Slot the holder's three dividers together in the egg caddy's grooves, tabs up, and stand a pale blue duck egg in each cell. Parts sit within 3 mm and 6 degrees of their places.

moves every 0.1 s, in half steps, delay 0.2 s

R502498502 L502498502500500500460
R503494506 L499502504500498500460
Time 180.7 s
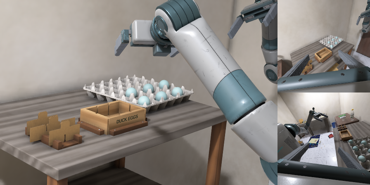C515 R594546642456542421432543560128e653593721 L506551534481542588598500522128e575578443

R504484512 L491508507500492500460
R503468524 L476520517500484498460
R503446540 L459534528499472496460
R503428556 L444546538499464494500
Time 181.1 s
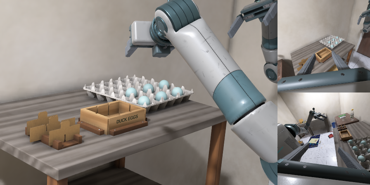C515 R594544643456542421433543560128e653591722 L505552535478542588597499525048e576578443

R503414566 L435554541499456492500
R504408572 L433554539499452492500
R504404574 L432552537499450492500
R504404574e484424530 L436548533499448492500
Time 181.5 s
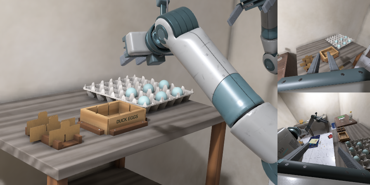C515 R594533651456542421433543560128e652584726 L496560540464544582591496542030e576578443

R504404572 L437544531499448492500
R503412566 L439540528499448492500
R503422556 L441536526499448492500
R504440544 L445532524499450492500
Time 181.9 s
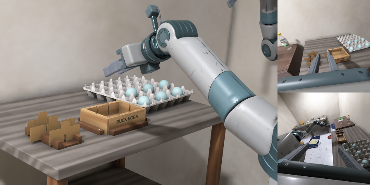C515 R594516664456542421432543560128e649568733 L484569546443548567573492568030e571573442

R504458530 L448528521499450492500e422434520
R502476518 L456524516499454492500e422420520
R501488510 L463518511499462494500e430410517
R503494504 L472514504499468494500e442422516
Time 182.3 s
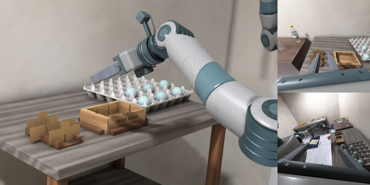C515 R595509670456542421433543560128e648561735 L476574550431551551554489583030e563567444

L476512499499474496500e453464524
L476512499499472494500e451526545
L470514504499468494500e445580572
L467516508497462492500e433606600
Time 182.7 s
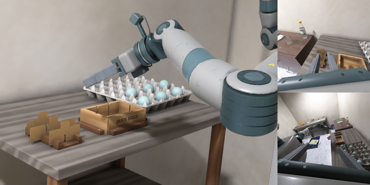C515 R594508671456542421433543560128e648560735 L470577551424554536536488593030e552556448

L463518511497456490500
L463518513497452490500
L465516511497450490500
L467514508497450490500e430544622
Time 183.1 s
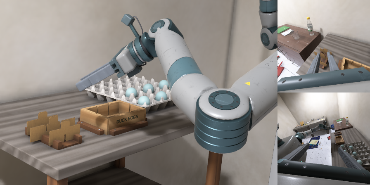C515 R594508671456542421433543560128e648560735 L464580552421558518514488598030e541572464

L467512506496450488500e430508608
L469512506496450488500e432482596
L468512504497450490500e435468589
L470510504497450490500e440460583
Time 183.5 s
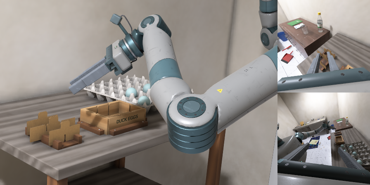C515 R594508671456542421433543560128e648560735 L459583553422563498489490599030e533577479

L472510502497450490500e444456582
L474510503498450488500e446444578
L474512503498452488500e446418568
L476516503498452488500e450402561
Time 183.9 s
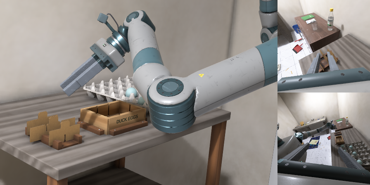C515 R594508671456542421433543560128e648560735 L453585554431568473458493591030e521569495

L476522501497454490500e456406562
L480532499497456490500e464426565
L484546498499462492500e475456558
L488556500499472494500e484476547
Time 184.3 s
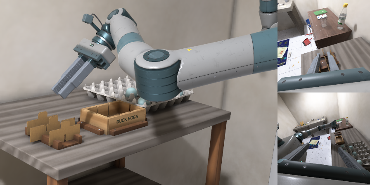C515 R595508671456542421433543560128e648560735 L449588555443570458438497579030e515558503

L494552499e492492529
L498540500500492500500e496496517
L500522500502498500500
L502510500
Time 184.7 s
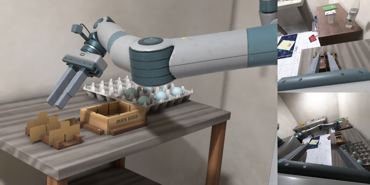C515 R594508671456542421433543560128e648560735 L447598555453572449427500568030e511552510

hold
hold
hold
hold
hold
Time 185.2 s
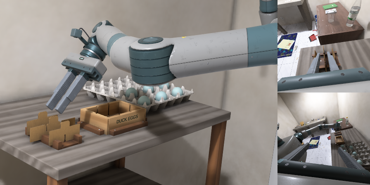C515 R594508671456542421433543560128e649560735 L447599555453572449427500568030e511552510

hold
R504498497 L504496497
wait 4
L502508500
L502522500e499500506
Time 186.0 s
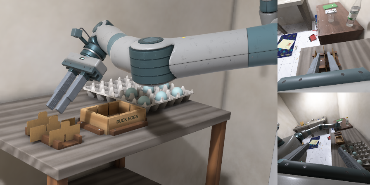C515 R595508671456542421433543560128e649560735 L447599555453572449427500568030e512552510

L502540498e497498508
L500552498e497494508
L500548498e497494508
L502538498e497496508
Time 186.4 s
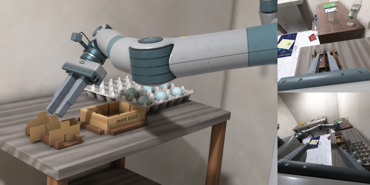C515 R595508671456542421433543560128e649560735 L447603555453572449427500568030e511552510

R504498497 L502522498e499496504
hold
hold
hold
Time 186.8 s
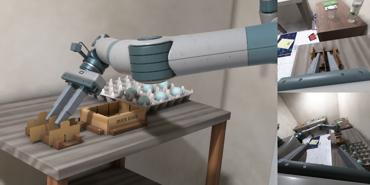C515 R595508671456542421433543560128e649560735 L447609555453572449427500568030e511550511

hold
L502498500500498500470
hold
hold
hold
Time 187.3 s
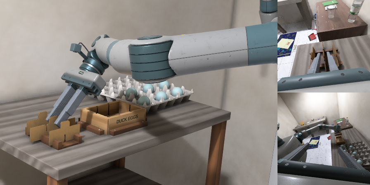C515 R595508671456542421433543560128e649560735 L447609555453572449426500568003e511550511

L502496498
L502486500e498488502
L502468500e494464503
L502438500e492434501
L506414501e492422501
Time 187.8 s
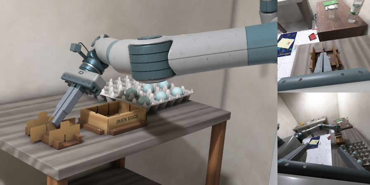C515 R595508671456542421433543560128e649560735 L447609555453572449426500567002e511549511

L520396515e491408511
Re498504498 L539398533e493400525
L563418562502500498500e492400547
L584446582e495400565
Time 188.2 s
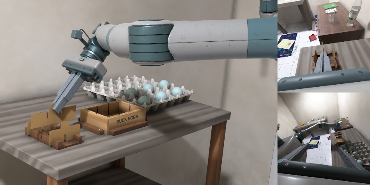C515 R595508671456542421433543560128e649560735 L448596556453572449426500568002e510535511

L600472596503500496500e497406583
R502498500 L606488601e501410597
L609496603503498496500e505420610
L609500603503498496500e509430616
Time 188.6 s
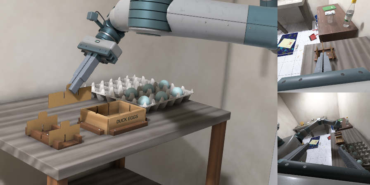C515 R595508671456542421433543560128e649560735 L459587567453573450427499568002e509523519

L606506599e513444615
L599514594503500496500e512470607
L580530574
L557546553
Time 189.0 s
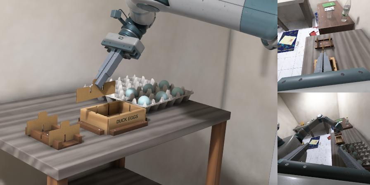C515 R595508671456542421433543560128e648560735 L476587584454574451426499568002e510510536

L532550528
L516542512
hold
L502512498502500500500
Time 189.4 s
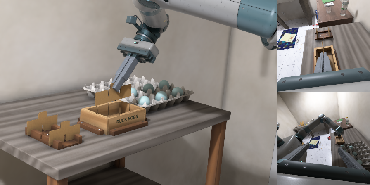C515 R595508671456542421433543560128e649560735 L487594594455575451426500568002e511512548

L502502498
hold
hold
hold
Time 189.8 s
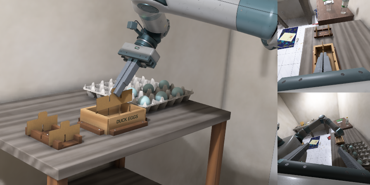C515 R595508671456542421433543560128e649560735 L487597595456576452426500568002e511513548

hold
hold
L499498496
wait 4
L500500498
L499504496
L499508496498500500500
L499510496
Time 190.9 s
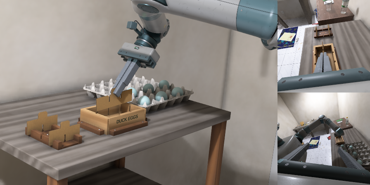C515 R595508671456542421433543560128e649560735 L487597594456575452426500568002e511513548

L499510496
L497508494
L499508494
L499508496
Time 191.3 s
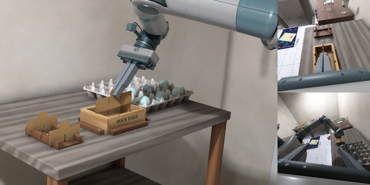C515 R595508671456542421433543560128e649560735 L486598594456575451426500568002e510515549

L502508498498500502500
L502508498497500504500
L502508500495500505500
L502510500
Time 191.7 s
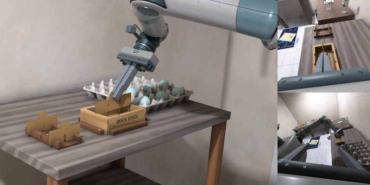C515 R595508671456542421433543560128e649560735 L486600594455575451426500568002e510515549

L502512500496500503500
L502514500
L502514498
L502514498
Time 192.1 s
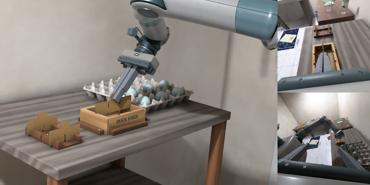C515 R595508671456542421433543560128e649560735 L486601594454573449426501568002e511517551

L502514498
L502514498
L502514498
L502514498
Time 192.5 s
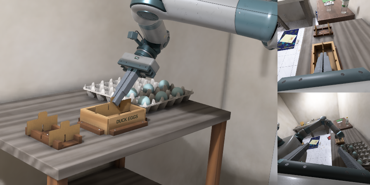C515 R595508671456542421433543560128e649560735 L487604594454572449426501568002e510519552

L502514498
L502514498
L500514498
L500514498
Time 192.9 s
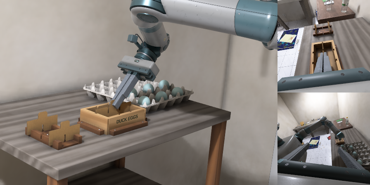C515 R595508671456542421433543560128e649560735 L487607594454572449426501568002e510521553

L500514498
L502514498
L502512498
L500498498
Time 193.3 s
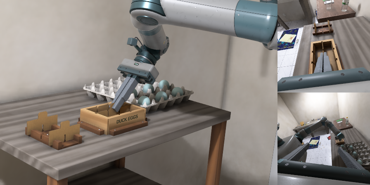C515 R595508671456542421433543560128e649560735 L487609594454572449426501568002e510522553

hold
hold
L502498498
hold
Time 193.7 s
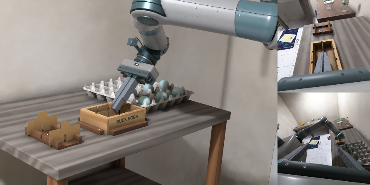C515 R595508671456542421433543560128e649560735 L487609594454572448426501568002e510522553

hold
L502498498500500500528
hold
hold
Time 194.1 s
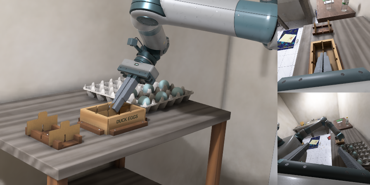C515 R595508671456542421433543560128e649560735 L487609594453572449426501568003e510522553

hold
hold
L502488498
L502474498
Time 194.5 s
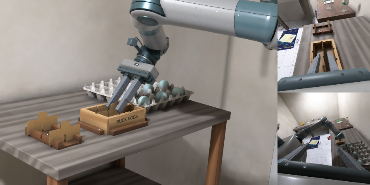C515 R595508671456542421433543560128e649560735 L487609594453572449426501568030e510522553

L499446494
L496422488
L479416462500500502500
L461428433
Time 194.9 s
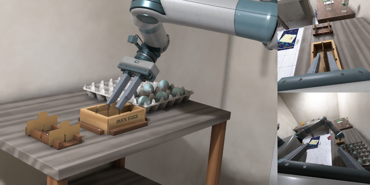C515 R595508671456542421433543560128e649560735 L487604594453572449426501568030e510518551

L442452401e495468404
L430474382e496482394
L425488375498500502500e499488389
L425496373
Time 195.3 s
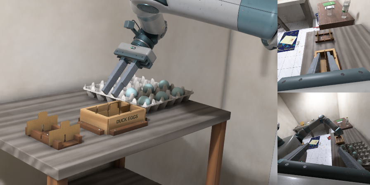C515 R595508671456541421432543560128e649560735 L480593584453572449426500568030e510512537

L425500375
L427506379
L435516392498500502500
L448524410e508514436
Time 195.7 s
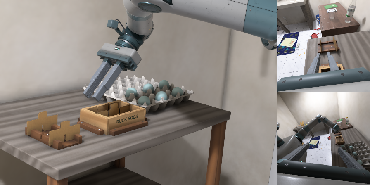C515 R595508671456542421433543560128e649560735 L468593564453571448426500568030e511512519

L466530438
L479528464
L492520483
hold
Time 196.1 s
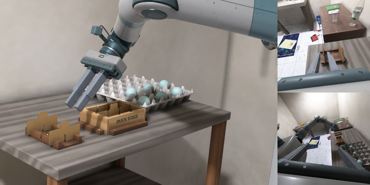C515 R595508671456542421433543560128e649560735 L459597550452571448426500568030e512514510

hold
hold
hold
hold
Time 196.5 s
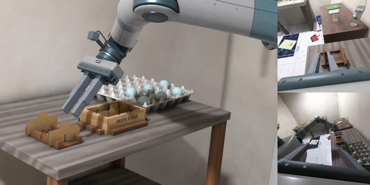C515 R595508671456542421433543560128e649560735 L459599549452570448427500568030e512515509

hold
L502498500
L502498502
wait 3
L502510500
L502524500
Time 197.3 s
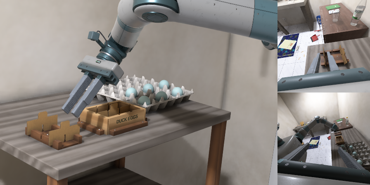C515 R595508671456542421433543560128e649560735 L459599549452570448427500568030e511515510

L504544499
L504554501
L502552502502500500500
L502540502
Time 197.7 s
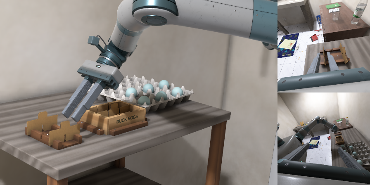C515 R595508671456542421433543560128e649560735 L459603549452570448426500568030e511517510

L502524500
hold
hold
hold
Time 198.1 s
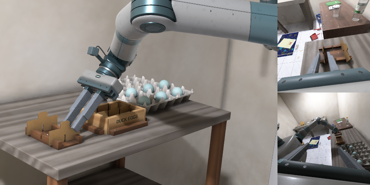C515 R595508671456542421433543560128e649560735 L459610550452571448426500568030e510521512

hold
L502498500500500500470
hold
hold
hold
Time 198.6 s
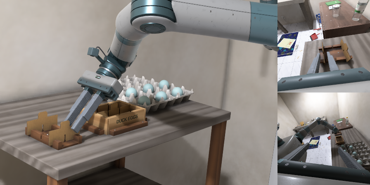C515 R595508671456542421433543560128e649560735 L459610550452571448426500568003e510521512

L502490498
L502478498
L502454498
L502426500e507462491
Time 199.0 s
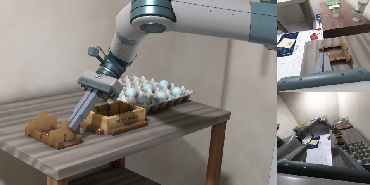C515 R595508671456542421433543560128e649560735 L459609550452571448426500568002e510521512

L505402505500506500500e512444484
L512390515500514500500
L520404526500526498500
L527434537500538498500
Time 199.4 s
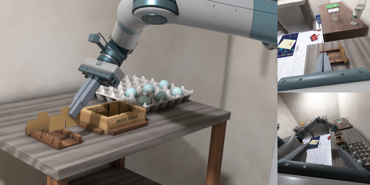C515 R595508671456542421433543560128e649560735 L459596551450571450429499570002e512513509

L532464544500546498500
L535484550500550498500
L535494550500550498500e508490481
L537498554499550496500e507494477
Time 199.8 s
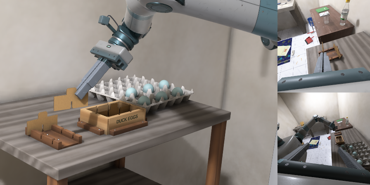C515 R595508671456542421433543560128e649560735 L464588557441571462446500584002e514509504

L539500553499552496500e504516473
L539498553499552496500e505520465
L539500551502552498500
L539498551502552498500
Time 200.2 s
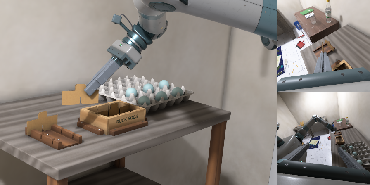C515 R595508671456542421433543560128e649560735 L470588566434573480472502596002e515509500

L541500553502550498500
L544498555500550498500
L543500553500552498500
L543498553499552496500e510498472
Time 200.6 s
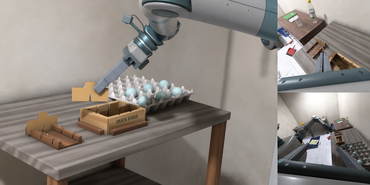C515 R595508671456542421433543560128e649560735 L475588573432573497496501600002e516511496

L543498553501552496500e511500474
L543498553501552496500e511498474
L545498552502552498500e509504479
L547500552502552498500e509502479
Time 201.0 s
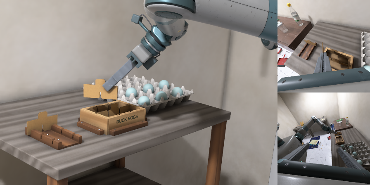C515 R595508671456542421433543560128e649560735 L483588583436575518528502596002e518511491

L547502550502552498500
L547504550501550496500
L542516545499544496500
L535536536500536498500e495536495
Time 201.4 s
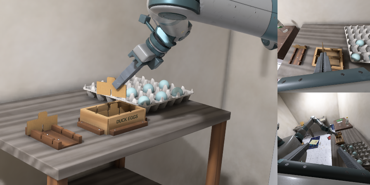C515 R595508671456542421433543560128e649560735 L490589591444575535554501584002e520511487

L523548523500526498500e493548495
L514546512e492546499
L506532503502506500500e494530503
hold
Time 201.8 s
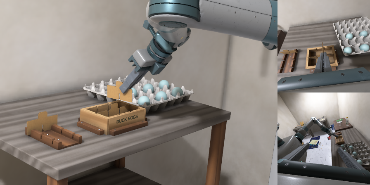C515 R595508671456542421433543560128e648560735 L494595596452576543567500574002e519517486

hold
L502500500
hold
hold
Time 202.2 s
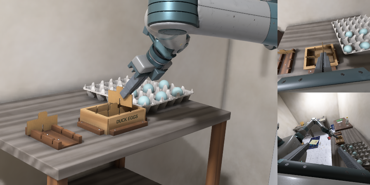C515 R595508671456542421433543560128e649560735 L494597596452576544568500573002e519519486

L502500500
L500504500
L500508502502498498500
L500512502
L500512502
L498510502500500500500
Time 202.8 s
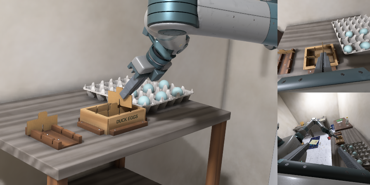C515 R595508671456542421433543560128e649560735 L494598597452576544568499574002e518520487

L498506500500500502500
L500506500503500504500
L502508498505500505500
L504510497505500505500
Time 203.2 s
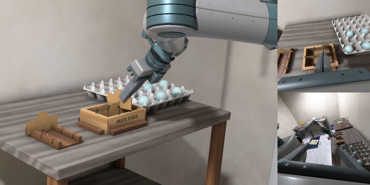C515 R595508671456542421433543560128e649560735 L494600597453576544567499574002e518521487

L504510497507500505500
L504510497507500505500
L504512497505500505500
L504512497505500505500
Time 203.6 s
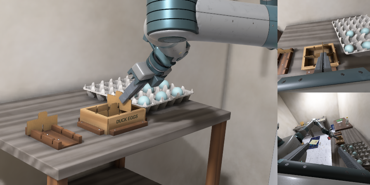C515 R595508671456542421433543560128e649560735 L494601597450574546567499574002e518523486

L504512497
L502512498
L502512500
L502514500
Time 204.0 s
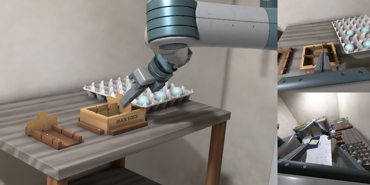C515 R595508671456542421433543560128e649560735 L494604597448571548567499574002e519527485

L502514500
L502514500e498518500
L502514498e500520498
L502514498e500522498
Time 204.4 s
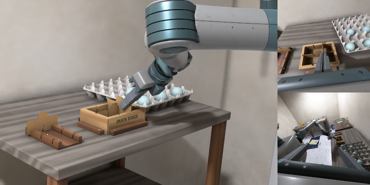C515 R595508671456542421433543560128e649560735 L494606597448571548567499574002e518528485

L502514498
L502514500
L502514500
L502514500
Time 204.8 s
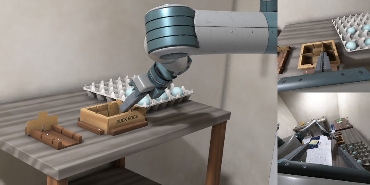C515 R595508671456542421433543560128e649560735 L494609597448571548567499574002e519531485

L502514500
hold
L502498498
hold
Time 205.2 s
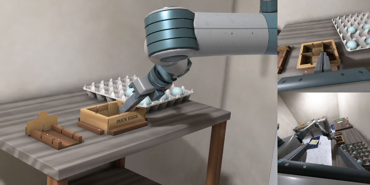C515 R595508671456542421432543560128e649560735 L494610597448571548567499574002e518533485

hold
hold
hold
L502498500
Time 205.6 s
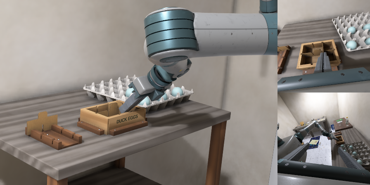C515 R595508671456542421433543560128e648560735 L494610597448571548567499574002e519533485

L502498500500500500528
hold
hold
hold
hold
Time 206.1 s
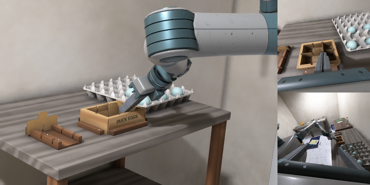C515 R595508671456542421433543560128e649560735 L494610597448571548567499574002e518533485

hold
L502492500
L502480500
L502458500
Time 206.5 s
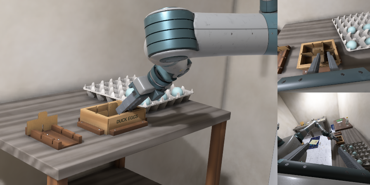C515 R595508671456542421433543560128e649560735 L494610597448571548567499574030e518533485

L500430498e505460495
L491416495500492500500
L474414487500480502500
L459434479498468502500
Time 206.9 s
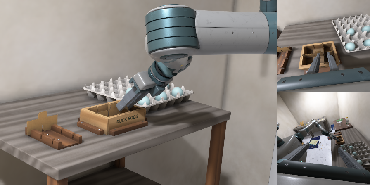C515 R595508671456542421433543560128e649560735 L494603597448571548567499574030e519528484

L446458473498458502500
L439480468498454502500e483488541
L437492466498452502500e481492543
L439496466499450504500e478494549
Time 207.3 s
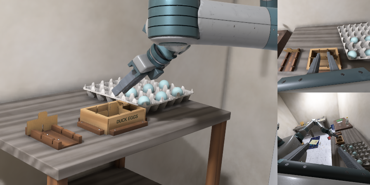C515 R595508671456542421433543560128e649560735 L487593594440571538554500584030e518524487

L439496466501450504500e480496549
L441496466501450504500
L441498464499450504500
L441498466499450504500
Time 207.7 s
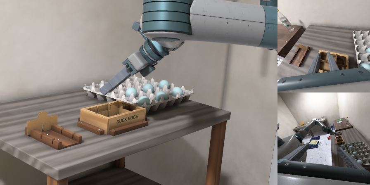C515 R595508671456542421433543560128e649560735 L477592588432570521529500596030e515523493

L443498465499450504500
L443496465499450504500
L443496463499450504500
L445498463498450502500e485500554
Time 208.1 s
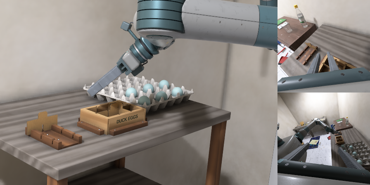C515 R595508671456542421433543560128e649560735 L467593583427569501502501600030e513524501

L445498465500452502500e487498554
L445496465501452504500
L445496465499452504500
L447496467499450504500
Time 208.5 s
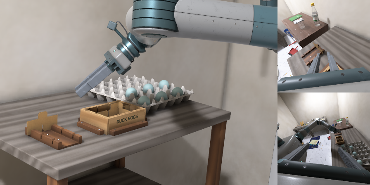C515 R595508671456542421433543560128e649560735 L458593577429568481475501597030e510524509

L447496467499450504500
L449500466501452504500
L451504466499454504500
L458512469500458502500
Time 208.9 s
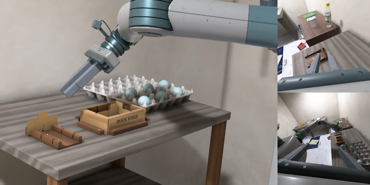C515 R595508671456542421433543560128e649560735 L450592573435567464452501588030e509525516

L464522474498462502500
L473530481500472502500
L484530488500482502500
L493522493500492502500
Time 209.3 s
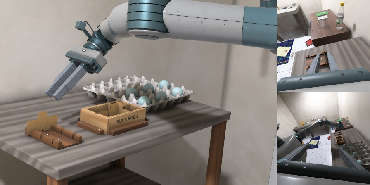C515 R595508671456542421433543560128e649560735 L443594568445566449432501573030e508528524

hold
hold
hold
hold
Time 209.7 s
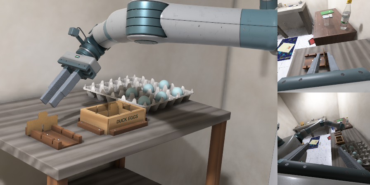C515 R595508671456542421433543560128e649560735 L440599566449566444426500568030e508531528

hold
L502512498
L502526498
L502546498
L502558500
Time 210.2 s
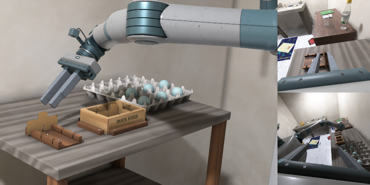C515 R595508671456542421433543560128e649560735 L440600566449565444427500568030e508532528

L502554500
L504542499e502518512
L502524498
L502510500
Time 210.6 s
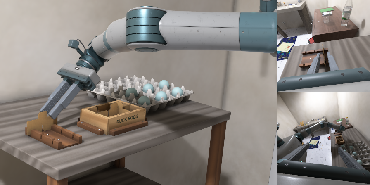C515 R595508671456542421433543560128e649560735 L440609566449565444427500568030e508537530

hold
hold
hold
L502498498502500500470
hold
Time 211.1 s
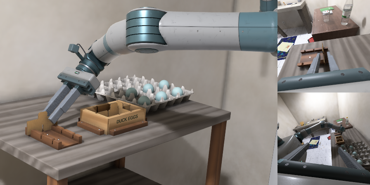C515 R595508671456542421433543560128e649560735 L440610566449565444427500568030e508537530

hold
hold
L502496500
L502486500
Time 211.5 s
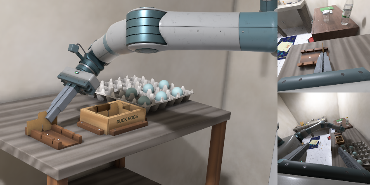C515 R595508671456542421433543560128e649560735 L440610566449566445427500568002e508537530

L502470498
L502440498
L504412497500502500500
L510394503500510500500
L521394505500520500500
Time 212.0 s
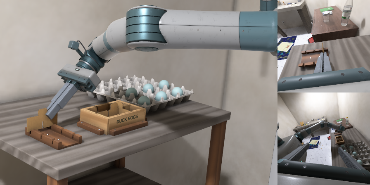C515 R595508671456542421433543560128e649560735 L441607566449566445427500568002e508535529

L530418512500532498500
L538448515500540498500
L543474519500546498500
L545490520500550498500e510482442
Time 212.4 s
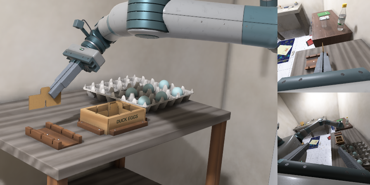C515 R595508671456542421432543560128e649560735 L444590568443566452435500576002e509525520

L547496522500552498500
L550500524499552496500
L552498523499550496500
L552500523499550496500
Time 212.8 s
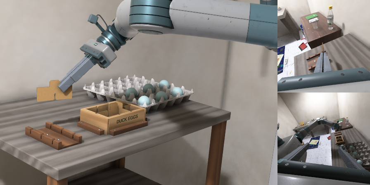C515 R595508671456542421433543560128e649560735 L450588571432566469459501591002e511522509

L552500523502550498500
L552500523502552498500
L552498523502552498500
L554498523499552496500e522500441
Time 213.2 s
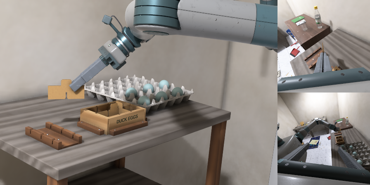C515 R595508671456542421433543560128e649560735 L457588575427567486482501598002e513522502

L554498525499550496500e523498443
L556500525499550496500e524496440
L556500525502552498500
L557498523502552498500
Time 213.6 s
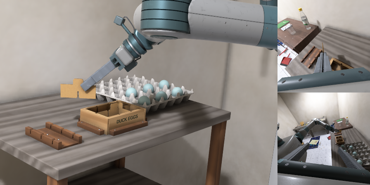C515 R595508671456542421433543560128e649560735 L467588579428569509514502599002e517522489

L557498523502552498500
L557498523502552498500
L557502523502550498500
L556508523502548498500e525506458
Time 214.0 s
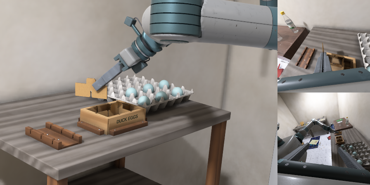C515 R595508671456542421433543560128e649560735 L475588583434570529541501591002e522523479

L549526518500540498500e518510467
L538542513500532498500e510512483
L523548507
L510540503
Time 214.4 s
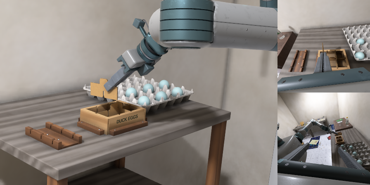C515 R595508671456542421433543560128e649560735 L484591587444570545563500578002e525525473

L506526501
hold
L504502499
hold
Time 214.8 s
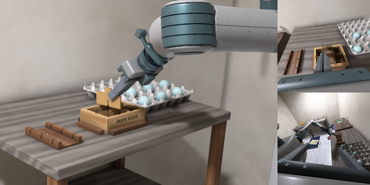C515 R595508671456542421433543560128e649560735 L485597587448570548567500574002e525527473

hold
L500500500
L500504502500500498500
L501510504
L502512502
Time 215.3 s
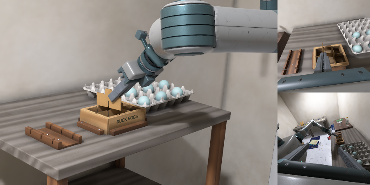C515 R595508671456542421433543560128e649560735 L486597587448570548567500574002e525527473

L500512502
L498508502
L498508502
L500506500502500502500
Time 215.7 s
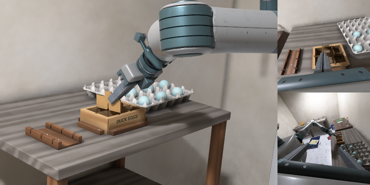C515 R595508671456542421433543560128e649560735 L485600588448571548567499574002e525528474

L502508500504500503500
L504508497507500505500
L504510497507500507500
L506510497507500507500
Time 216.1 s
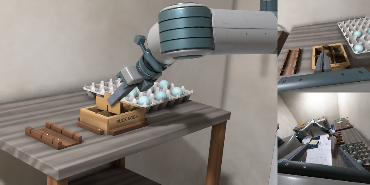C515 R595508671456542421433543560128e649560735 L485601588447570549567499574002e525530474

L506512497
L504512497503502504500
L504512497
L502512500500500502500
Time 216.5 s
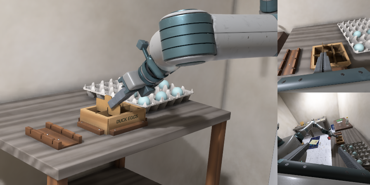C515 R595508671456542421433543560128e649560735 L486603588445566551567499574002e526532472

L502514500
L502514500
L502514500
L502512500
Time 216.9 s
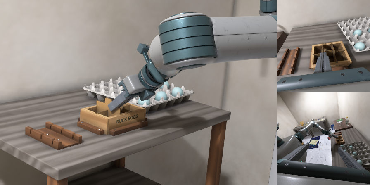C515 R595508671456542421433543560128e649560735 L486605588445566551568499574002e526533473

L502514500
L502514500
L502514500
L502512500e495502507
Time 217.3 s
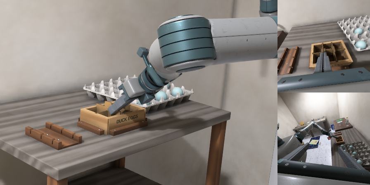C515 R595508671456542421433543560128e649560735 L486608588445566551567499574002e525535473

L502514498e497504504
L502514498e497504504
L502514498e497508506
L502516498500500500500e497506504
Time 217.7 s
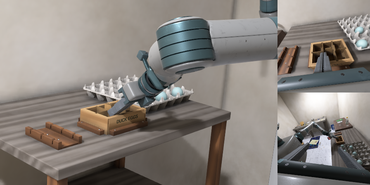C515 R595508671456542421433543560128e648560735 L486610588445565551568499574002e525536473

L502498498
hold
hold
hold
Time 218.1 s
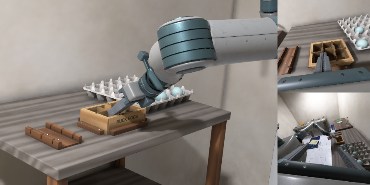C515 R595508671456542421433543560128e648560735 L486610588444565551568500574002e525536474

hold
hold
L502498500500500500540
L502498500500500500540
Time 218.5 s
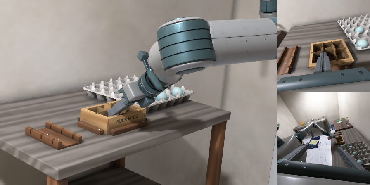C515 R595508671456542421433543560128e648560735 L486610588445565551568499574002e525536473

L502498500500500500536
hold
hold
hold
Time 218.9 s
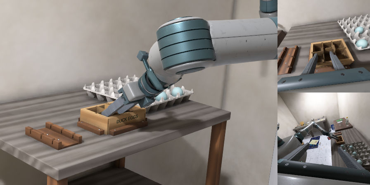C515 R595508671456542421433543560128e648560735 L486610588445566551568499574053e525536473

L502492500
L502480500
L502458500
L502430500
L510416517497500496500
L526416543491498491500e470444550
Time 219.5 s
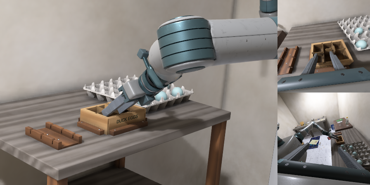C515 R595508671456542421433543560128e648560735 L486608588445566551568499574053e525535473

L542436575486498484500e447434600
L556460600479498479500e432430640
L566482614476496475500e430436669
L570492620474496475500e437440682
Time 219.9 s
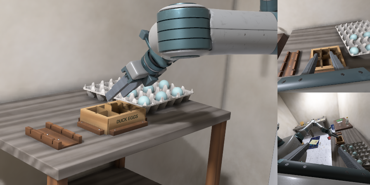C515 R595508670456542421433543560128e649560735 L490594595448571548567499574053e520525483

L570500620476496475500e452446686
L570506616476496475500
L564514604479496477500
L554522590483498480500
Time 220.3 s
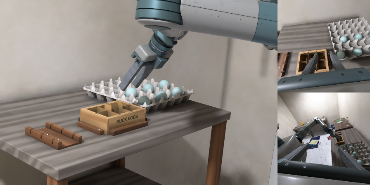C515 R595508671456542421433543560128e648560735 L500594614458583537565500576053e511516512

L541530563488498485500
L525532537493500491500
L512524517e499506536
Le498506514
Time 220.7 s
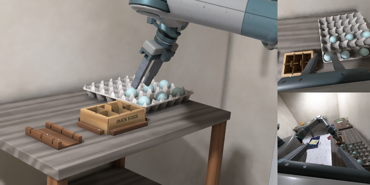C515 R595508671456542421433543560128e648560735 L508597627466590528564500577053e509515528

hold
hold
hold
hold
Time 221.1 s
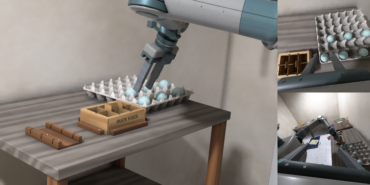C515 R595508671456542421433543560128e649560735 L509600630468591527564500577053e509515532

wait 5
L502508498
L502518498
L502534498
L502544498
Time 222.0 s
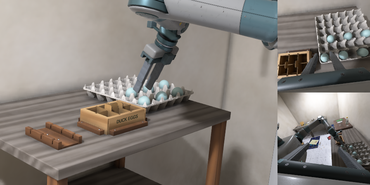C515 R595508671456542421433543560128e649560735 L509601630468591527564500577053e509516532

L502542498
L502532498
L502518498
hold
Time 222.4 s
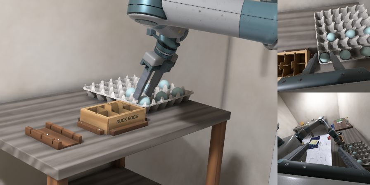C515 R595508671456542421433543560128e649560735 L509608630468591527564500577053e508521533

hold
hold
L500498498500500500497
hold
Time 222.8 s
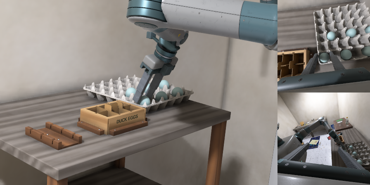C515 R595508671456542421433543560128e649560735 L509609630468591527564500577053e508522533

L502498498500500500497
hold
L502498498500500500497
hold
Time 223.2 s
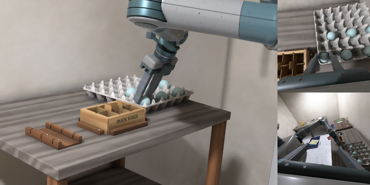C515 R595508671456542421433543560128e649560735 L509609629468591527564500577047e508522533

L500498498500500500497
hold
L502496498
L502486498500500500497e503486504
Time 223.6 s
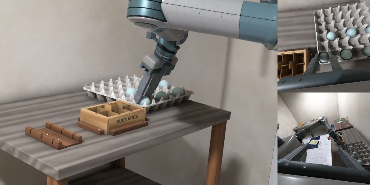C515 R595508671456542421433543560128e649560735 L509609629468591527564500577042e508522533

L502470498
L502442500
L499418496
L490402487
L476400473e510446456
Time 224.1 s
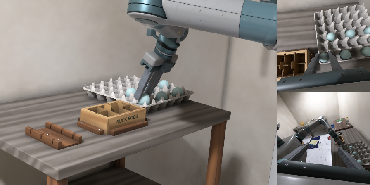C515 R595508671456542421433543560128e648560735 L509605629468591527564500577042e509519533

L453422448500502500500e511460428
L429446425e511478402
L413474407500504500500e511502390
L404490400500504500500e513516389
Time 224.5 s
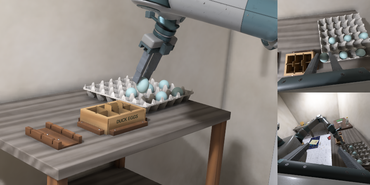C515 R595508671456542421432543560128e649560735 L506590626468591527564500576042e510510527

L404500402500504502500e516520393
L411512407500504502500e516528407
L427528423e513530430
L446540443500502500500
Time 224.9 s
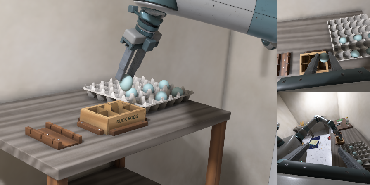C515 R595508671456542421433543560128e649560735 L491588612469591528566500575042e512511509

L469542466
L485534482
L497520494
L500508498
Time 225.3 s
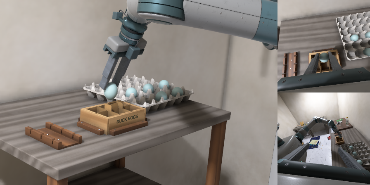C515 R595508671456542421433543560128e649560735 L481594601469591528567500574042e514517499

hold
hold
hold
L502508500
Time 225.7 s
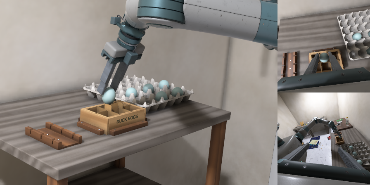C515 R595508671456542421433543560128e649560735 L480596600469591528567500574042e514518499

L504518501
L504530501
L502538502
L502540500
L502538500
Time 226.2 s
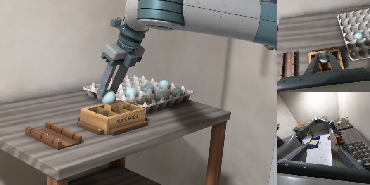C515 R595508671456542421433543560128e649560735 L480599601469591528567500574042e514520499

L502530500
L502520500
hold
hold
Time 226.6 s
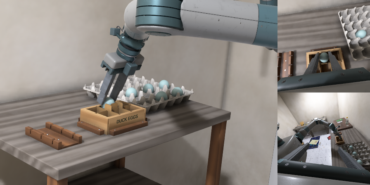C515 R595508671456542421433543560128e649560735 L480605601469591528567500574042e513523500

hold
L502498498
Le499494506
hold
hold
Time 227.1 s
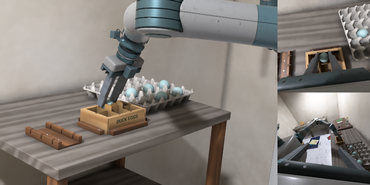C515 R595508671456542421433543560128e649560735 L480606601469591528567500574042e513523500

hold
hold
L502498500500500500511
hold
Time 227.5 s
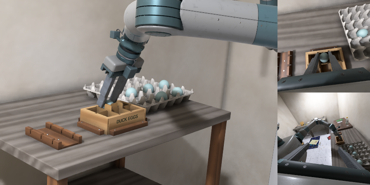C515 R595508671456542421433543560128e649560735 L480606601469591528567500574042e513522500

hold
hold
L502492498
L502480498
L505458505
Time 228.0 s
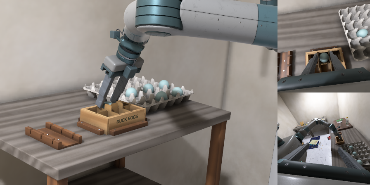C515 R595508671456542421433543560128e649560735 L480606601469591528567500574053e513522500

L511434519497500496500
L520428548493500493500
L533442580486498486500e482454605
L547466609481498480500e477460648
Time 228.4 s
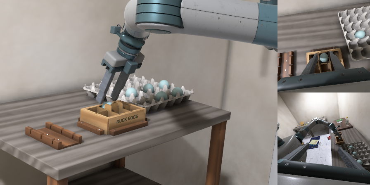C515 R595508671456542421433543560128e649560735 L481600602470591528567500574053e513518502

L553484624479498477500e481470674
L556496630479498477500e490482681
L558500632479498477500
L558502630481496476500
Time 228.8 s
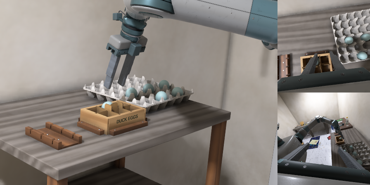C515 R595508671456542421433543560128e649560735 L487594617478595520567500575053e510513520

L557504628481496476500
L552514616483498480500
L543524597486498484500
L532530570488498487500
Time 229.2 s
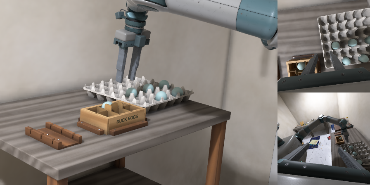C515 R595508671456542421433543560128e649560735 L496595640493599507565500576053e512514555

L520530542
L509524519497500496500
hold
hold
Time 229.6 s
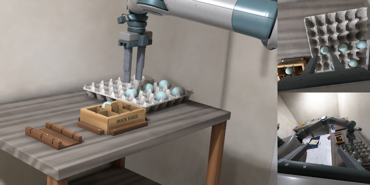C515 R595508671456542421433543560128e649560735 L501600652500600500564500577053e515518569

L502500498
hold
hold
hold
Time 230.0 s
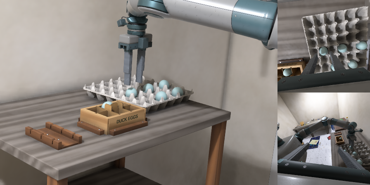C515 R595508671456542421433543560128e649560735 L501601652500600500565500576053e515519569

hold
L500508498
L500518498
L501534496
L501544496
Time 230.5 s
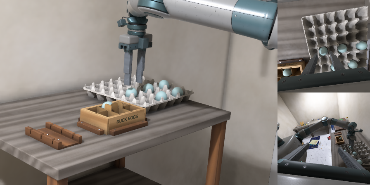C515 R595508671456542421433543560128e649560735 L501602653500600500565500576053e515520569

L501542496
L501532496500498500500
L502518498
hold
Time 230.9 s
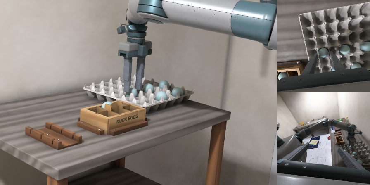C515 R595508671456542421433543560128e649560735 L501609652500600500564500576053e515523569

hold
hold
L500498498500500500497
hold
L502498498500500500497
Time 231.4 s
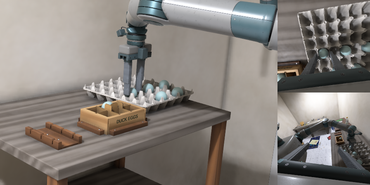C515 R595508671456542421433543560128e649560735 L501610652500600500564500577053e515524570

hold
L501498496500500500497
hold
L499498496500500500497
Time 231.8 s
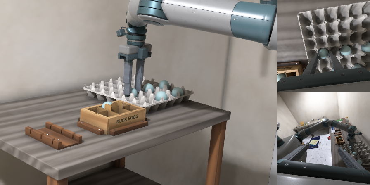C515 R595508671456542421433543560128e649560735 L501610652500600500564500577045e515524570

hold
L502498498500500500497
hold
L502496498
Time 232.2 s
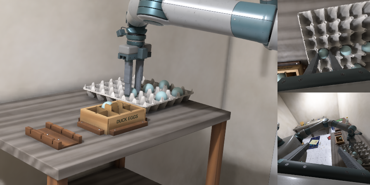C515 R595508671456542421433543560128e649560735 L501610652500600500564500577042e515524570

L502486498
L502470498
L502442498
L501418494
L498402482e504440481
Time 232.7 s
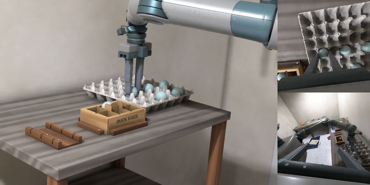C515 R595508671456542421433543560128e649560735 L501607652500600500564500577042e515522570

L495400462500502500500e497442466
L490420429e487452433
L486446395500502500500e479466402
L483472371500502500500
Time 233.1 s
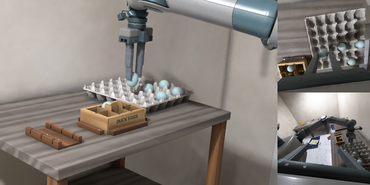C515 R595508671456541421432543560128e649560735 L501592648500600500564500576042e514513564

L480486361500504500500
L481494357
L481498357500504498500
L481500357
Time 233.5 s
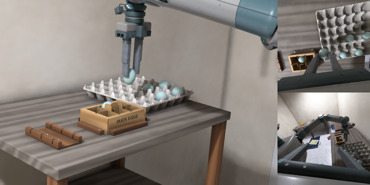C515 R595508671456542421432543560128e649560735 L498588630499600500566500576042e512510549

L481500357500504498500
L481504361e508506376
L483512369498504500500
L486528395
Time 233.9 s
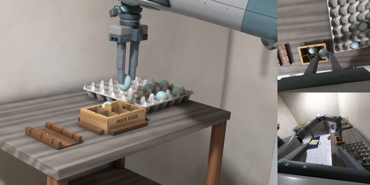C515 R595508671456542421433543560128e649560735 L494589605500600501567500574042e511511521

L491540420
L496542454
L499536476
hold
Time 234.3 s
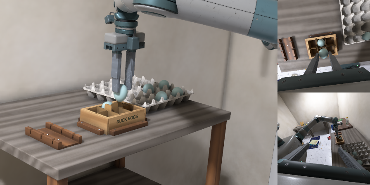C515 R595508671456542421433543560128e649560735 L492593591499600500568500573042e512512510

hold
hold
hold
hold
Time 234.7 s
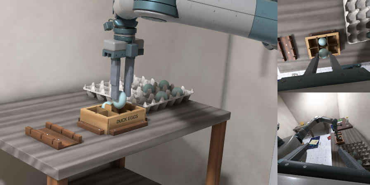C515 R595508671456542421433543560128e649560735 L492597590500600500568500573042e512515508

L502508500
L504518501
L504532501
L504538501
L504540499
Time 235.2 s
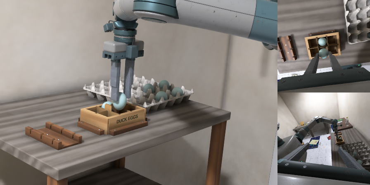C515 R595508671456542421433543560128e649560735 L492599590500600500568500573042e512516508

L502536500
L502530500
L502520500
L502510500
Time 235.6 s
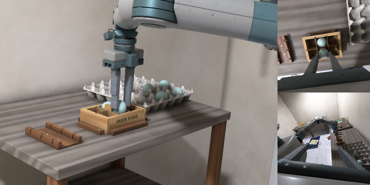C515 R595508671456542421433543560128e649560735 L493606590500600500568500573042e511519509

hold
hold
hold
L502498498500500500511
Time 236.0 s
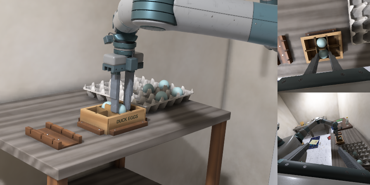C515 R595508671456542421433543560128e649560735 L493608590500600500568500573042e511520509

hold
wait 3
L502486500
L502470502
L510446511503498504500e503470506
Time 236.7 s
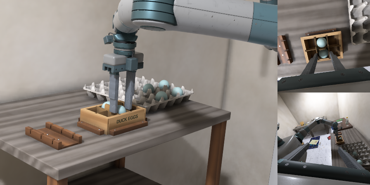C515 R595508671456542421433543560128e649560735 L493607590500600500568500573053e511520509

L520428528507498507500
L540432557512494515500
L558450587515492522500
L571472608518488528500
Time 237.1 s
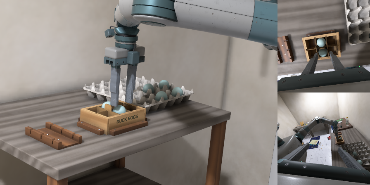C515 R595508671456542421433543560128e649560735 L494599592497600502567500574053e512515509

L574486619520488530500e491478586
L579492623522488529500e493480600
L579494623524488529500e495486612
L581494622524488531500e499492627
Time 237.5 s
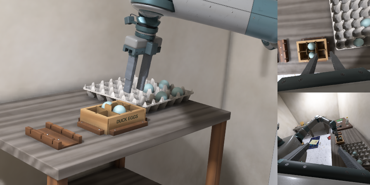C515 R595508671456542421433543560128e649560735 L504595609482598510562503578053e510511521

L581494622524488531500e505498643
L581494622524488531500e512502654
L581494620522488531500e522506663
L581492620522488531500e533510669
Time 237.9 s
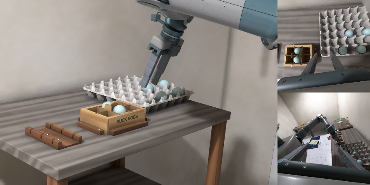C515 R595508671456542421433543560128e649560735 L517594629465591520556504583053e511509543

L580494618522488531500e545514674
L578496617524488529500e555524668
L575502611522488529500e564528663
L565512594520490526500e563536641
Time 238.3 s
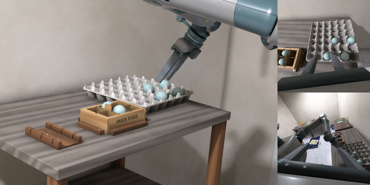C515 R595508671456542421433543560128e649560735 L528594646450583526551503586053e515510563

L552522576515492520500e558540615
L535526548512494513500
L520526526507498507500
L509516509
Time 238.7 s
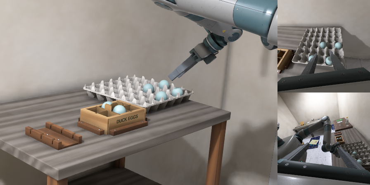C515 R595508671456542421433543560128e648560735 L539596664436570531544501590053e526516590

L504508501
hold
hold
hold
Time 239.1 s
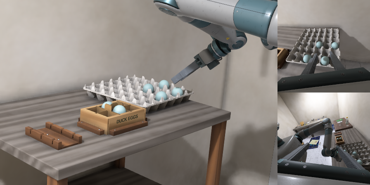C515 R595508671456542421433543560128e648560735 L541599667434568532544499590053e527519593

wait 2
L500508498
L500518498
L502536498
L501546496500498502500
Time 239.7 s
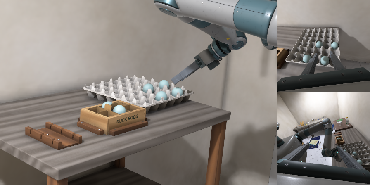C515 R595508671456542421433543560128e648560735 L541599667435568533544499590053e527519593

L502544498
L502534498
L500518498500500500500e505510507
Le503502504
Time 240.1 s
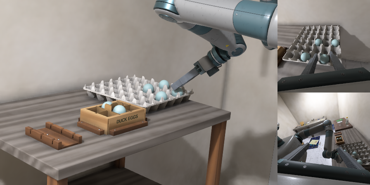C515 R595508671456542421433543560128e648560735 L541606667434568532544500590053e528524594

hold
hold
hold
hold
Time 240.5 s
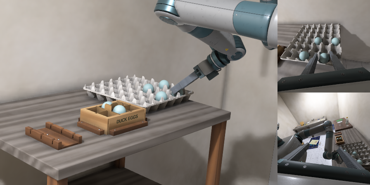C515 R595508671456542421433543560128e649560735 L541608667434568532543500590053e528525595

L499498496500500500497
hold
L499496496500500500497
hold
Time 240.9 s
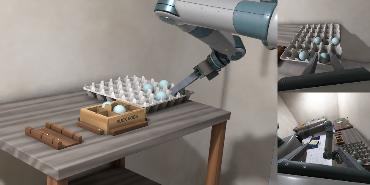C515 R595508671456542421433543560128e649560735 L541608667434568532544500590050e528525595

L502498498500500500497
hold
L502498498500500500497
hold
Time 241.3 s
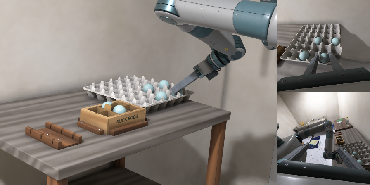C515 R595508671456542421433543560128e649560735 L541608667434568532544500590044e528525595

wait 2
L500492498
L500480498
L502456498
L502430498
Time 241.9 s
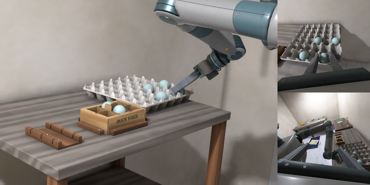C515 R595508671456542421433543560128e649560735 L541607667434568532544500590042e528525595

L497408490502498500500e495436478
L484398474500492500500
L469408448500484500500
L449432418500474500500
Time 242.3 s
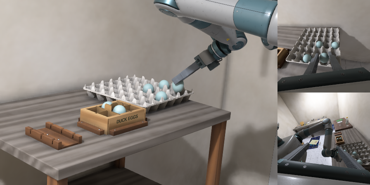C515 R595508671456542421432543560128e649560735 L541597666434568532543500590042e528519593

L431462394500466500500e465476432
L421482377500462500500e462490424
L418492372500460502500e468476426
L420498369500458500500e474466425
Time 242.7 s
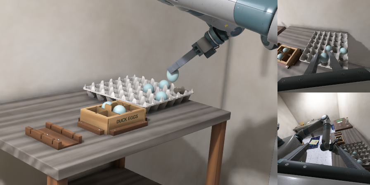C515 R595508671456542421433543560128e648560735 L533587654431568522530500595042e524511584

L420496369500458502500e473468421
L420498369498458500500e473484419
L420498369498458500500e470496411
L420500369500458500500e471500407
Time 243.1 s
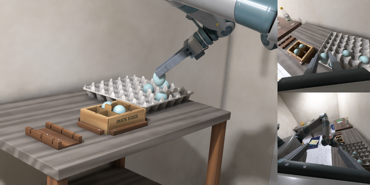C515 R595508671456541421432543560128e648560735 L520587633427568507509499600042e519506572

L422502371500458500500
L427506375500460500500
L437518389500466500500
L450536412498472500500
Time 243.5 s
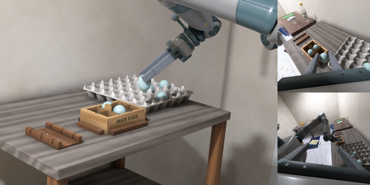C515 R595508671456542421433543560128e649560735 L505587611428568488483499599042e513506553

L466542442498482500500
L482540468
L492528485e496520499
Le498508502
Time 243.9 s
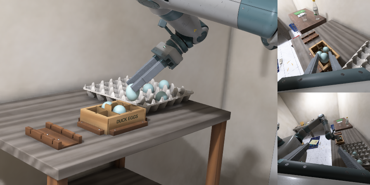C515 R595508671456542421433543560128e649560735 L498593599430568479471500596042e511511545

hold
hold
hold
hold
L502508500
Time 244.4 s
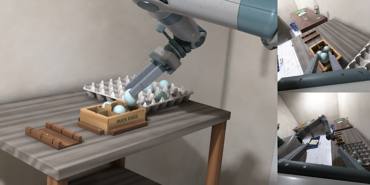C515 R595508671456542421433543560128e649560735 L498595599430568478471500596042e510512545

L502518502
L504530501
L502536502
L502538500
L502538498
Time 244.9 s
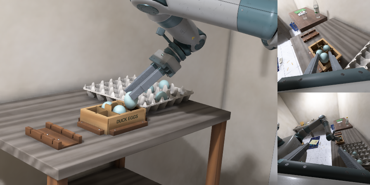C515 R595508671456542421433543560128e649560735 L498599599430568478471501596042e510515546

L500530498
L502522498
hold
hold
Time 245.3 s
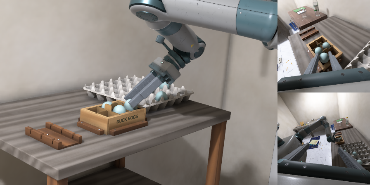C515 R595508671456542421433543560128e649560735 L498605599430568478471501596042e510519548

hold
hold
L500498498502500500511
hold
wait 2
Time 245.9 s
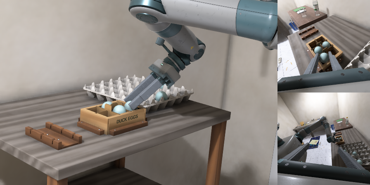C515 R595508671456542421433543560128e649560735 L498605599430568478471500596042e510520547

L502498498
hold
hold
hold
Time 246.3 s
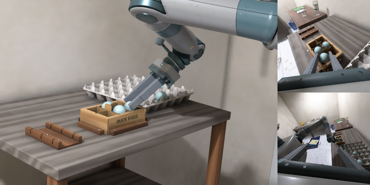C515 R595508671456542421433543560128e649560735 L498605599430569479471500596053e510520547

L501492496e503492504
L501480496e505482505
L503458506500502500500
L505434524500506500500
L512428557500516500500
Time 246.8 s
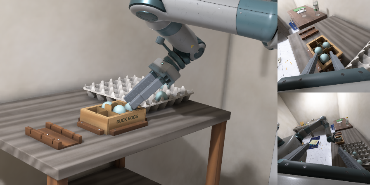C515 R595508671456542421433543560128e649560735 L498603599430568479471500596053e510517547

L519440594500528502500
L527464626500538500500e519476570
L531482645500542500500e524486586
L535492653500546500500e526492589
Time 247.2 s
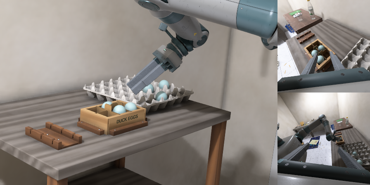C515 R595508671456542421433543560128e649560735 L500594609428568485480500598053e511512550

L535496655502546502500e525498583
L535496655502548502500e524502575
L535496653502548500500e526506571
L535498653502546500500e525508567
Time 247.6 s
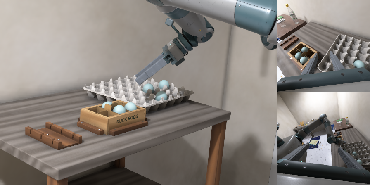C515 R595508671456542421433543560128e649560735 L505593634427568503504500600053e515509564

L536504651502546500500e527514569
L534512637502542500500e524520561
L530522617502536500500e519526550
L521528584502528500500
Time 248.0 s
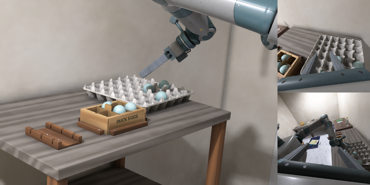C515 R595508671456542421433543560128e649560735 L510593658430568521529500596053e520510576

L513530551
L507526523502510500500
hold
hold
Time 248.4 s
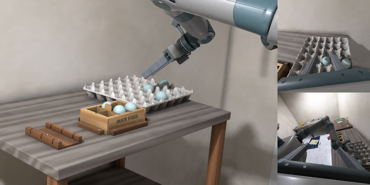C515 R595508671456542421433543560128e649560735 L514598673434568531542500591053e522515584

hold
hold
hold
L500508498
L502520498
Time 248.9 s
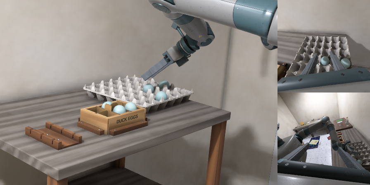C515 R595508671456542421433543560128e649560735 L514599673434568532543500590053e522516584

L502536498
L504546497
L504542497
L504534497e504522512
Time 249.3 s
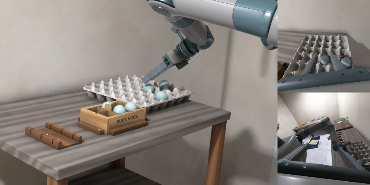C515 R595508671456542421433543560128e649560735 L514603673434568532543500590053e522519584

L502518498500500502500e503510508
hold
hold
hold
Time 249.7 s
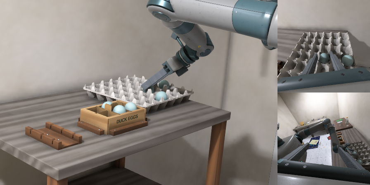C515 R595508671456542421433543560128e649560735 L514608673434568532543500590053e522522585

L500498498500500500497
hold
L500498498500500500497
hold
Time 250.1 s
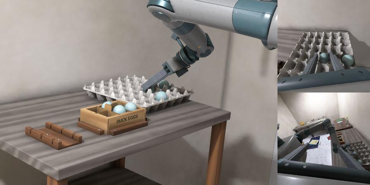C515 R595508671456542421433543560128e649560735 L514608673434568532543500590050e523522586

L501498496500500500497
hold
L501496496500500500497
hold
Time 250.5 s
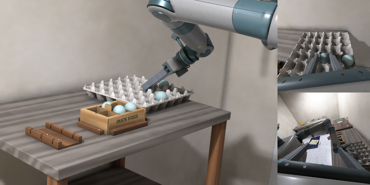C515 R595508671456542421433543560128e649560735 L514608673434568532544500590044e523522586

L500494498500500500497
L500484498
L500470498
L502442498
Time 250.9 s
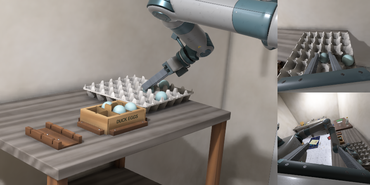C515 R595508671456542421433543560128e649560735 L514608673434568532543500590042e523522586

L499416494e500446484
L491400481502496500500e499432474
L483398460500490500500
L464422426500482500500
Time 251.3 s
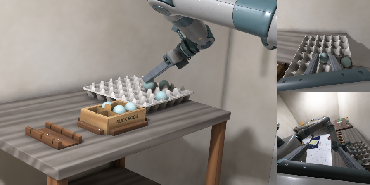C515 R595508671456541421432543560128e649560735 L514597672434568532543500590042e522514583

L448450396500474500500
L435476376500468500500e469482421
L431490364500466500500e471488419
L431494362500464500500e473490419
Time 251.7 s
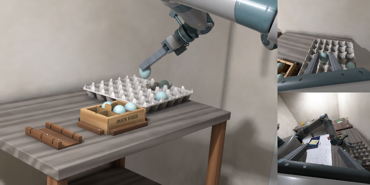C515 R595508671456541421432543560128e649560735 L507587659431568524532500595042e519507573

L433496362500464500500e475496419
L433498362500464500500e474502413
L431498360498464500500e478502414
L431498360498464500500e480504412
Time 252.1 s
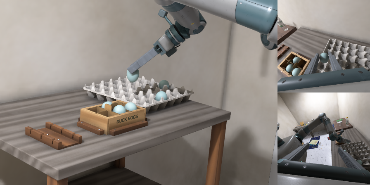C515 R595508671456541421433543560128e649560735 L496587637428568510513499599042e515506559

L431498360498464500500e484504411
L433498362500464500500e486506407
L435500361500464500500e490506411
L438506365500464500500e493508414
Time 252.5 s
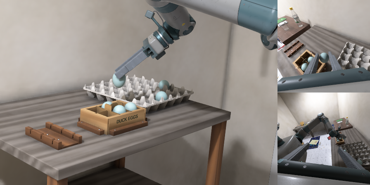C515 R595508671456542421433543560128e649560735 L484587615427568496494500600042e512506543

L441514373500468500500e496512422
L451526393500472500500e494524440
L463538420500480500500
L479540450498488500500
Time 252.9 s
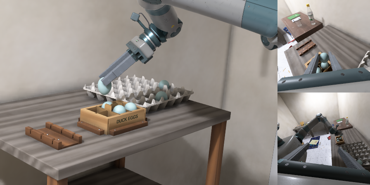C515 R595508671456542421433543560128e649560735 L476588597429569484478500597042e511507533

L491536475498494500500
L497522490
hold
hold
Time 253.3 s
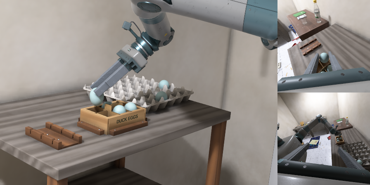C515 R595508671456542421433543560128e649560735 L472595589430568478471500596042e510512527

hold
hold
L504506499
L506516501
L506530501
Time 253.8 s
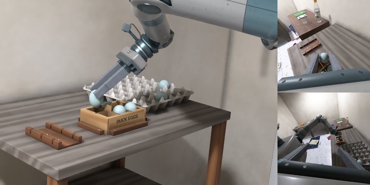C515 R595508671456542421433543560128e649560735 L472595589430568478471500596042e510512527

L504536501
L502540500
L502538500e496522515
L502528498
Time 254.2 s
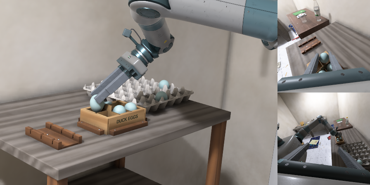C515 R595508671456542421433543560128e649560735 L472601589430568478471501596042e509516529

L502520498
L502510498
hold
hold
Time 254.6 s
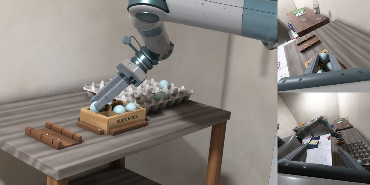C515 R595508671456542421433543560128e649560735 L472605589430568478471500596042e509518530

hold
L502498500500500500511
hold
hold
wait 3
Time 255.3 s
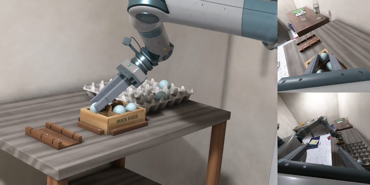C515 R595508671456542421433543560128e649560735 L472605590430568478471501596042e509518530

L502496498
L502486498
L502472500
L507448509500504500500
L516430526500510500500
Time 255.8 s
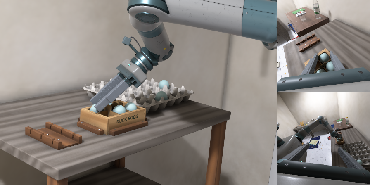C515 R595508671456542421433543560128e649560735 L472605590430568478471501596053e509518530

L532432560500520500500e507458523
L550448590500532498500e508462547
L564472615500540498500e506476564
L570486628499544496500e508482576
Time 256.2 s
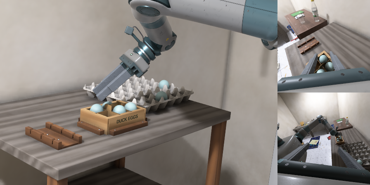C515 R595508671456542421433543560128e649560735 L475595595429569483477500597053e510511532

L572496632499544496500
L572498632499546496500
L574498631499546496500e510500577
L576498631499546496500e512500575
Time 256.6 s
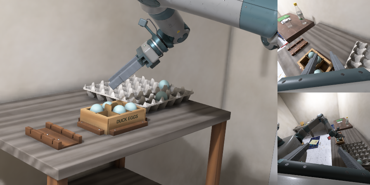C515 R595508671456542421433543560128e649560735 L486593615428570499500501600053e511509544

L576498631499546496500e517496579
L576500631499546496500e516502573
L576498631502546498500e517502570
L578498631502546498500e519504570
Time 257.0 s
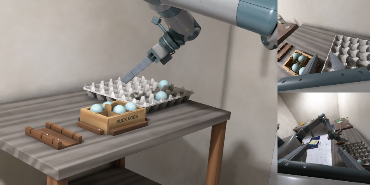C515 R595508671456542421433543560128e649560735 L496593634431571514522502597053e513508554

L578498631502548498500e521504568
L578498631499548496500e523506570
L578498629499548496500e523508566
L580498629499546496500e525508565
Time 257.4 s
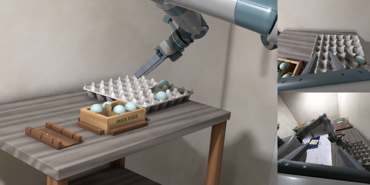C515 R595508671456542421433543560128e649560735 L508593656438572531546502589053e516508565

L577502625501544496500e525516563
L574508619501542496500e527520565
L564518600502538498500
L551526580502530498500
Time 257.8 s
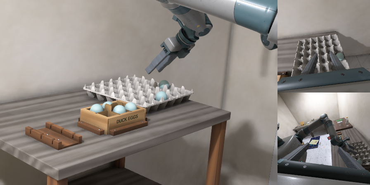C515 R595508671456542421433543560128e649560735 L520593677449574545567502574053e520509577

L533528550502520498500
L518526528502512498500
L507518509
L504508501
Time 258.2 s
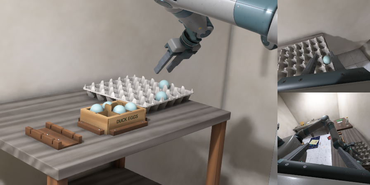C515 R595508671456542421433543560128e649560735 L529597692459574553579500561053e524513585

hold
hold
hold
hold
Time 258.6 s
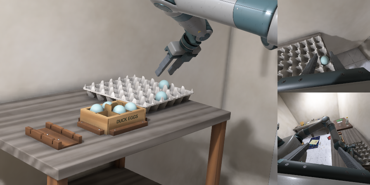C515 R595508671456542421433543560128e649560735 L531599693461574554581500559053e524515586

L499508496
L499520496
L501536496e501522508
L501544496500500502500e501530510
L501540496
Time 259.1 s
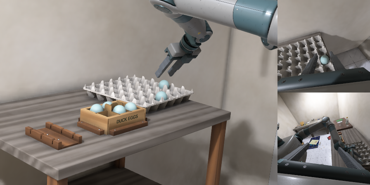C515 R595508671456542421433543560128e649560735 L530601693461574554581499559053e523516586

L501532496
hold
hold
L502500498
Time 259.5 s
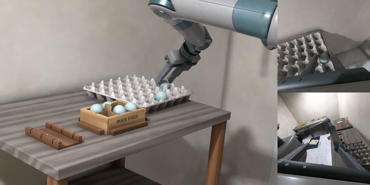C515 R595508671456542421433543560128e649560735 L531608693460574554581500559053e523521587

hold
hold
L500498498500500500497
hold
L502498498500500500497
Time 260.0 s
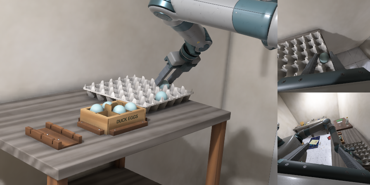C515 R595508671456542421433543560128e649560735 L531608693460574554581500559052e523522587

hold
L502498498500500500497
hold
L499498496500500500497
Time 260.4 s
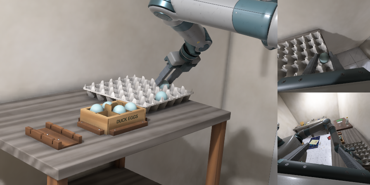C515 R595508671456542421433543560128e648560735 L531608693460574554581500559046e523522587

hold
L499498496500500500497
hold
L502490498
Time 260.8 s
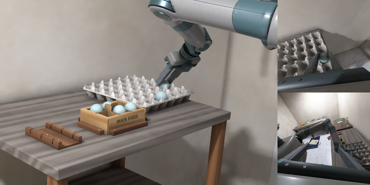C515 R595508671456542421433543560128e649560735 L531608693460574554581500559042e523522587

L502478498
L502452498
L500424498e503446490
L496402488500502500500e499428474
L488394469500506500500e489422451
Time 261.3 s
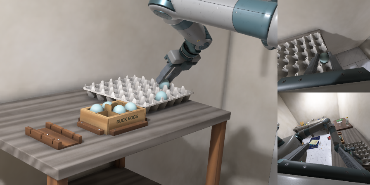C515 R595508671456542421433543560128e648560735 L531606693460574554581500559042e523520587

L472410439500512500500e475432421
L456438409500518500500e458452384
L444466384500522500500e448472356
L439484373500526498500e448488339
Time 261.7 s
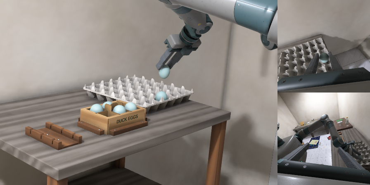C515 R595508671456541421432543560128e649560735 L528589688462574555583501556042e520506575

L438494367500528498500e458492336
L438496367500528500500e468494333
L440498367500526500500e480490337
L440498367500526500500e493486344
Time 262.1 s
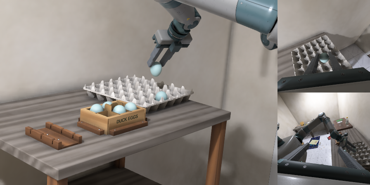C515 R595508671456541421433543560128e649560735 L518587668471574560590500543042e513504549

L438498367500526498500e504484348
L438498367500526498500e508502346
L438496367500526500500e512526345
L438498369500526500500e517532354
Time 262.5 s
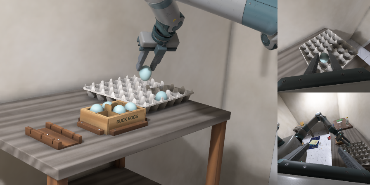C515 R595508671456541421433543560128e649560735 L508587647480574564595500530042e512502523

L440502371500528500500
L443504374500528500500
L448514386500524500500
L459530407500520500500
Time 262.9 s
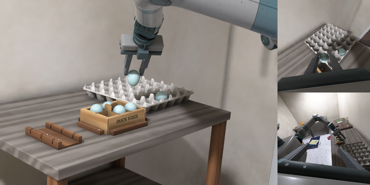C515 R595508671456542421433543560128e649560735 L499587629488574566598500518042e515506505

L473542433500514500500
L485542462
L494532483
L499516494
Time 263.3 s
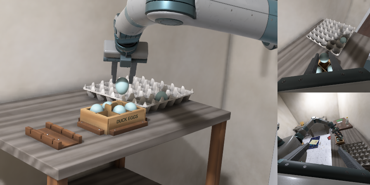C515 R595508671456542421433543560128e649560735 L491592611497574567600499505042e518517488

hold
hold
hold
hold
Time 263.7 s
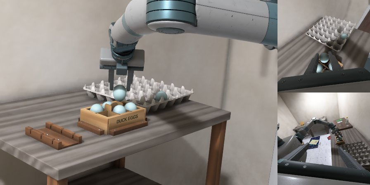C515 R595508671456542421433543560128e649560735 L491595610497574567600500504042e518518488

hold
hold
L504498501
hold
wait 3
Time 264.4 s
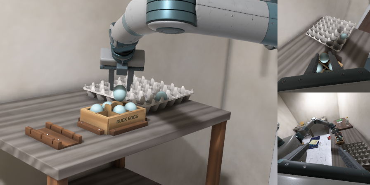C515 R595508671456542421433543560128e649560735 L491595610497574567600500504042e518518488

L502508500
L502518500
L502530500
L502536500
L502540500e492512515
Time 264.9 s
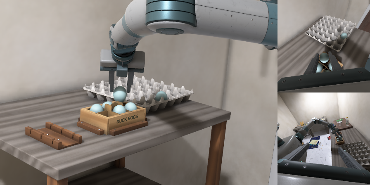C515 R595508671456542421433543560128e649560735 L491597610497574567600500504042e518519488

L502538500
L502530500
L502522500
hold
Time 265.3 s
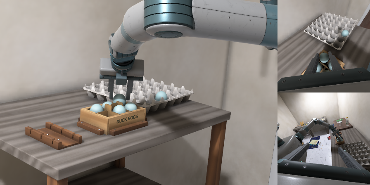C515 R595508671456542421433543560128e649560735 L491604611497574567600500504042e517521490

hold
hold
hold
L502498498500502500511
hold
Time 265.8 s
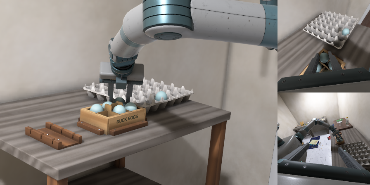C515 R595508671456542421433543560128e649560735 L491606611497574567600500504042e517522491

hold
L504498499
L504492499
L504480499
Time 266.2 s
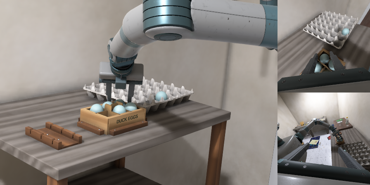C515 R595508671456542421433543560128e649560735 L491605611498574567600500504053e517522490

L506460503
L514438512500504500500
L533430532500512500500
L558440557502522500500
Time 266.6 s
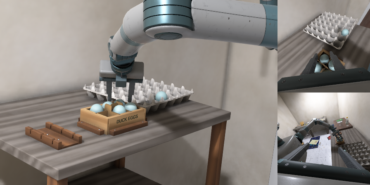C515 R595508671456542421433543560128e649560735 L491603611498574567600499504053e517521490

L581458580504530499500e478492561
L597480594506534499500e472502578
L602490601506538499500e470508591
L604496601506538499500
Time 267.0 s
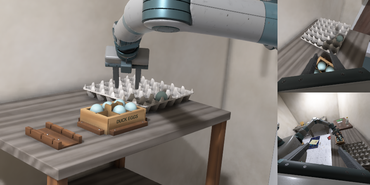C515 R595508671456542421433543560128e649560735 L498594618504574567600499494053e516518494

L602500599506538499500
L600506596506536499500
L590514585506534499500
L574524569506528499500
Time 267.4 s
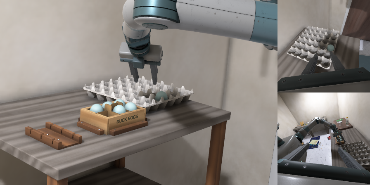C515 R595508671456542421433543560128e649560735 L516593636520572567596500471053e510520512

L553528547504520499500
L532528528504512499500
L516522512
hold
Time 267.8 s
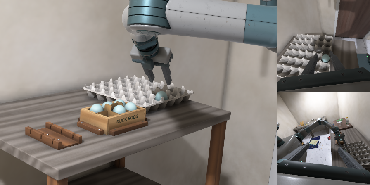C515 R595508671456542421433543560128e649560735 L527597647530570564590500457053e508526522

L504504499
hold
hold
hold
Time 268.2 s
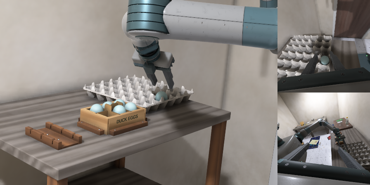C515 R595508671456542421433543560128e649560735 L528599649531570565590500456053e508528523

hold
hold
hold
L501498496
Le500494502
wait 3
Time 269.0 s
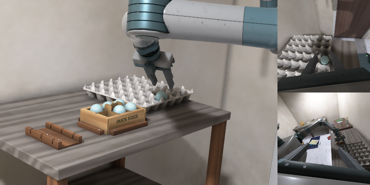C515 R595508671456542421433543560128e649560735 L528599648531570565590500456053e508528523

hold
L500508500
L500518500
L500534500
L500542500
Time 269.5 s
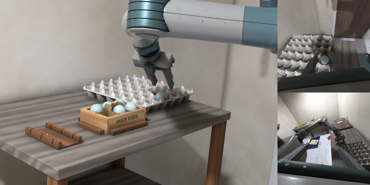C515 R595508671456542421433543560128e648560735 L528600648531570565590500456053e508527523

L500540500
L500532500500498500500
hold
hold
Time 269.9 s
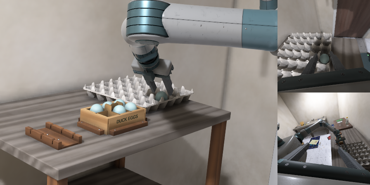C515 R595508671456542421433543560128e649560735 L528606649532570564590500456053e508531524

hold
hold
L502500498500500500497
hold
L502498498500500500497
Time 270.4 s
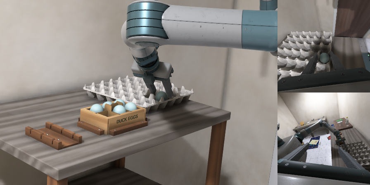C515 R595508671456542421433543560128e649560735 L528608649531570565590500456053e508532525

hold
L502498500500500500497
hold
L502498500500500500497
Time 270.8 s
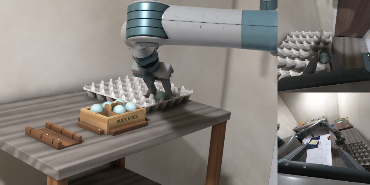C515 R595508671456542421433543560128e649560735 L528608649531570565590500456048e508532525

L502498498
L502498498500500500497
hold
L500496498
L500486498
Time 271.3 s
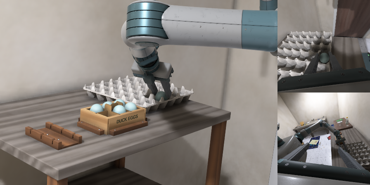C515 R595508671456542421433543560128e649560735 L528608649531570564590500456042e508532525

L500470498
L502440498
L501416496
L492400483500498500500
L479400464500494500500
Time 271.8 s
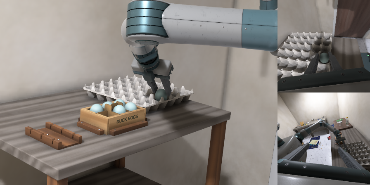C515 R595508671456542421433543560128e649560735 L528603649531570564590500457042e508528524

L457422435500486500500e514458421
L439448409500480500500e519474401
L427474389502476500500e525488386
L420488382502476500500
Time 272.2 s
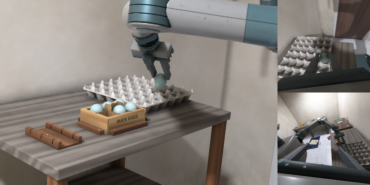C515 R595508671456541421432543560128e649560735 L525590645529570565591500459042e509522517

L419496378500474500500
L417498378500474500500
L419498378500474500500
L419500378500474500500
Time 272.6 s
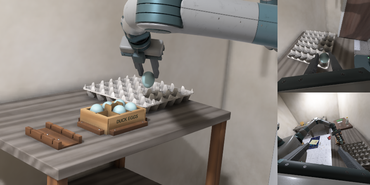C515 R595508671456542421433543560128e649560735 L511586624519569570597500474042e516521493

L419500378500474500500e546514409
L419500378500474500500
L420504382498474500500
L424512387498476500500
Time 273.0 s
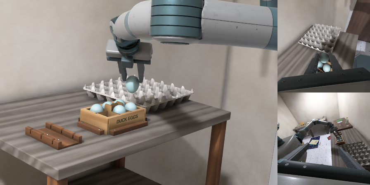C515 R595508671456542421433543560128e649560735 L497587605509569572599500488042e524524476

L437526407500480500500
L454540429500486500500
L474542457500490500500
L487536480
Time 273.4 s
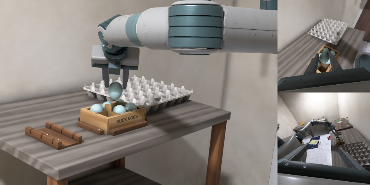C515 R595508671456542421433543560128e649560735 L487588589500569572600500500042e529527468

L497522492
hold
hold
hold
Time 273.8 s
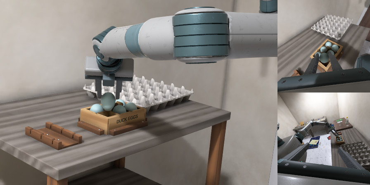C515 R595508671456542421433543560128e649560735 L483595584497569572600500504042e531530465

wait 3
L502496502
hold
hold
L504506501
L506516501
L506530501
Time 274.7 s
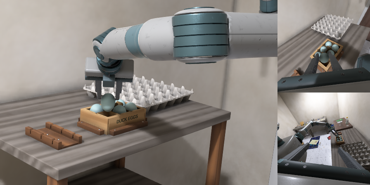C515 R595508671456542421433543560128e649560735 L483595584497569572600500504042e531529466

L504536499e493506509
L502538500e491506511
L502536500
L502528500
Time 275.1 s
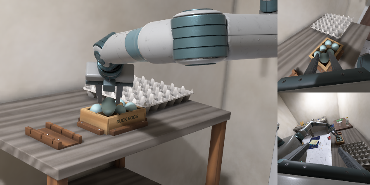C515 R595508671456542421433543560128e649560735 L483599584497569572600500504042e530531466

L504520499
hold
L502502500
hold
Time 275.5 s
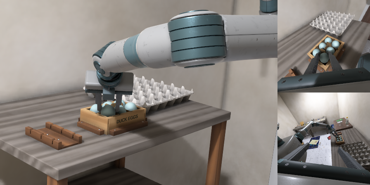C515 R595508671456542421433543560128e649560735 L483605584497569572600500504042e530532467

hold
hold
L502498500500500500511
hold
hold
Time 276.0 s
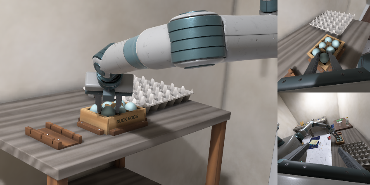C515 R595508671456542421433543560128e649560735 L483605584497569572600500504047e529532467

hold
L502490500
L502478500
L502456500
L504428499
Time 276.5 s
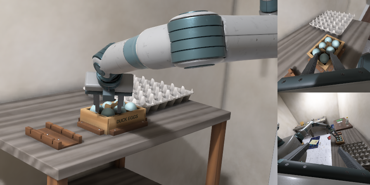C515 R595508671456542421433543560128e649560735 L483604584497569572600500504053e530532467

L503406492
L503392475
L504390455
L506394437
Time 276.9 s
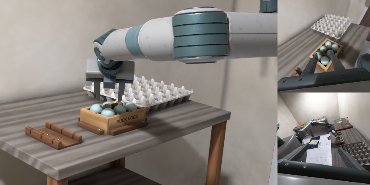C515 R595508671456542421433543560128e649560735 L483592583497569572600500504053e532528464

L507404428
L505418429
L504436441
L504454457
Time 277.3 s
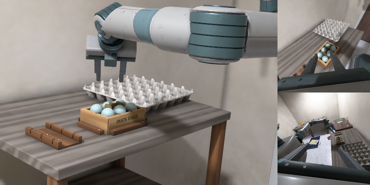C515 R595508671456542421433543560128e649560735 L484576572497569572600500504053e539527457

L504472473
hold
hold
hold
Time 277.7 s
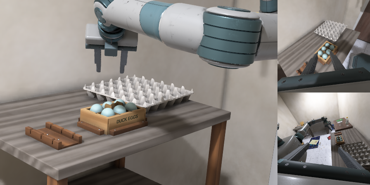C515 R595508671456542421433543560128e649560735 L484570567497569572600500504053e542528454

hold
L503500506496502501497
L504504512494506503500e482486519
L507510525487514506497e468474534
L509516539481520509500e454470550
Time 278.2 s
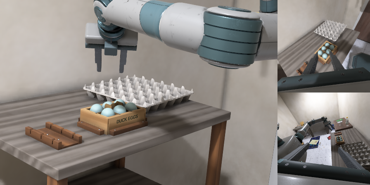C515 R595508671456542421433543560128e649560735 L484571567498570571600500503050e541527454

L513522551473526510497e443462568
L514524559469528512500e436464579
L516528562467530512500e434458592
L514526563465530513500
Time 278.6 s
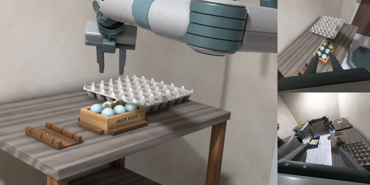C515 R595508671456542421433543560128e649560735 L485573573502577564600504492044e536523460

L514528563465532513500
L512526561465532513500
L514528561467532512497
L512528561467532512500
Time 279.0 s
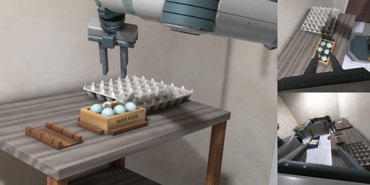C515 R595508671456542421433543560128e649560735 L487579584506589545596507472044e524515479

L512530561467532512500
L512532559467532512500
L510534557467530512500
L510536557470530514500
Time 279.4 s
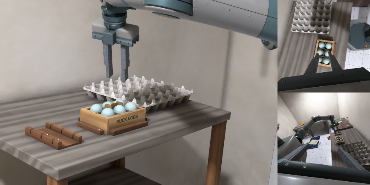C515 R595508671456542421433543560128e649560735 L489583593507595529590507456041e518511492

L509540555470528514500
L509546551471528512500e480492626
L506554544475524509500e485500613
L505556536481518509500
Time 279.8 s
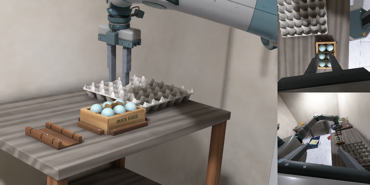C515 R595508671456542421433543560128e649560735 L490590603503600509579503439041e512508516

L503550522489512506500
L503538510
L502522502
hold
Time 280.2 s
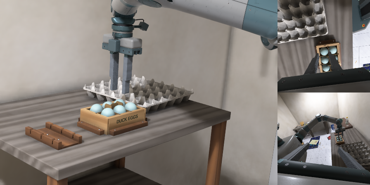C515 R595508671456542421433543560128e649560735 L491599608500600500574500433041e510509528

hold
hold
hold
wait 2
L501498496
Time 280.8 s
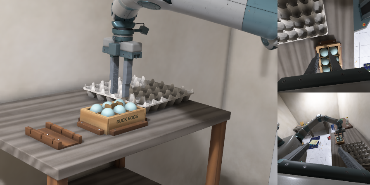C515 R595508671456542421433543560128e649560735 L491600608500600500574500432041e510510528

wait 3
L499510496
L499520496
L499528496
L501526496
L502518498
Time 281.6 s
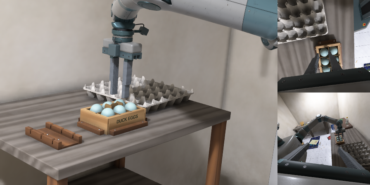C515 R595508671456542421433543560128e649560735 L490602608500600500574500432041e510510528

L502508498500500502500
hold
hold
hold
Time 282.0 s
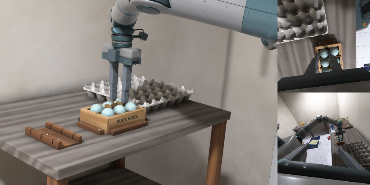C515 R595508671456542421433543560128e649560735 L490605608500600500574500432041e510512528

L502498498500500500497
L502498498500500500496
hold
L502498498500500500497
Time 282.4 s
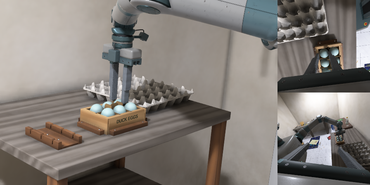C515 R595508671456542421433543560128e649560735 L490605607500600500574500432037e510512528

hold
L502498498500500500497
hold
L500498500500500500497
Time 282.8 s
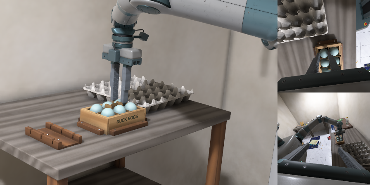C515 R595508671456542421433543560128e649560735 L490605607500600500574500432034e510512528

hold
L500500500500500500497
L502500498
hold
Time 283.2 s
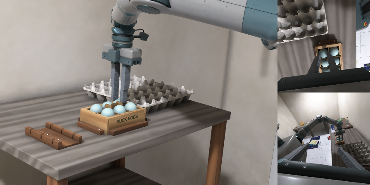C515 R595508671456542421433543560128e649560735 L490605608500600500574500432028e510512528

hold
L500502498
hold
L498502500
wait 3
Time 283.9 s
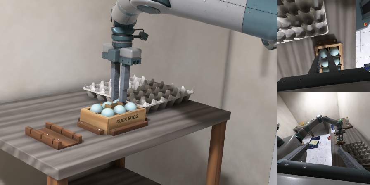C515 R595508671456542421433543560128e649560735 L490605608500600500574500432025e510512528

L502498498
hold
hold
hold
L500500498500500500515
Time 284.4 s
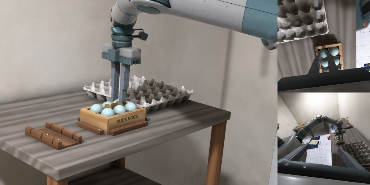C515 R595508671456542421433543560128e649560735 L490605608500600500574500432025e510512528

hold
hold
L502498500
hold
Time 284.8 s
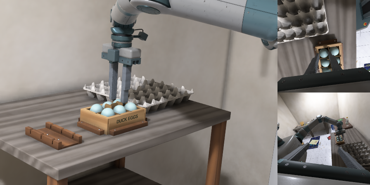C515 R595508671456542421433543560128e649560735 L490605608500600500574500432040e510512528

hold
L502494498
L500486500
L500472500
L500456500
L502448500
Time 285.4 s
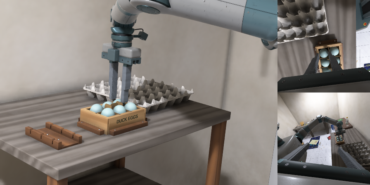C515 R595508671456542421433543560128e649560735 L490604608500600500574500432040e510512528

L502452498
L502466498
L502480498
hold
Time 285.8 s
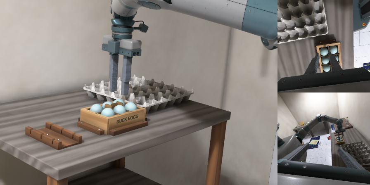C515 R595508671456542421433543560128e649560735 L490598608500600500574500432040e510509528

L502496498
hold
hold
L502500498500494502509
L502500498502490502500
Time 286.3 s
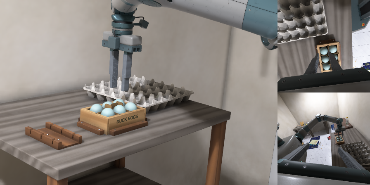C515 R595508671456542421433543560128e649560735 L490595608500600500574500432040e511508527

L502502500502480502500
L502504500502470502500
L502508500502462502500
L502508502504458501500e501498504
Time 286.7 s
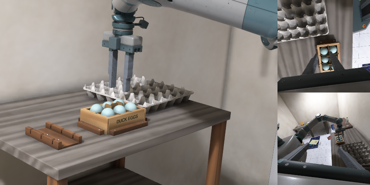C515 R595508671456542421433543560128e649560735 L490596608499600500578501437049e511508527

L502508502504456501500
L504508499504456501500
L504508499504456501500
L504508499504456501500
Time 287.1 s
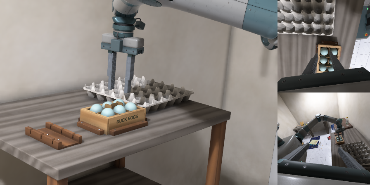C515 R595508671456542421433543560128e649560735 L490597608498600502589502454049e511507527

L502508500504454501500
L502508500504454499500
L502508500504456499500
L502510500504460501500
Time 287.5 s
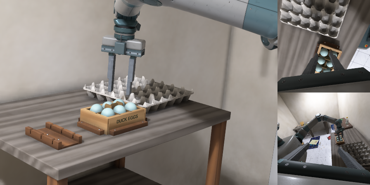C515 R595508671456542421433543560128e649560735 L490599609497600503598504481049e511507526

L502522500502470502500e498506512
L502534500502480502500e496514513
L502538500e496514515
L502534498e495518511
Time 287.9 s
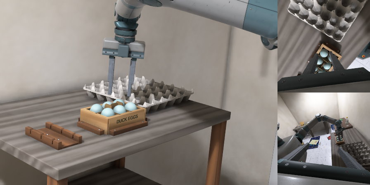C515 R595508671456542421433543560128e649560735 L490601609496600504600504501049e511508526

L502522498
L502510498500500500500
hold
hold
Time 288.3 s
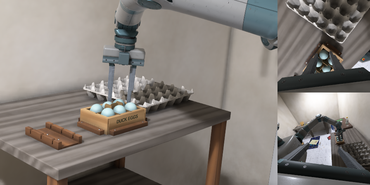C515 R595508671456542421433543560128e649560735 L491607609496600504600504505049e510510527

L502498498500500500497
L502498498500500500496
hold
L502498498500500500497
hold
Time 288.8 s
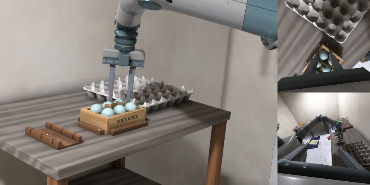C515 R595508671456542421433543560128e649560735 L491607609496600504600504505045e510510527

L502498500500500500497
hold
L502498500500500500497
hold
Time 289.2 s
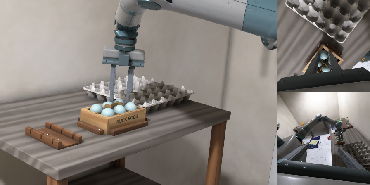C515 R595508671456542421433543560128e649560735 L491607609496600504600504505039e510510528

hold
L500498498500500500497
L500496498
L500494498
L502496498496500497500
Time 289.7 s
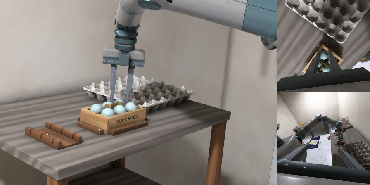C515 R595508671456542421433543560128e649560735 L491607609496600504600504505036e510510528

L504496497491500491500
L504498497488500487497
L504500499486500488500
L502504500490500489497
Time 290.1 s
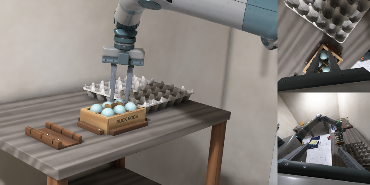C515 R595508671456542421433543560128e649560735 L491606609497600502600502505035e510510529

L502506500
L502510498498500498497
hold
L501510496500500500500
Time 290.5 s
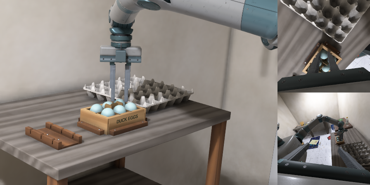C515 R595508671456542421433543560128e649560735 L491606609504600496600496505029e510511534

hold
hold
hold
L501504496500500500520
L501500496
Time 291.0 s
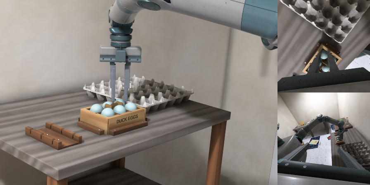C515 R595508671456542421433543560128e649560735 L491606609504600496600497505029e510511534

L502494498
L502486498
L504478497
L502470498
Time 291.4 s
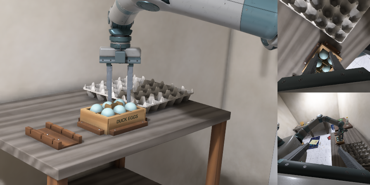C515 R595508671456542421433543560128e649560735 L491606609504600496600496505049e510510534

L502454500
L500444500
L500446498
L502458498
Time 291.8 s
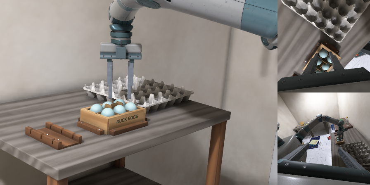C515 R595508671456542421433543560128e649560735 L491602609504600496600496505049e510509533

L502476498
L502486498
hold
hold
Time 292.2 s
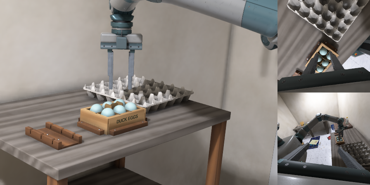C515 R595508671456542421433543560128e649560735 L491595609504600496600497505049e511505532

hold
L502500498500504500500
L500504498502510500500
L500508498502522502500
L498512498504532501500
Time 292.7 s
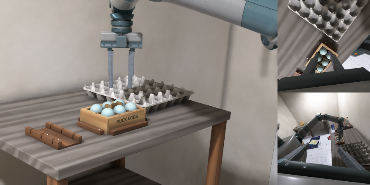C515 R595508671456542421433543560128e649560735 L491594609504600496600496504049e511505532

L497514496504540501500e497510496
L497516496504544501500
L497516496504544503500
L498516498504544503500
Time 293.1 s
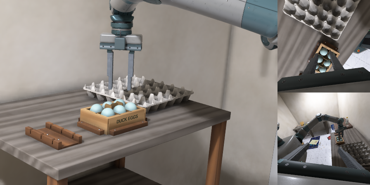C515 R595508671456542421433543560128e649560735 L490597609503600497599497487049e511507531

L498514498504540503500
L497516496504536501500
L497522496502526502500
L499528496502518500500
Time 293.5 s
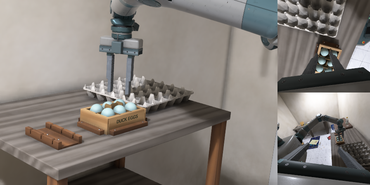C515 R595508671456542421433543560128e649560735 L490599609500600499593499463049e510509529

L500528498
L502524500
L502514500
hold
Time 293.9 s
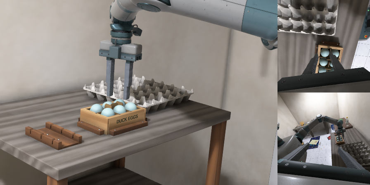C515 R595508671456542421433543560128e649560735 L489604609500600500589500454049e510512529

hold
hold
hold
L498500498
L496502501
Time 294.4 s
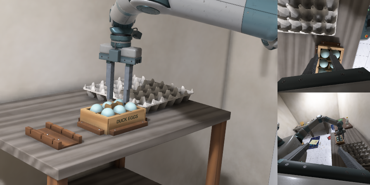C515 R595508671456542421433543560128e649560735 L490605609500600500589500454049e510513529

L494502501
L496502501
L498500500
hold
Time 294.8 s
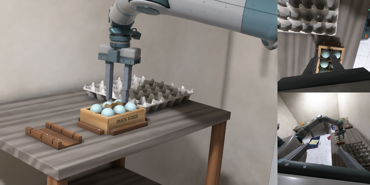C515 R595508671456542421433543560128e649560735 L489606609500600500589500454049e509513530

hold
L500500498500500502500
hold
hold
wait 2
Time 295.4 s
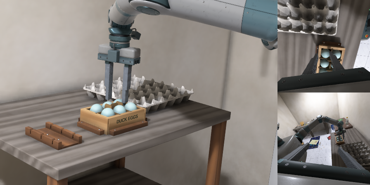C515 R595508671456542421433543560128e649560735 L489606609500600500589500454049e509513530

L500498500
L498498500
hold
L498498500
L498498500
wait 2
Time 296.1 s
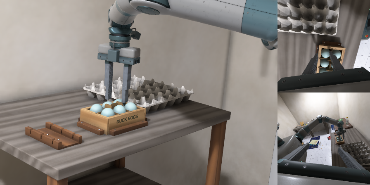C515 R595508671456542421433543560128e649560735 L488605609500600500589500454049e509513530

L502494498
L504488497
L506478497
L506468497
L506452497
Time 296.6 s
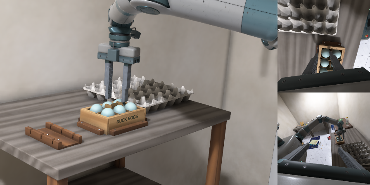C515 R595508671456542421433543560128e649560735 L488604609500600500589500454049e510512530

L504442497e506470501
L504446497
L504458497
L504474497
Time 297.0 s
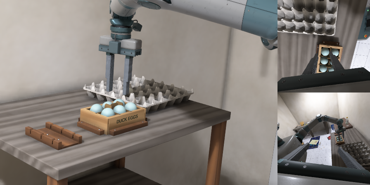C515 R595508671456542421433543560128e649560735 L489596609500600500589500454049e511508529

hold
hold
hold
hold
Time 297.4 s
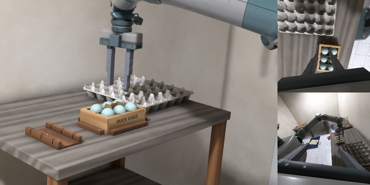C515 R595508671456542421433543560128e649560735 L489593609500600500589500454049e511506528

L502502498500498500497
L502506500500492502496
L504514501500484502497
L506522501503478504500
L508528503503472506500
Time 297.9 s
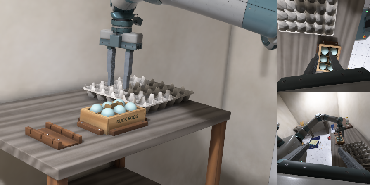C515 R595508671456542421433543560128e649560735 L489594609499600500590501457043e511506528

L510530501503470506500
L510530501503472506500
L508530501503476504500
L506532501501484504497
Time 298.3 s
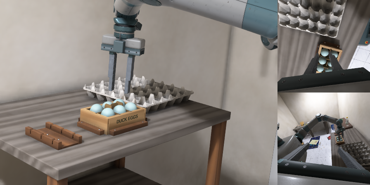C515 R595508671456542421433543560128e649560735 L490599610496600501596504472043e511508529

L504532499500492502497
L502528498
L500520498
L502512498
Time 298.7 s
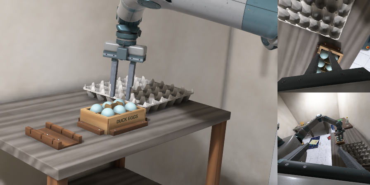C515 R595508671456542421433543560128e649560735 L491604610495600501597505478040e510509529

hold
hold
hold
L500498498500500500497
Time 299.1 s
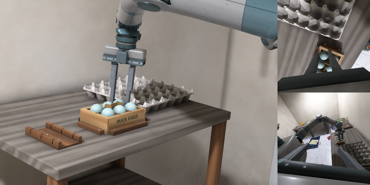C515 R595508671456542421433543560128e649560735 L491606610495600501597505478040e510511530

L500498498500500500496
hold
L502498498500500500497
hold
L500500500500500500497
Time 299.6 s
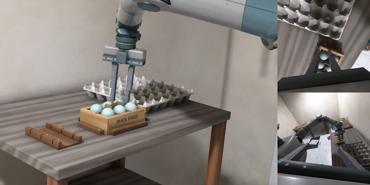C515 R595508671456542421433543560128e649560735 L491606610495600501597505478034e510511530

hold
L500502498
hold
hold
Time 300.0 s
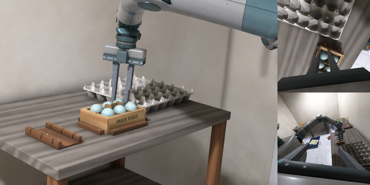C515 R595508671456542421433543560128e649560735 L491606610495600501597505478031e510511530

hold
L502502498502500500500
L504502497502498498500
L506502497
L508502497499500496500
hold
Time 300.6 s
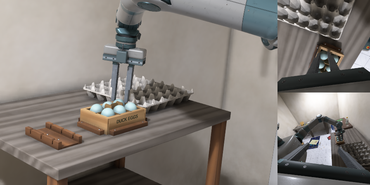C515 R595508671456542421433543560128e649560735 L491606610495600501598505478031e510511530

L504502497499500496500
L502502498499500494500
L500502498499500492500
L500502498499500490500
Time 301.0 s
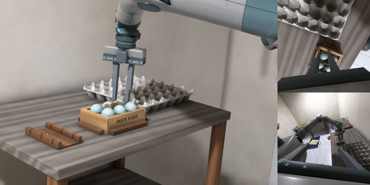C515 R595508671456542421433543560128e649560735 L492606610497600501598503479031e510511530

L498502498498500488500
L498502498498500488500
L498502498496500488500e499508520
hold
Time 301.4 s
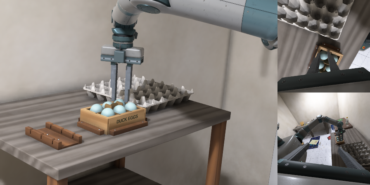C515 R595508671456542421433543560128e649560735 L491606610503600500598497479031e509513531

L500500498
L500496498500500498500
L500490498
L500480498
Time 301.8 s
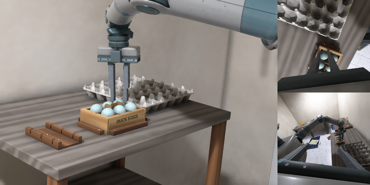C515 R595508671456542421433543560128e649560735 L491606610507600498597493479031e509513532

L502468498
L504452497
L504440497
L502442500
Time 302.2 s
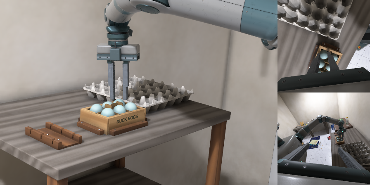C515 R595508671456542421433543560128e649560735 L491603610508600499597492479031e510512532

L502456498
L500474498
hold
L502494498
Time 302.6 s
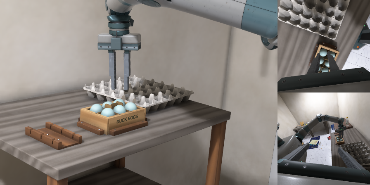C515 R595508671456542421433543560128e649560735 L491594610507600499597492479031e511508531

hold
hold
hold
L502504500500504502520
L503512504501508504500
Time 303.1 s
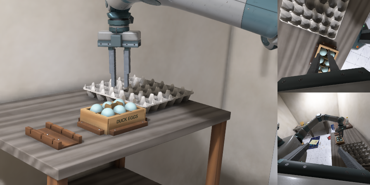C515 R595508671456542421433543560128e649560735 L491594610508600499597492479031e511507531

L503524506503516506500
L503534510503522510500
L501540510503524510500
L503542510503522510500
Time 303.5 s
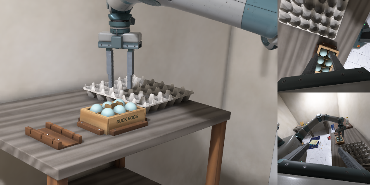C515 R595508671456542421433543560128e649560735 L491596610506600499596494474051e510509531

L503544508503516508500e496518515
L503542504
L502534500
L500524498
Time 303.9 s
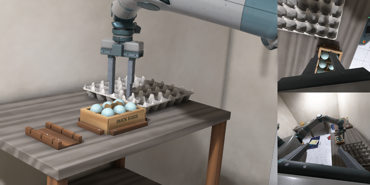C515 R595508671456542421433543560128e649560735 L491603612501600500593499463051e510511533

L502512498500500500500
hold
L502500498
hold
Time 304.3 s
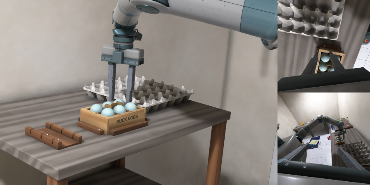C515 R595508671456542421433543560128e649560735 L491607612500600500592500462051e509513533

hold
L497500494
L495500491
L494498487
L494498489
L495498493
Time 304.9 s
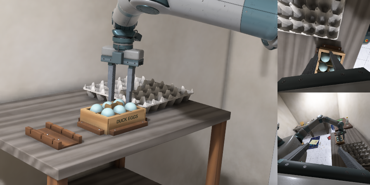C515 R595508671456542421433543560128e649560735 L491607612500600500592500462051e509513532

L494498499
hold
hold
hold
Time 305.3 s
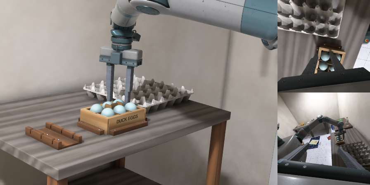C515 R595508671456542421433543560128e649560735 L490607611500600500592500462051e509513532

hold
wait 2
L496496501
L496494501
L496492501
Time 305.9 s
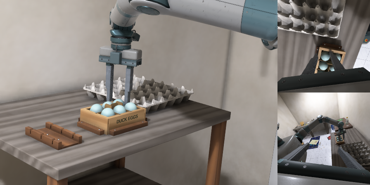C515 R595508671456542421433543560128e649560735 L490607611501600500593499462051e509513532

L496494501
hold
hold
hold
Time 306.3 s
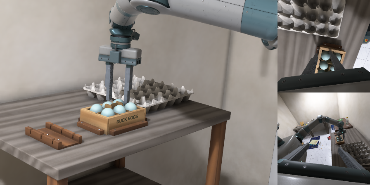C515 R595508671456542421433543560128e649560735 L489606611501600500592499462051e509513532

hold
L504490497
L507480495
L509470495
L509462495
L509448495
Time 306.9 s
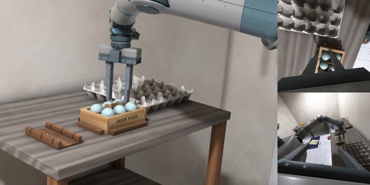C515 R595508671456542421433543560128e649560735 L490605611500600500592500462051e510512531

L507438495
L506442497
L504454497
L504472497
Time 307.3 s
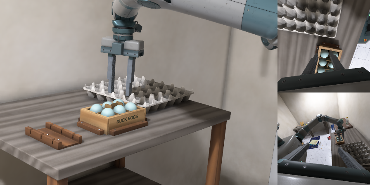C515 R595508671456542421433543560128e649560735 L491597610500600500592500462051e511508529

hold
hold
hold
hold
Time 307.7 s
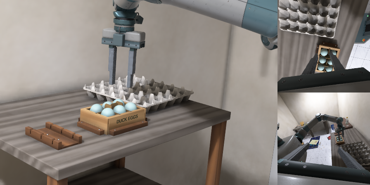C515 R595508671456542421433543560128e649560735 L491593610500600500592500462051e511506529

L502500498500496500497
L502502498500492500500
L500506498500482500500e501498508
L500510498500472500500
L500512498500464500500
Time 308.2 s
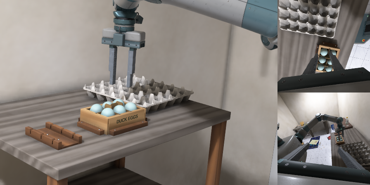C515 R595508671456542421433543560128e649560735 L491593610500600500593500463048e511506529

L500514498500460502500
L499514496500458502500
L499516496500458500500
L501514496502458500500
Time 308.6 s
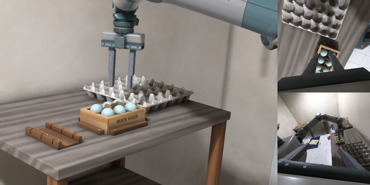C515 R595508671456542421433543560128e649560735 L491595610500600500598500480048e511506530

L502516498502458500500
L500514498500460500500
L500514498500462500500
L500514498500468500500
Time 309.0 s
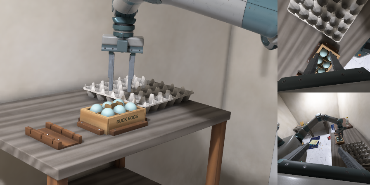C515 R595508671456542421433543560128e649560735 L491598610500600500600500506048e511507530

L501516496500474500500
L502524498500482500500
L502530498e498510512
L502530498e497510510
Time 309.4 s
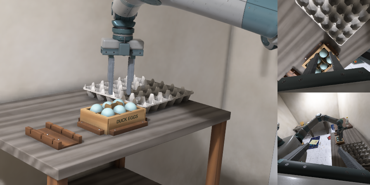C515 R595508671456542421433543560128e649560735 L491601610500600500597500524048e511508530

L500524498e497510510
Le497512506
hold
hold
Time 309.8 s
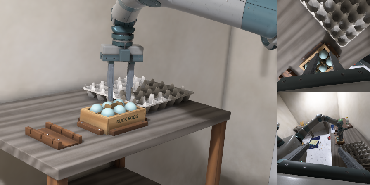C515 R595508671456542421433543560128e649560735 L491605609500600500596500527048e510508531

hold
L502500500500500502497
L504500499500500502496
hold
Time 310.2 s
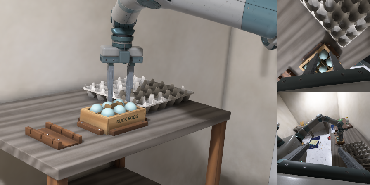C515 R595508671456542421433543560128e649560735 L490606610500600500596500527045e510509531

L502498500502500500497
hold
L502498498500500500497
hold
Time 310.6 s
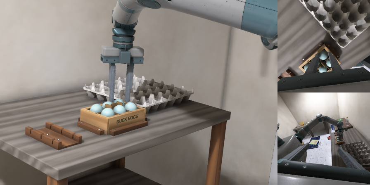C515 R595508671456542421433543560128e649560735 L491606610500600500596500527041e510509532

L502498498500500500497
hold
L500498498500500500497
hold
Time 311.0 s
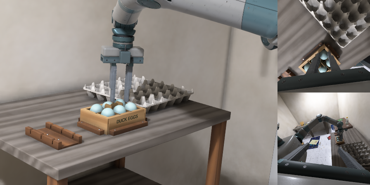C515 R595508671456542421433543560128e649560735 L491606610500600500596500527035e510509531

L502502498500500500497
hold
L502504498
L502500498
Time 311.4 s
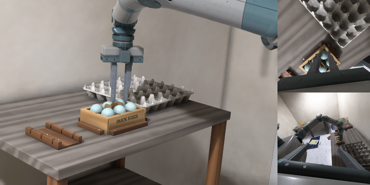C515 R595508671456542421433543560128e649560735 L491605610500600500596500527029e510509531

L502494498
L502488498
L502482498
L502464498500500500503
L502438498
L505418491506500501500
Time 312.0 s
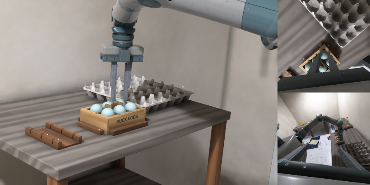C515 R595508671456542421433543560128e649560735 L491604610500600500596500527029e510509531

L507408479515500504500
L511414464525500507500e517468403
L514432452534500510500
L517450443540500511500
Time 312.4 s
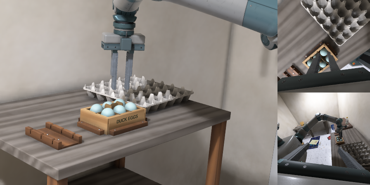C515 R595508671456542421433543560128e649560735 L491594609499600503596500527032e512504527

L518462441542500511500
L516466441544500510500
L518466441544500510500
L518464441544500510500
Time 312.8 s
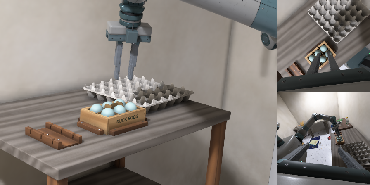C515 R595508671456541421432543560128e649560735 L493584601493597522596501527032e516502504

L518464441544500510500
L517466443540500511500
L515470450536500509500
L515476460529500508500
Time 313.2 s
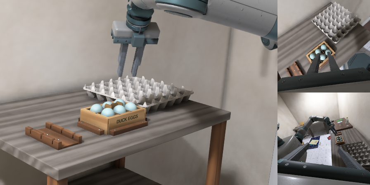C515 R595508671456542421432543560128e649560735 L496578590486587548596500527032e527513473

L512482472521500505500
L508488483513500504500
hold
hold
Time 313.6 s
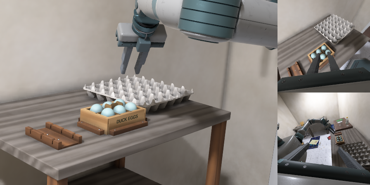C515 R595508671456542421433543560128e649560735 L498575584483578560596500527032e534519463

hold
hold
hold
hold
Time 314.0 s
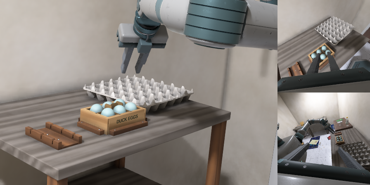C515 R595508671456542421433543560128e649560735 L498574583482577562596501527032e536520461

hold
hold
hold
hold
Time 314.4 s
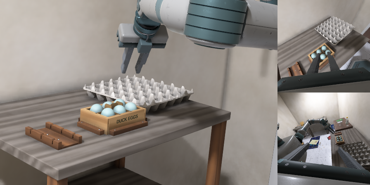C515 R595508671456542421433543560128e649560735 L498574583482577562596501527032e536520461

hold
hold
hold
hold
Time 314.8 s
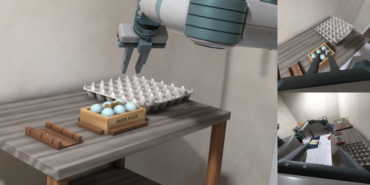C515 R595508671456542421433543560128e649560735 L498574583482577562596501527032e536520461

done
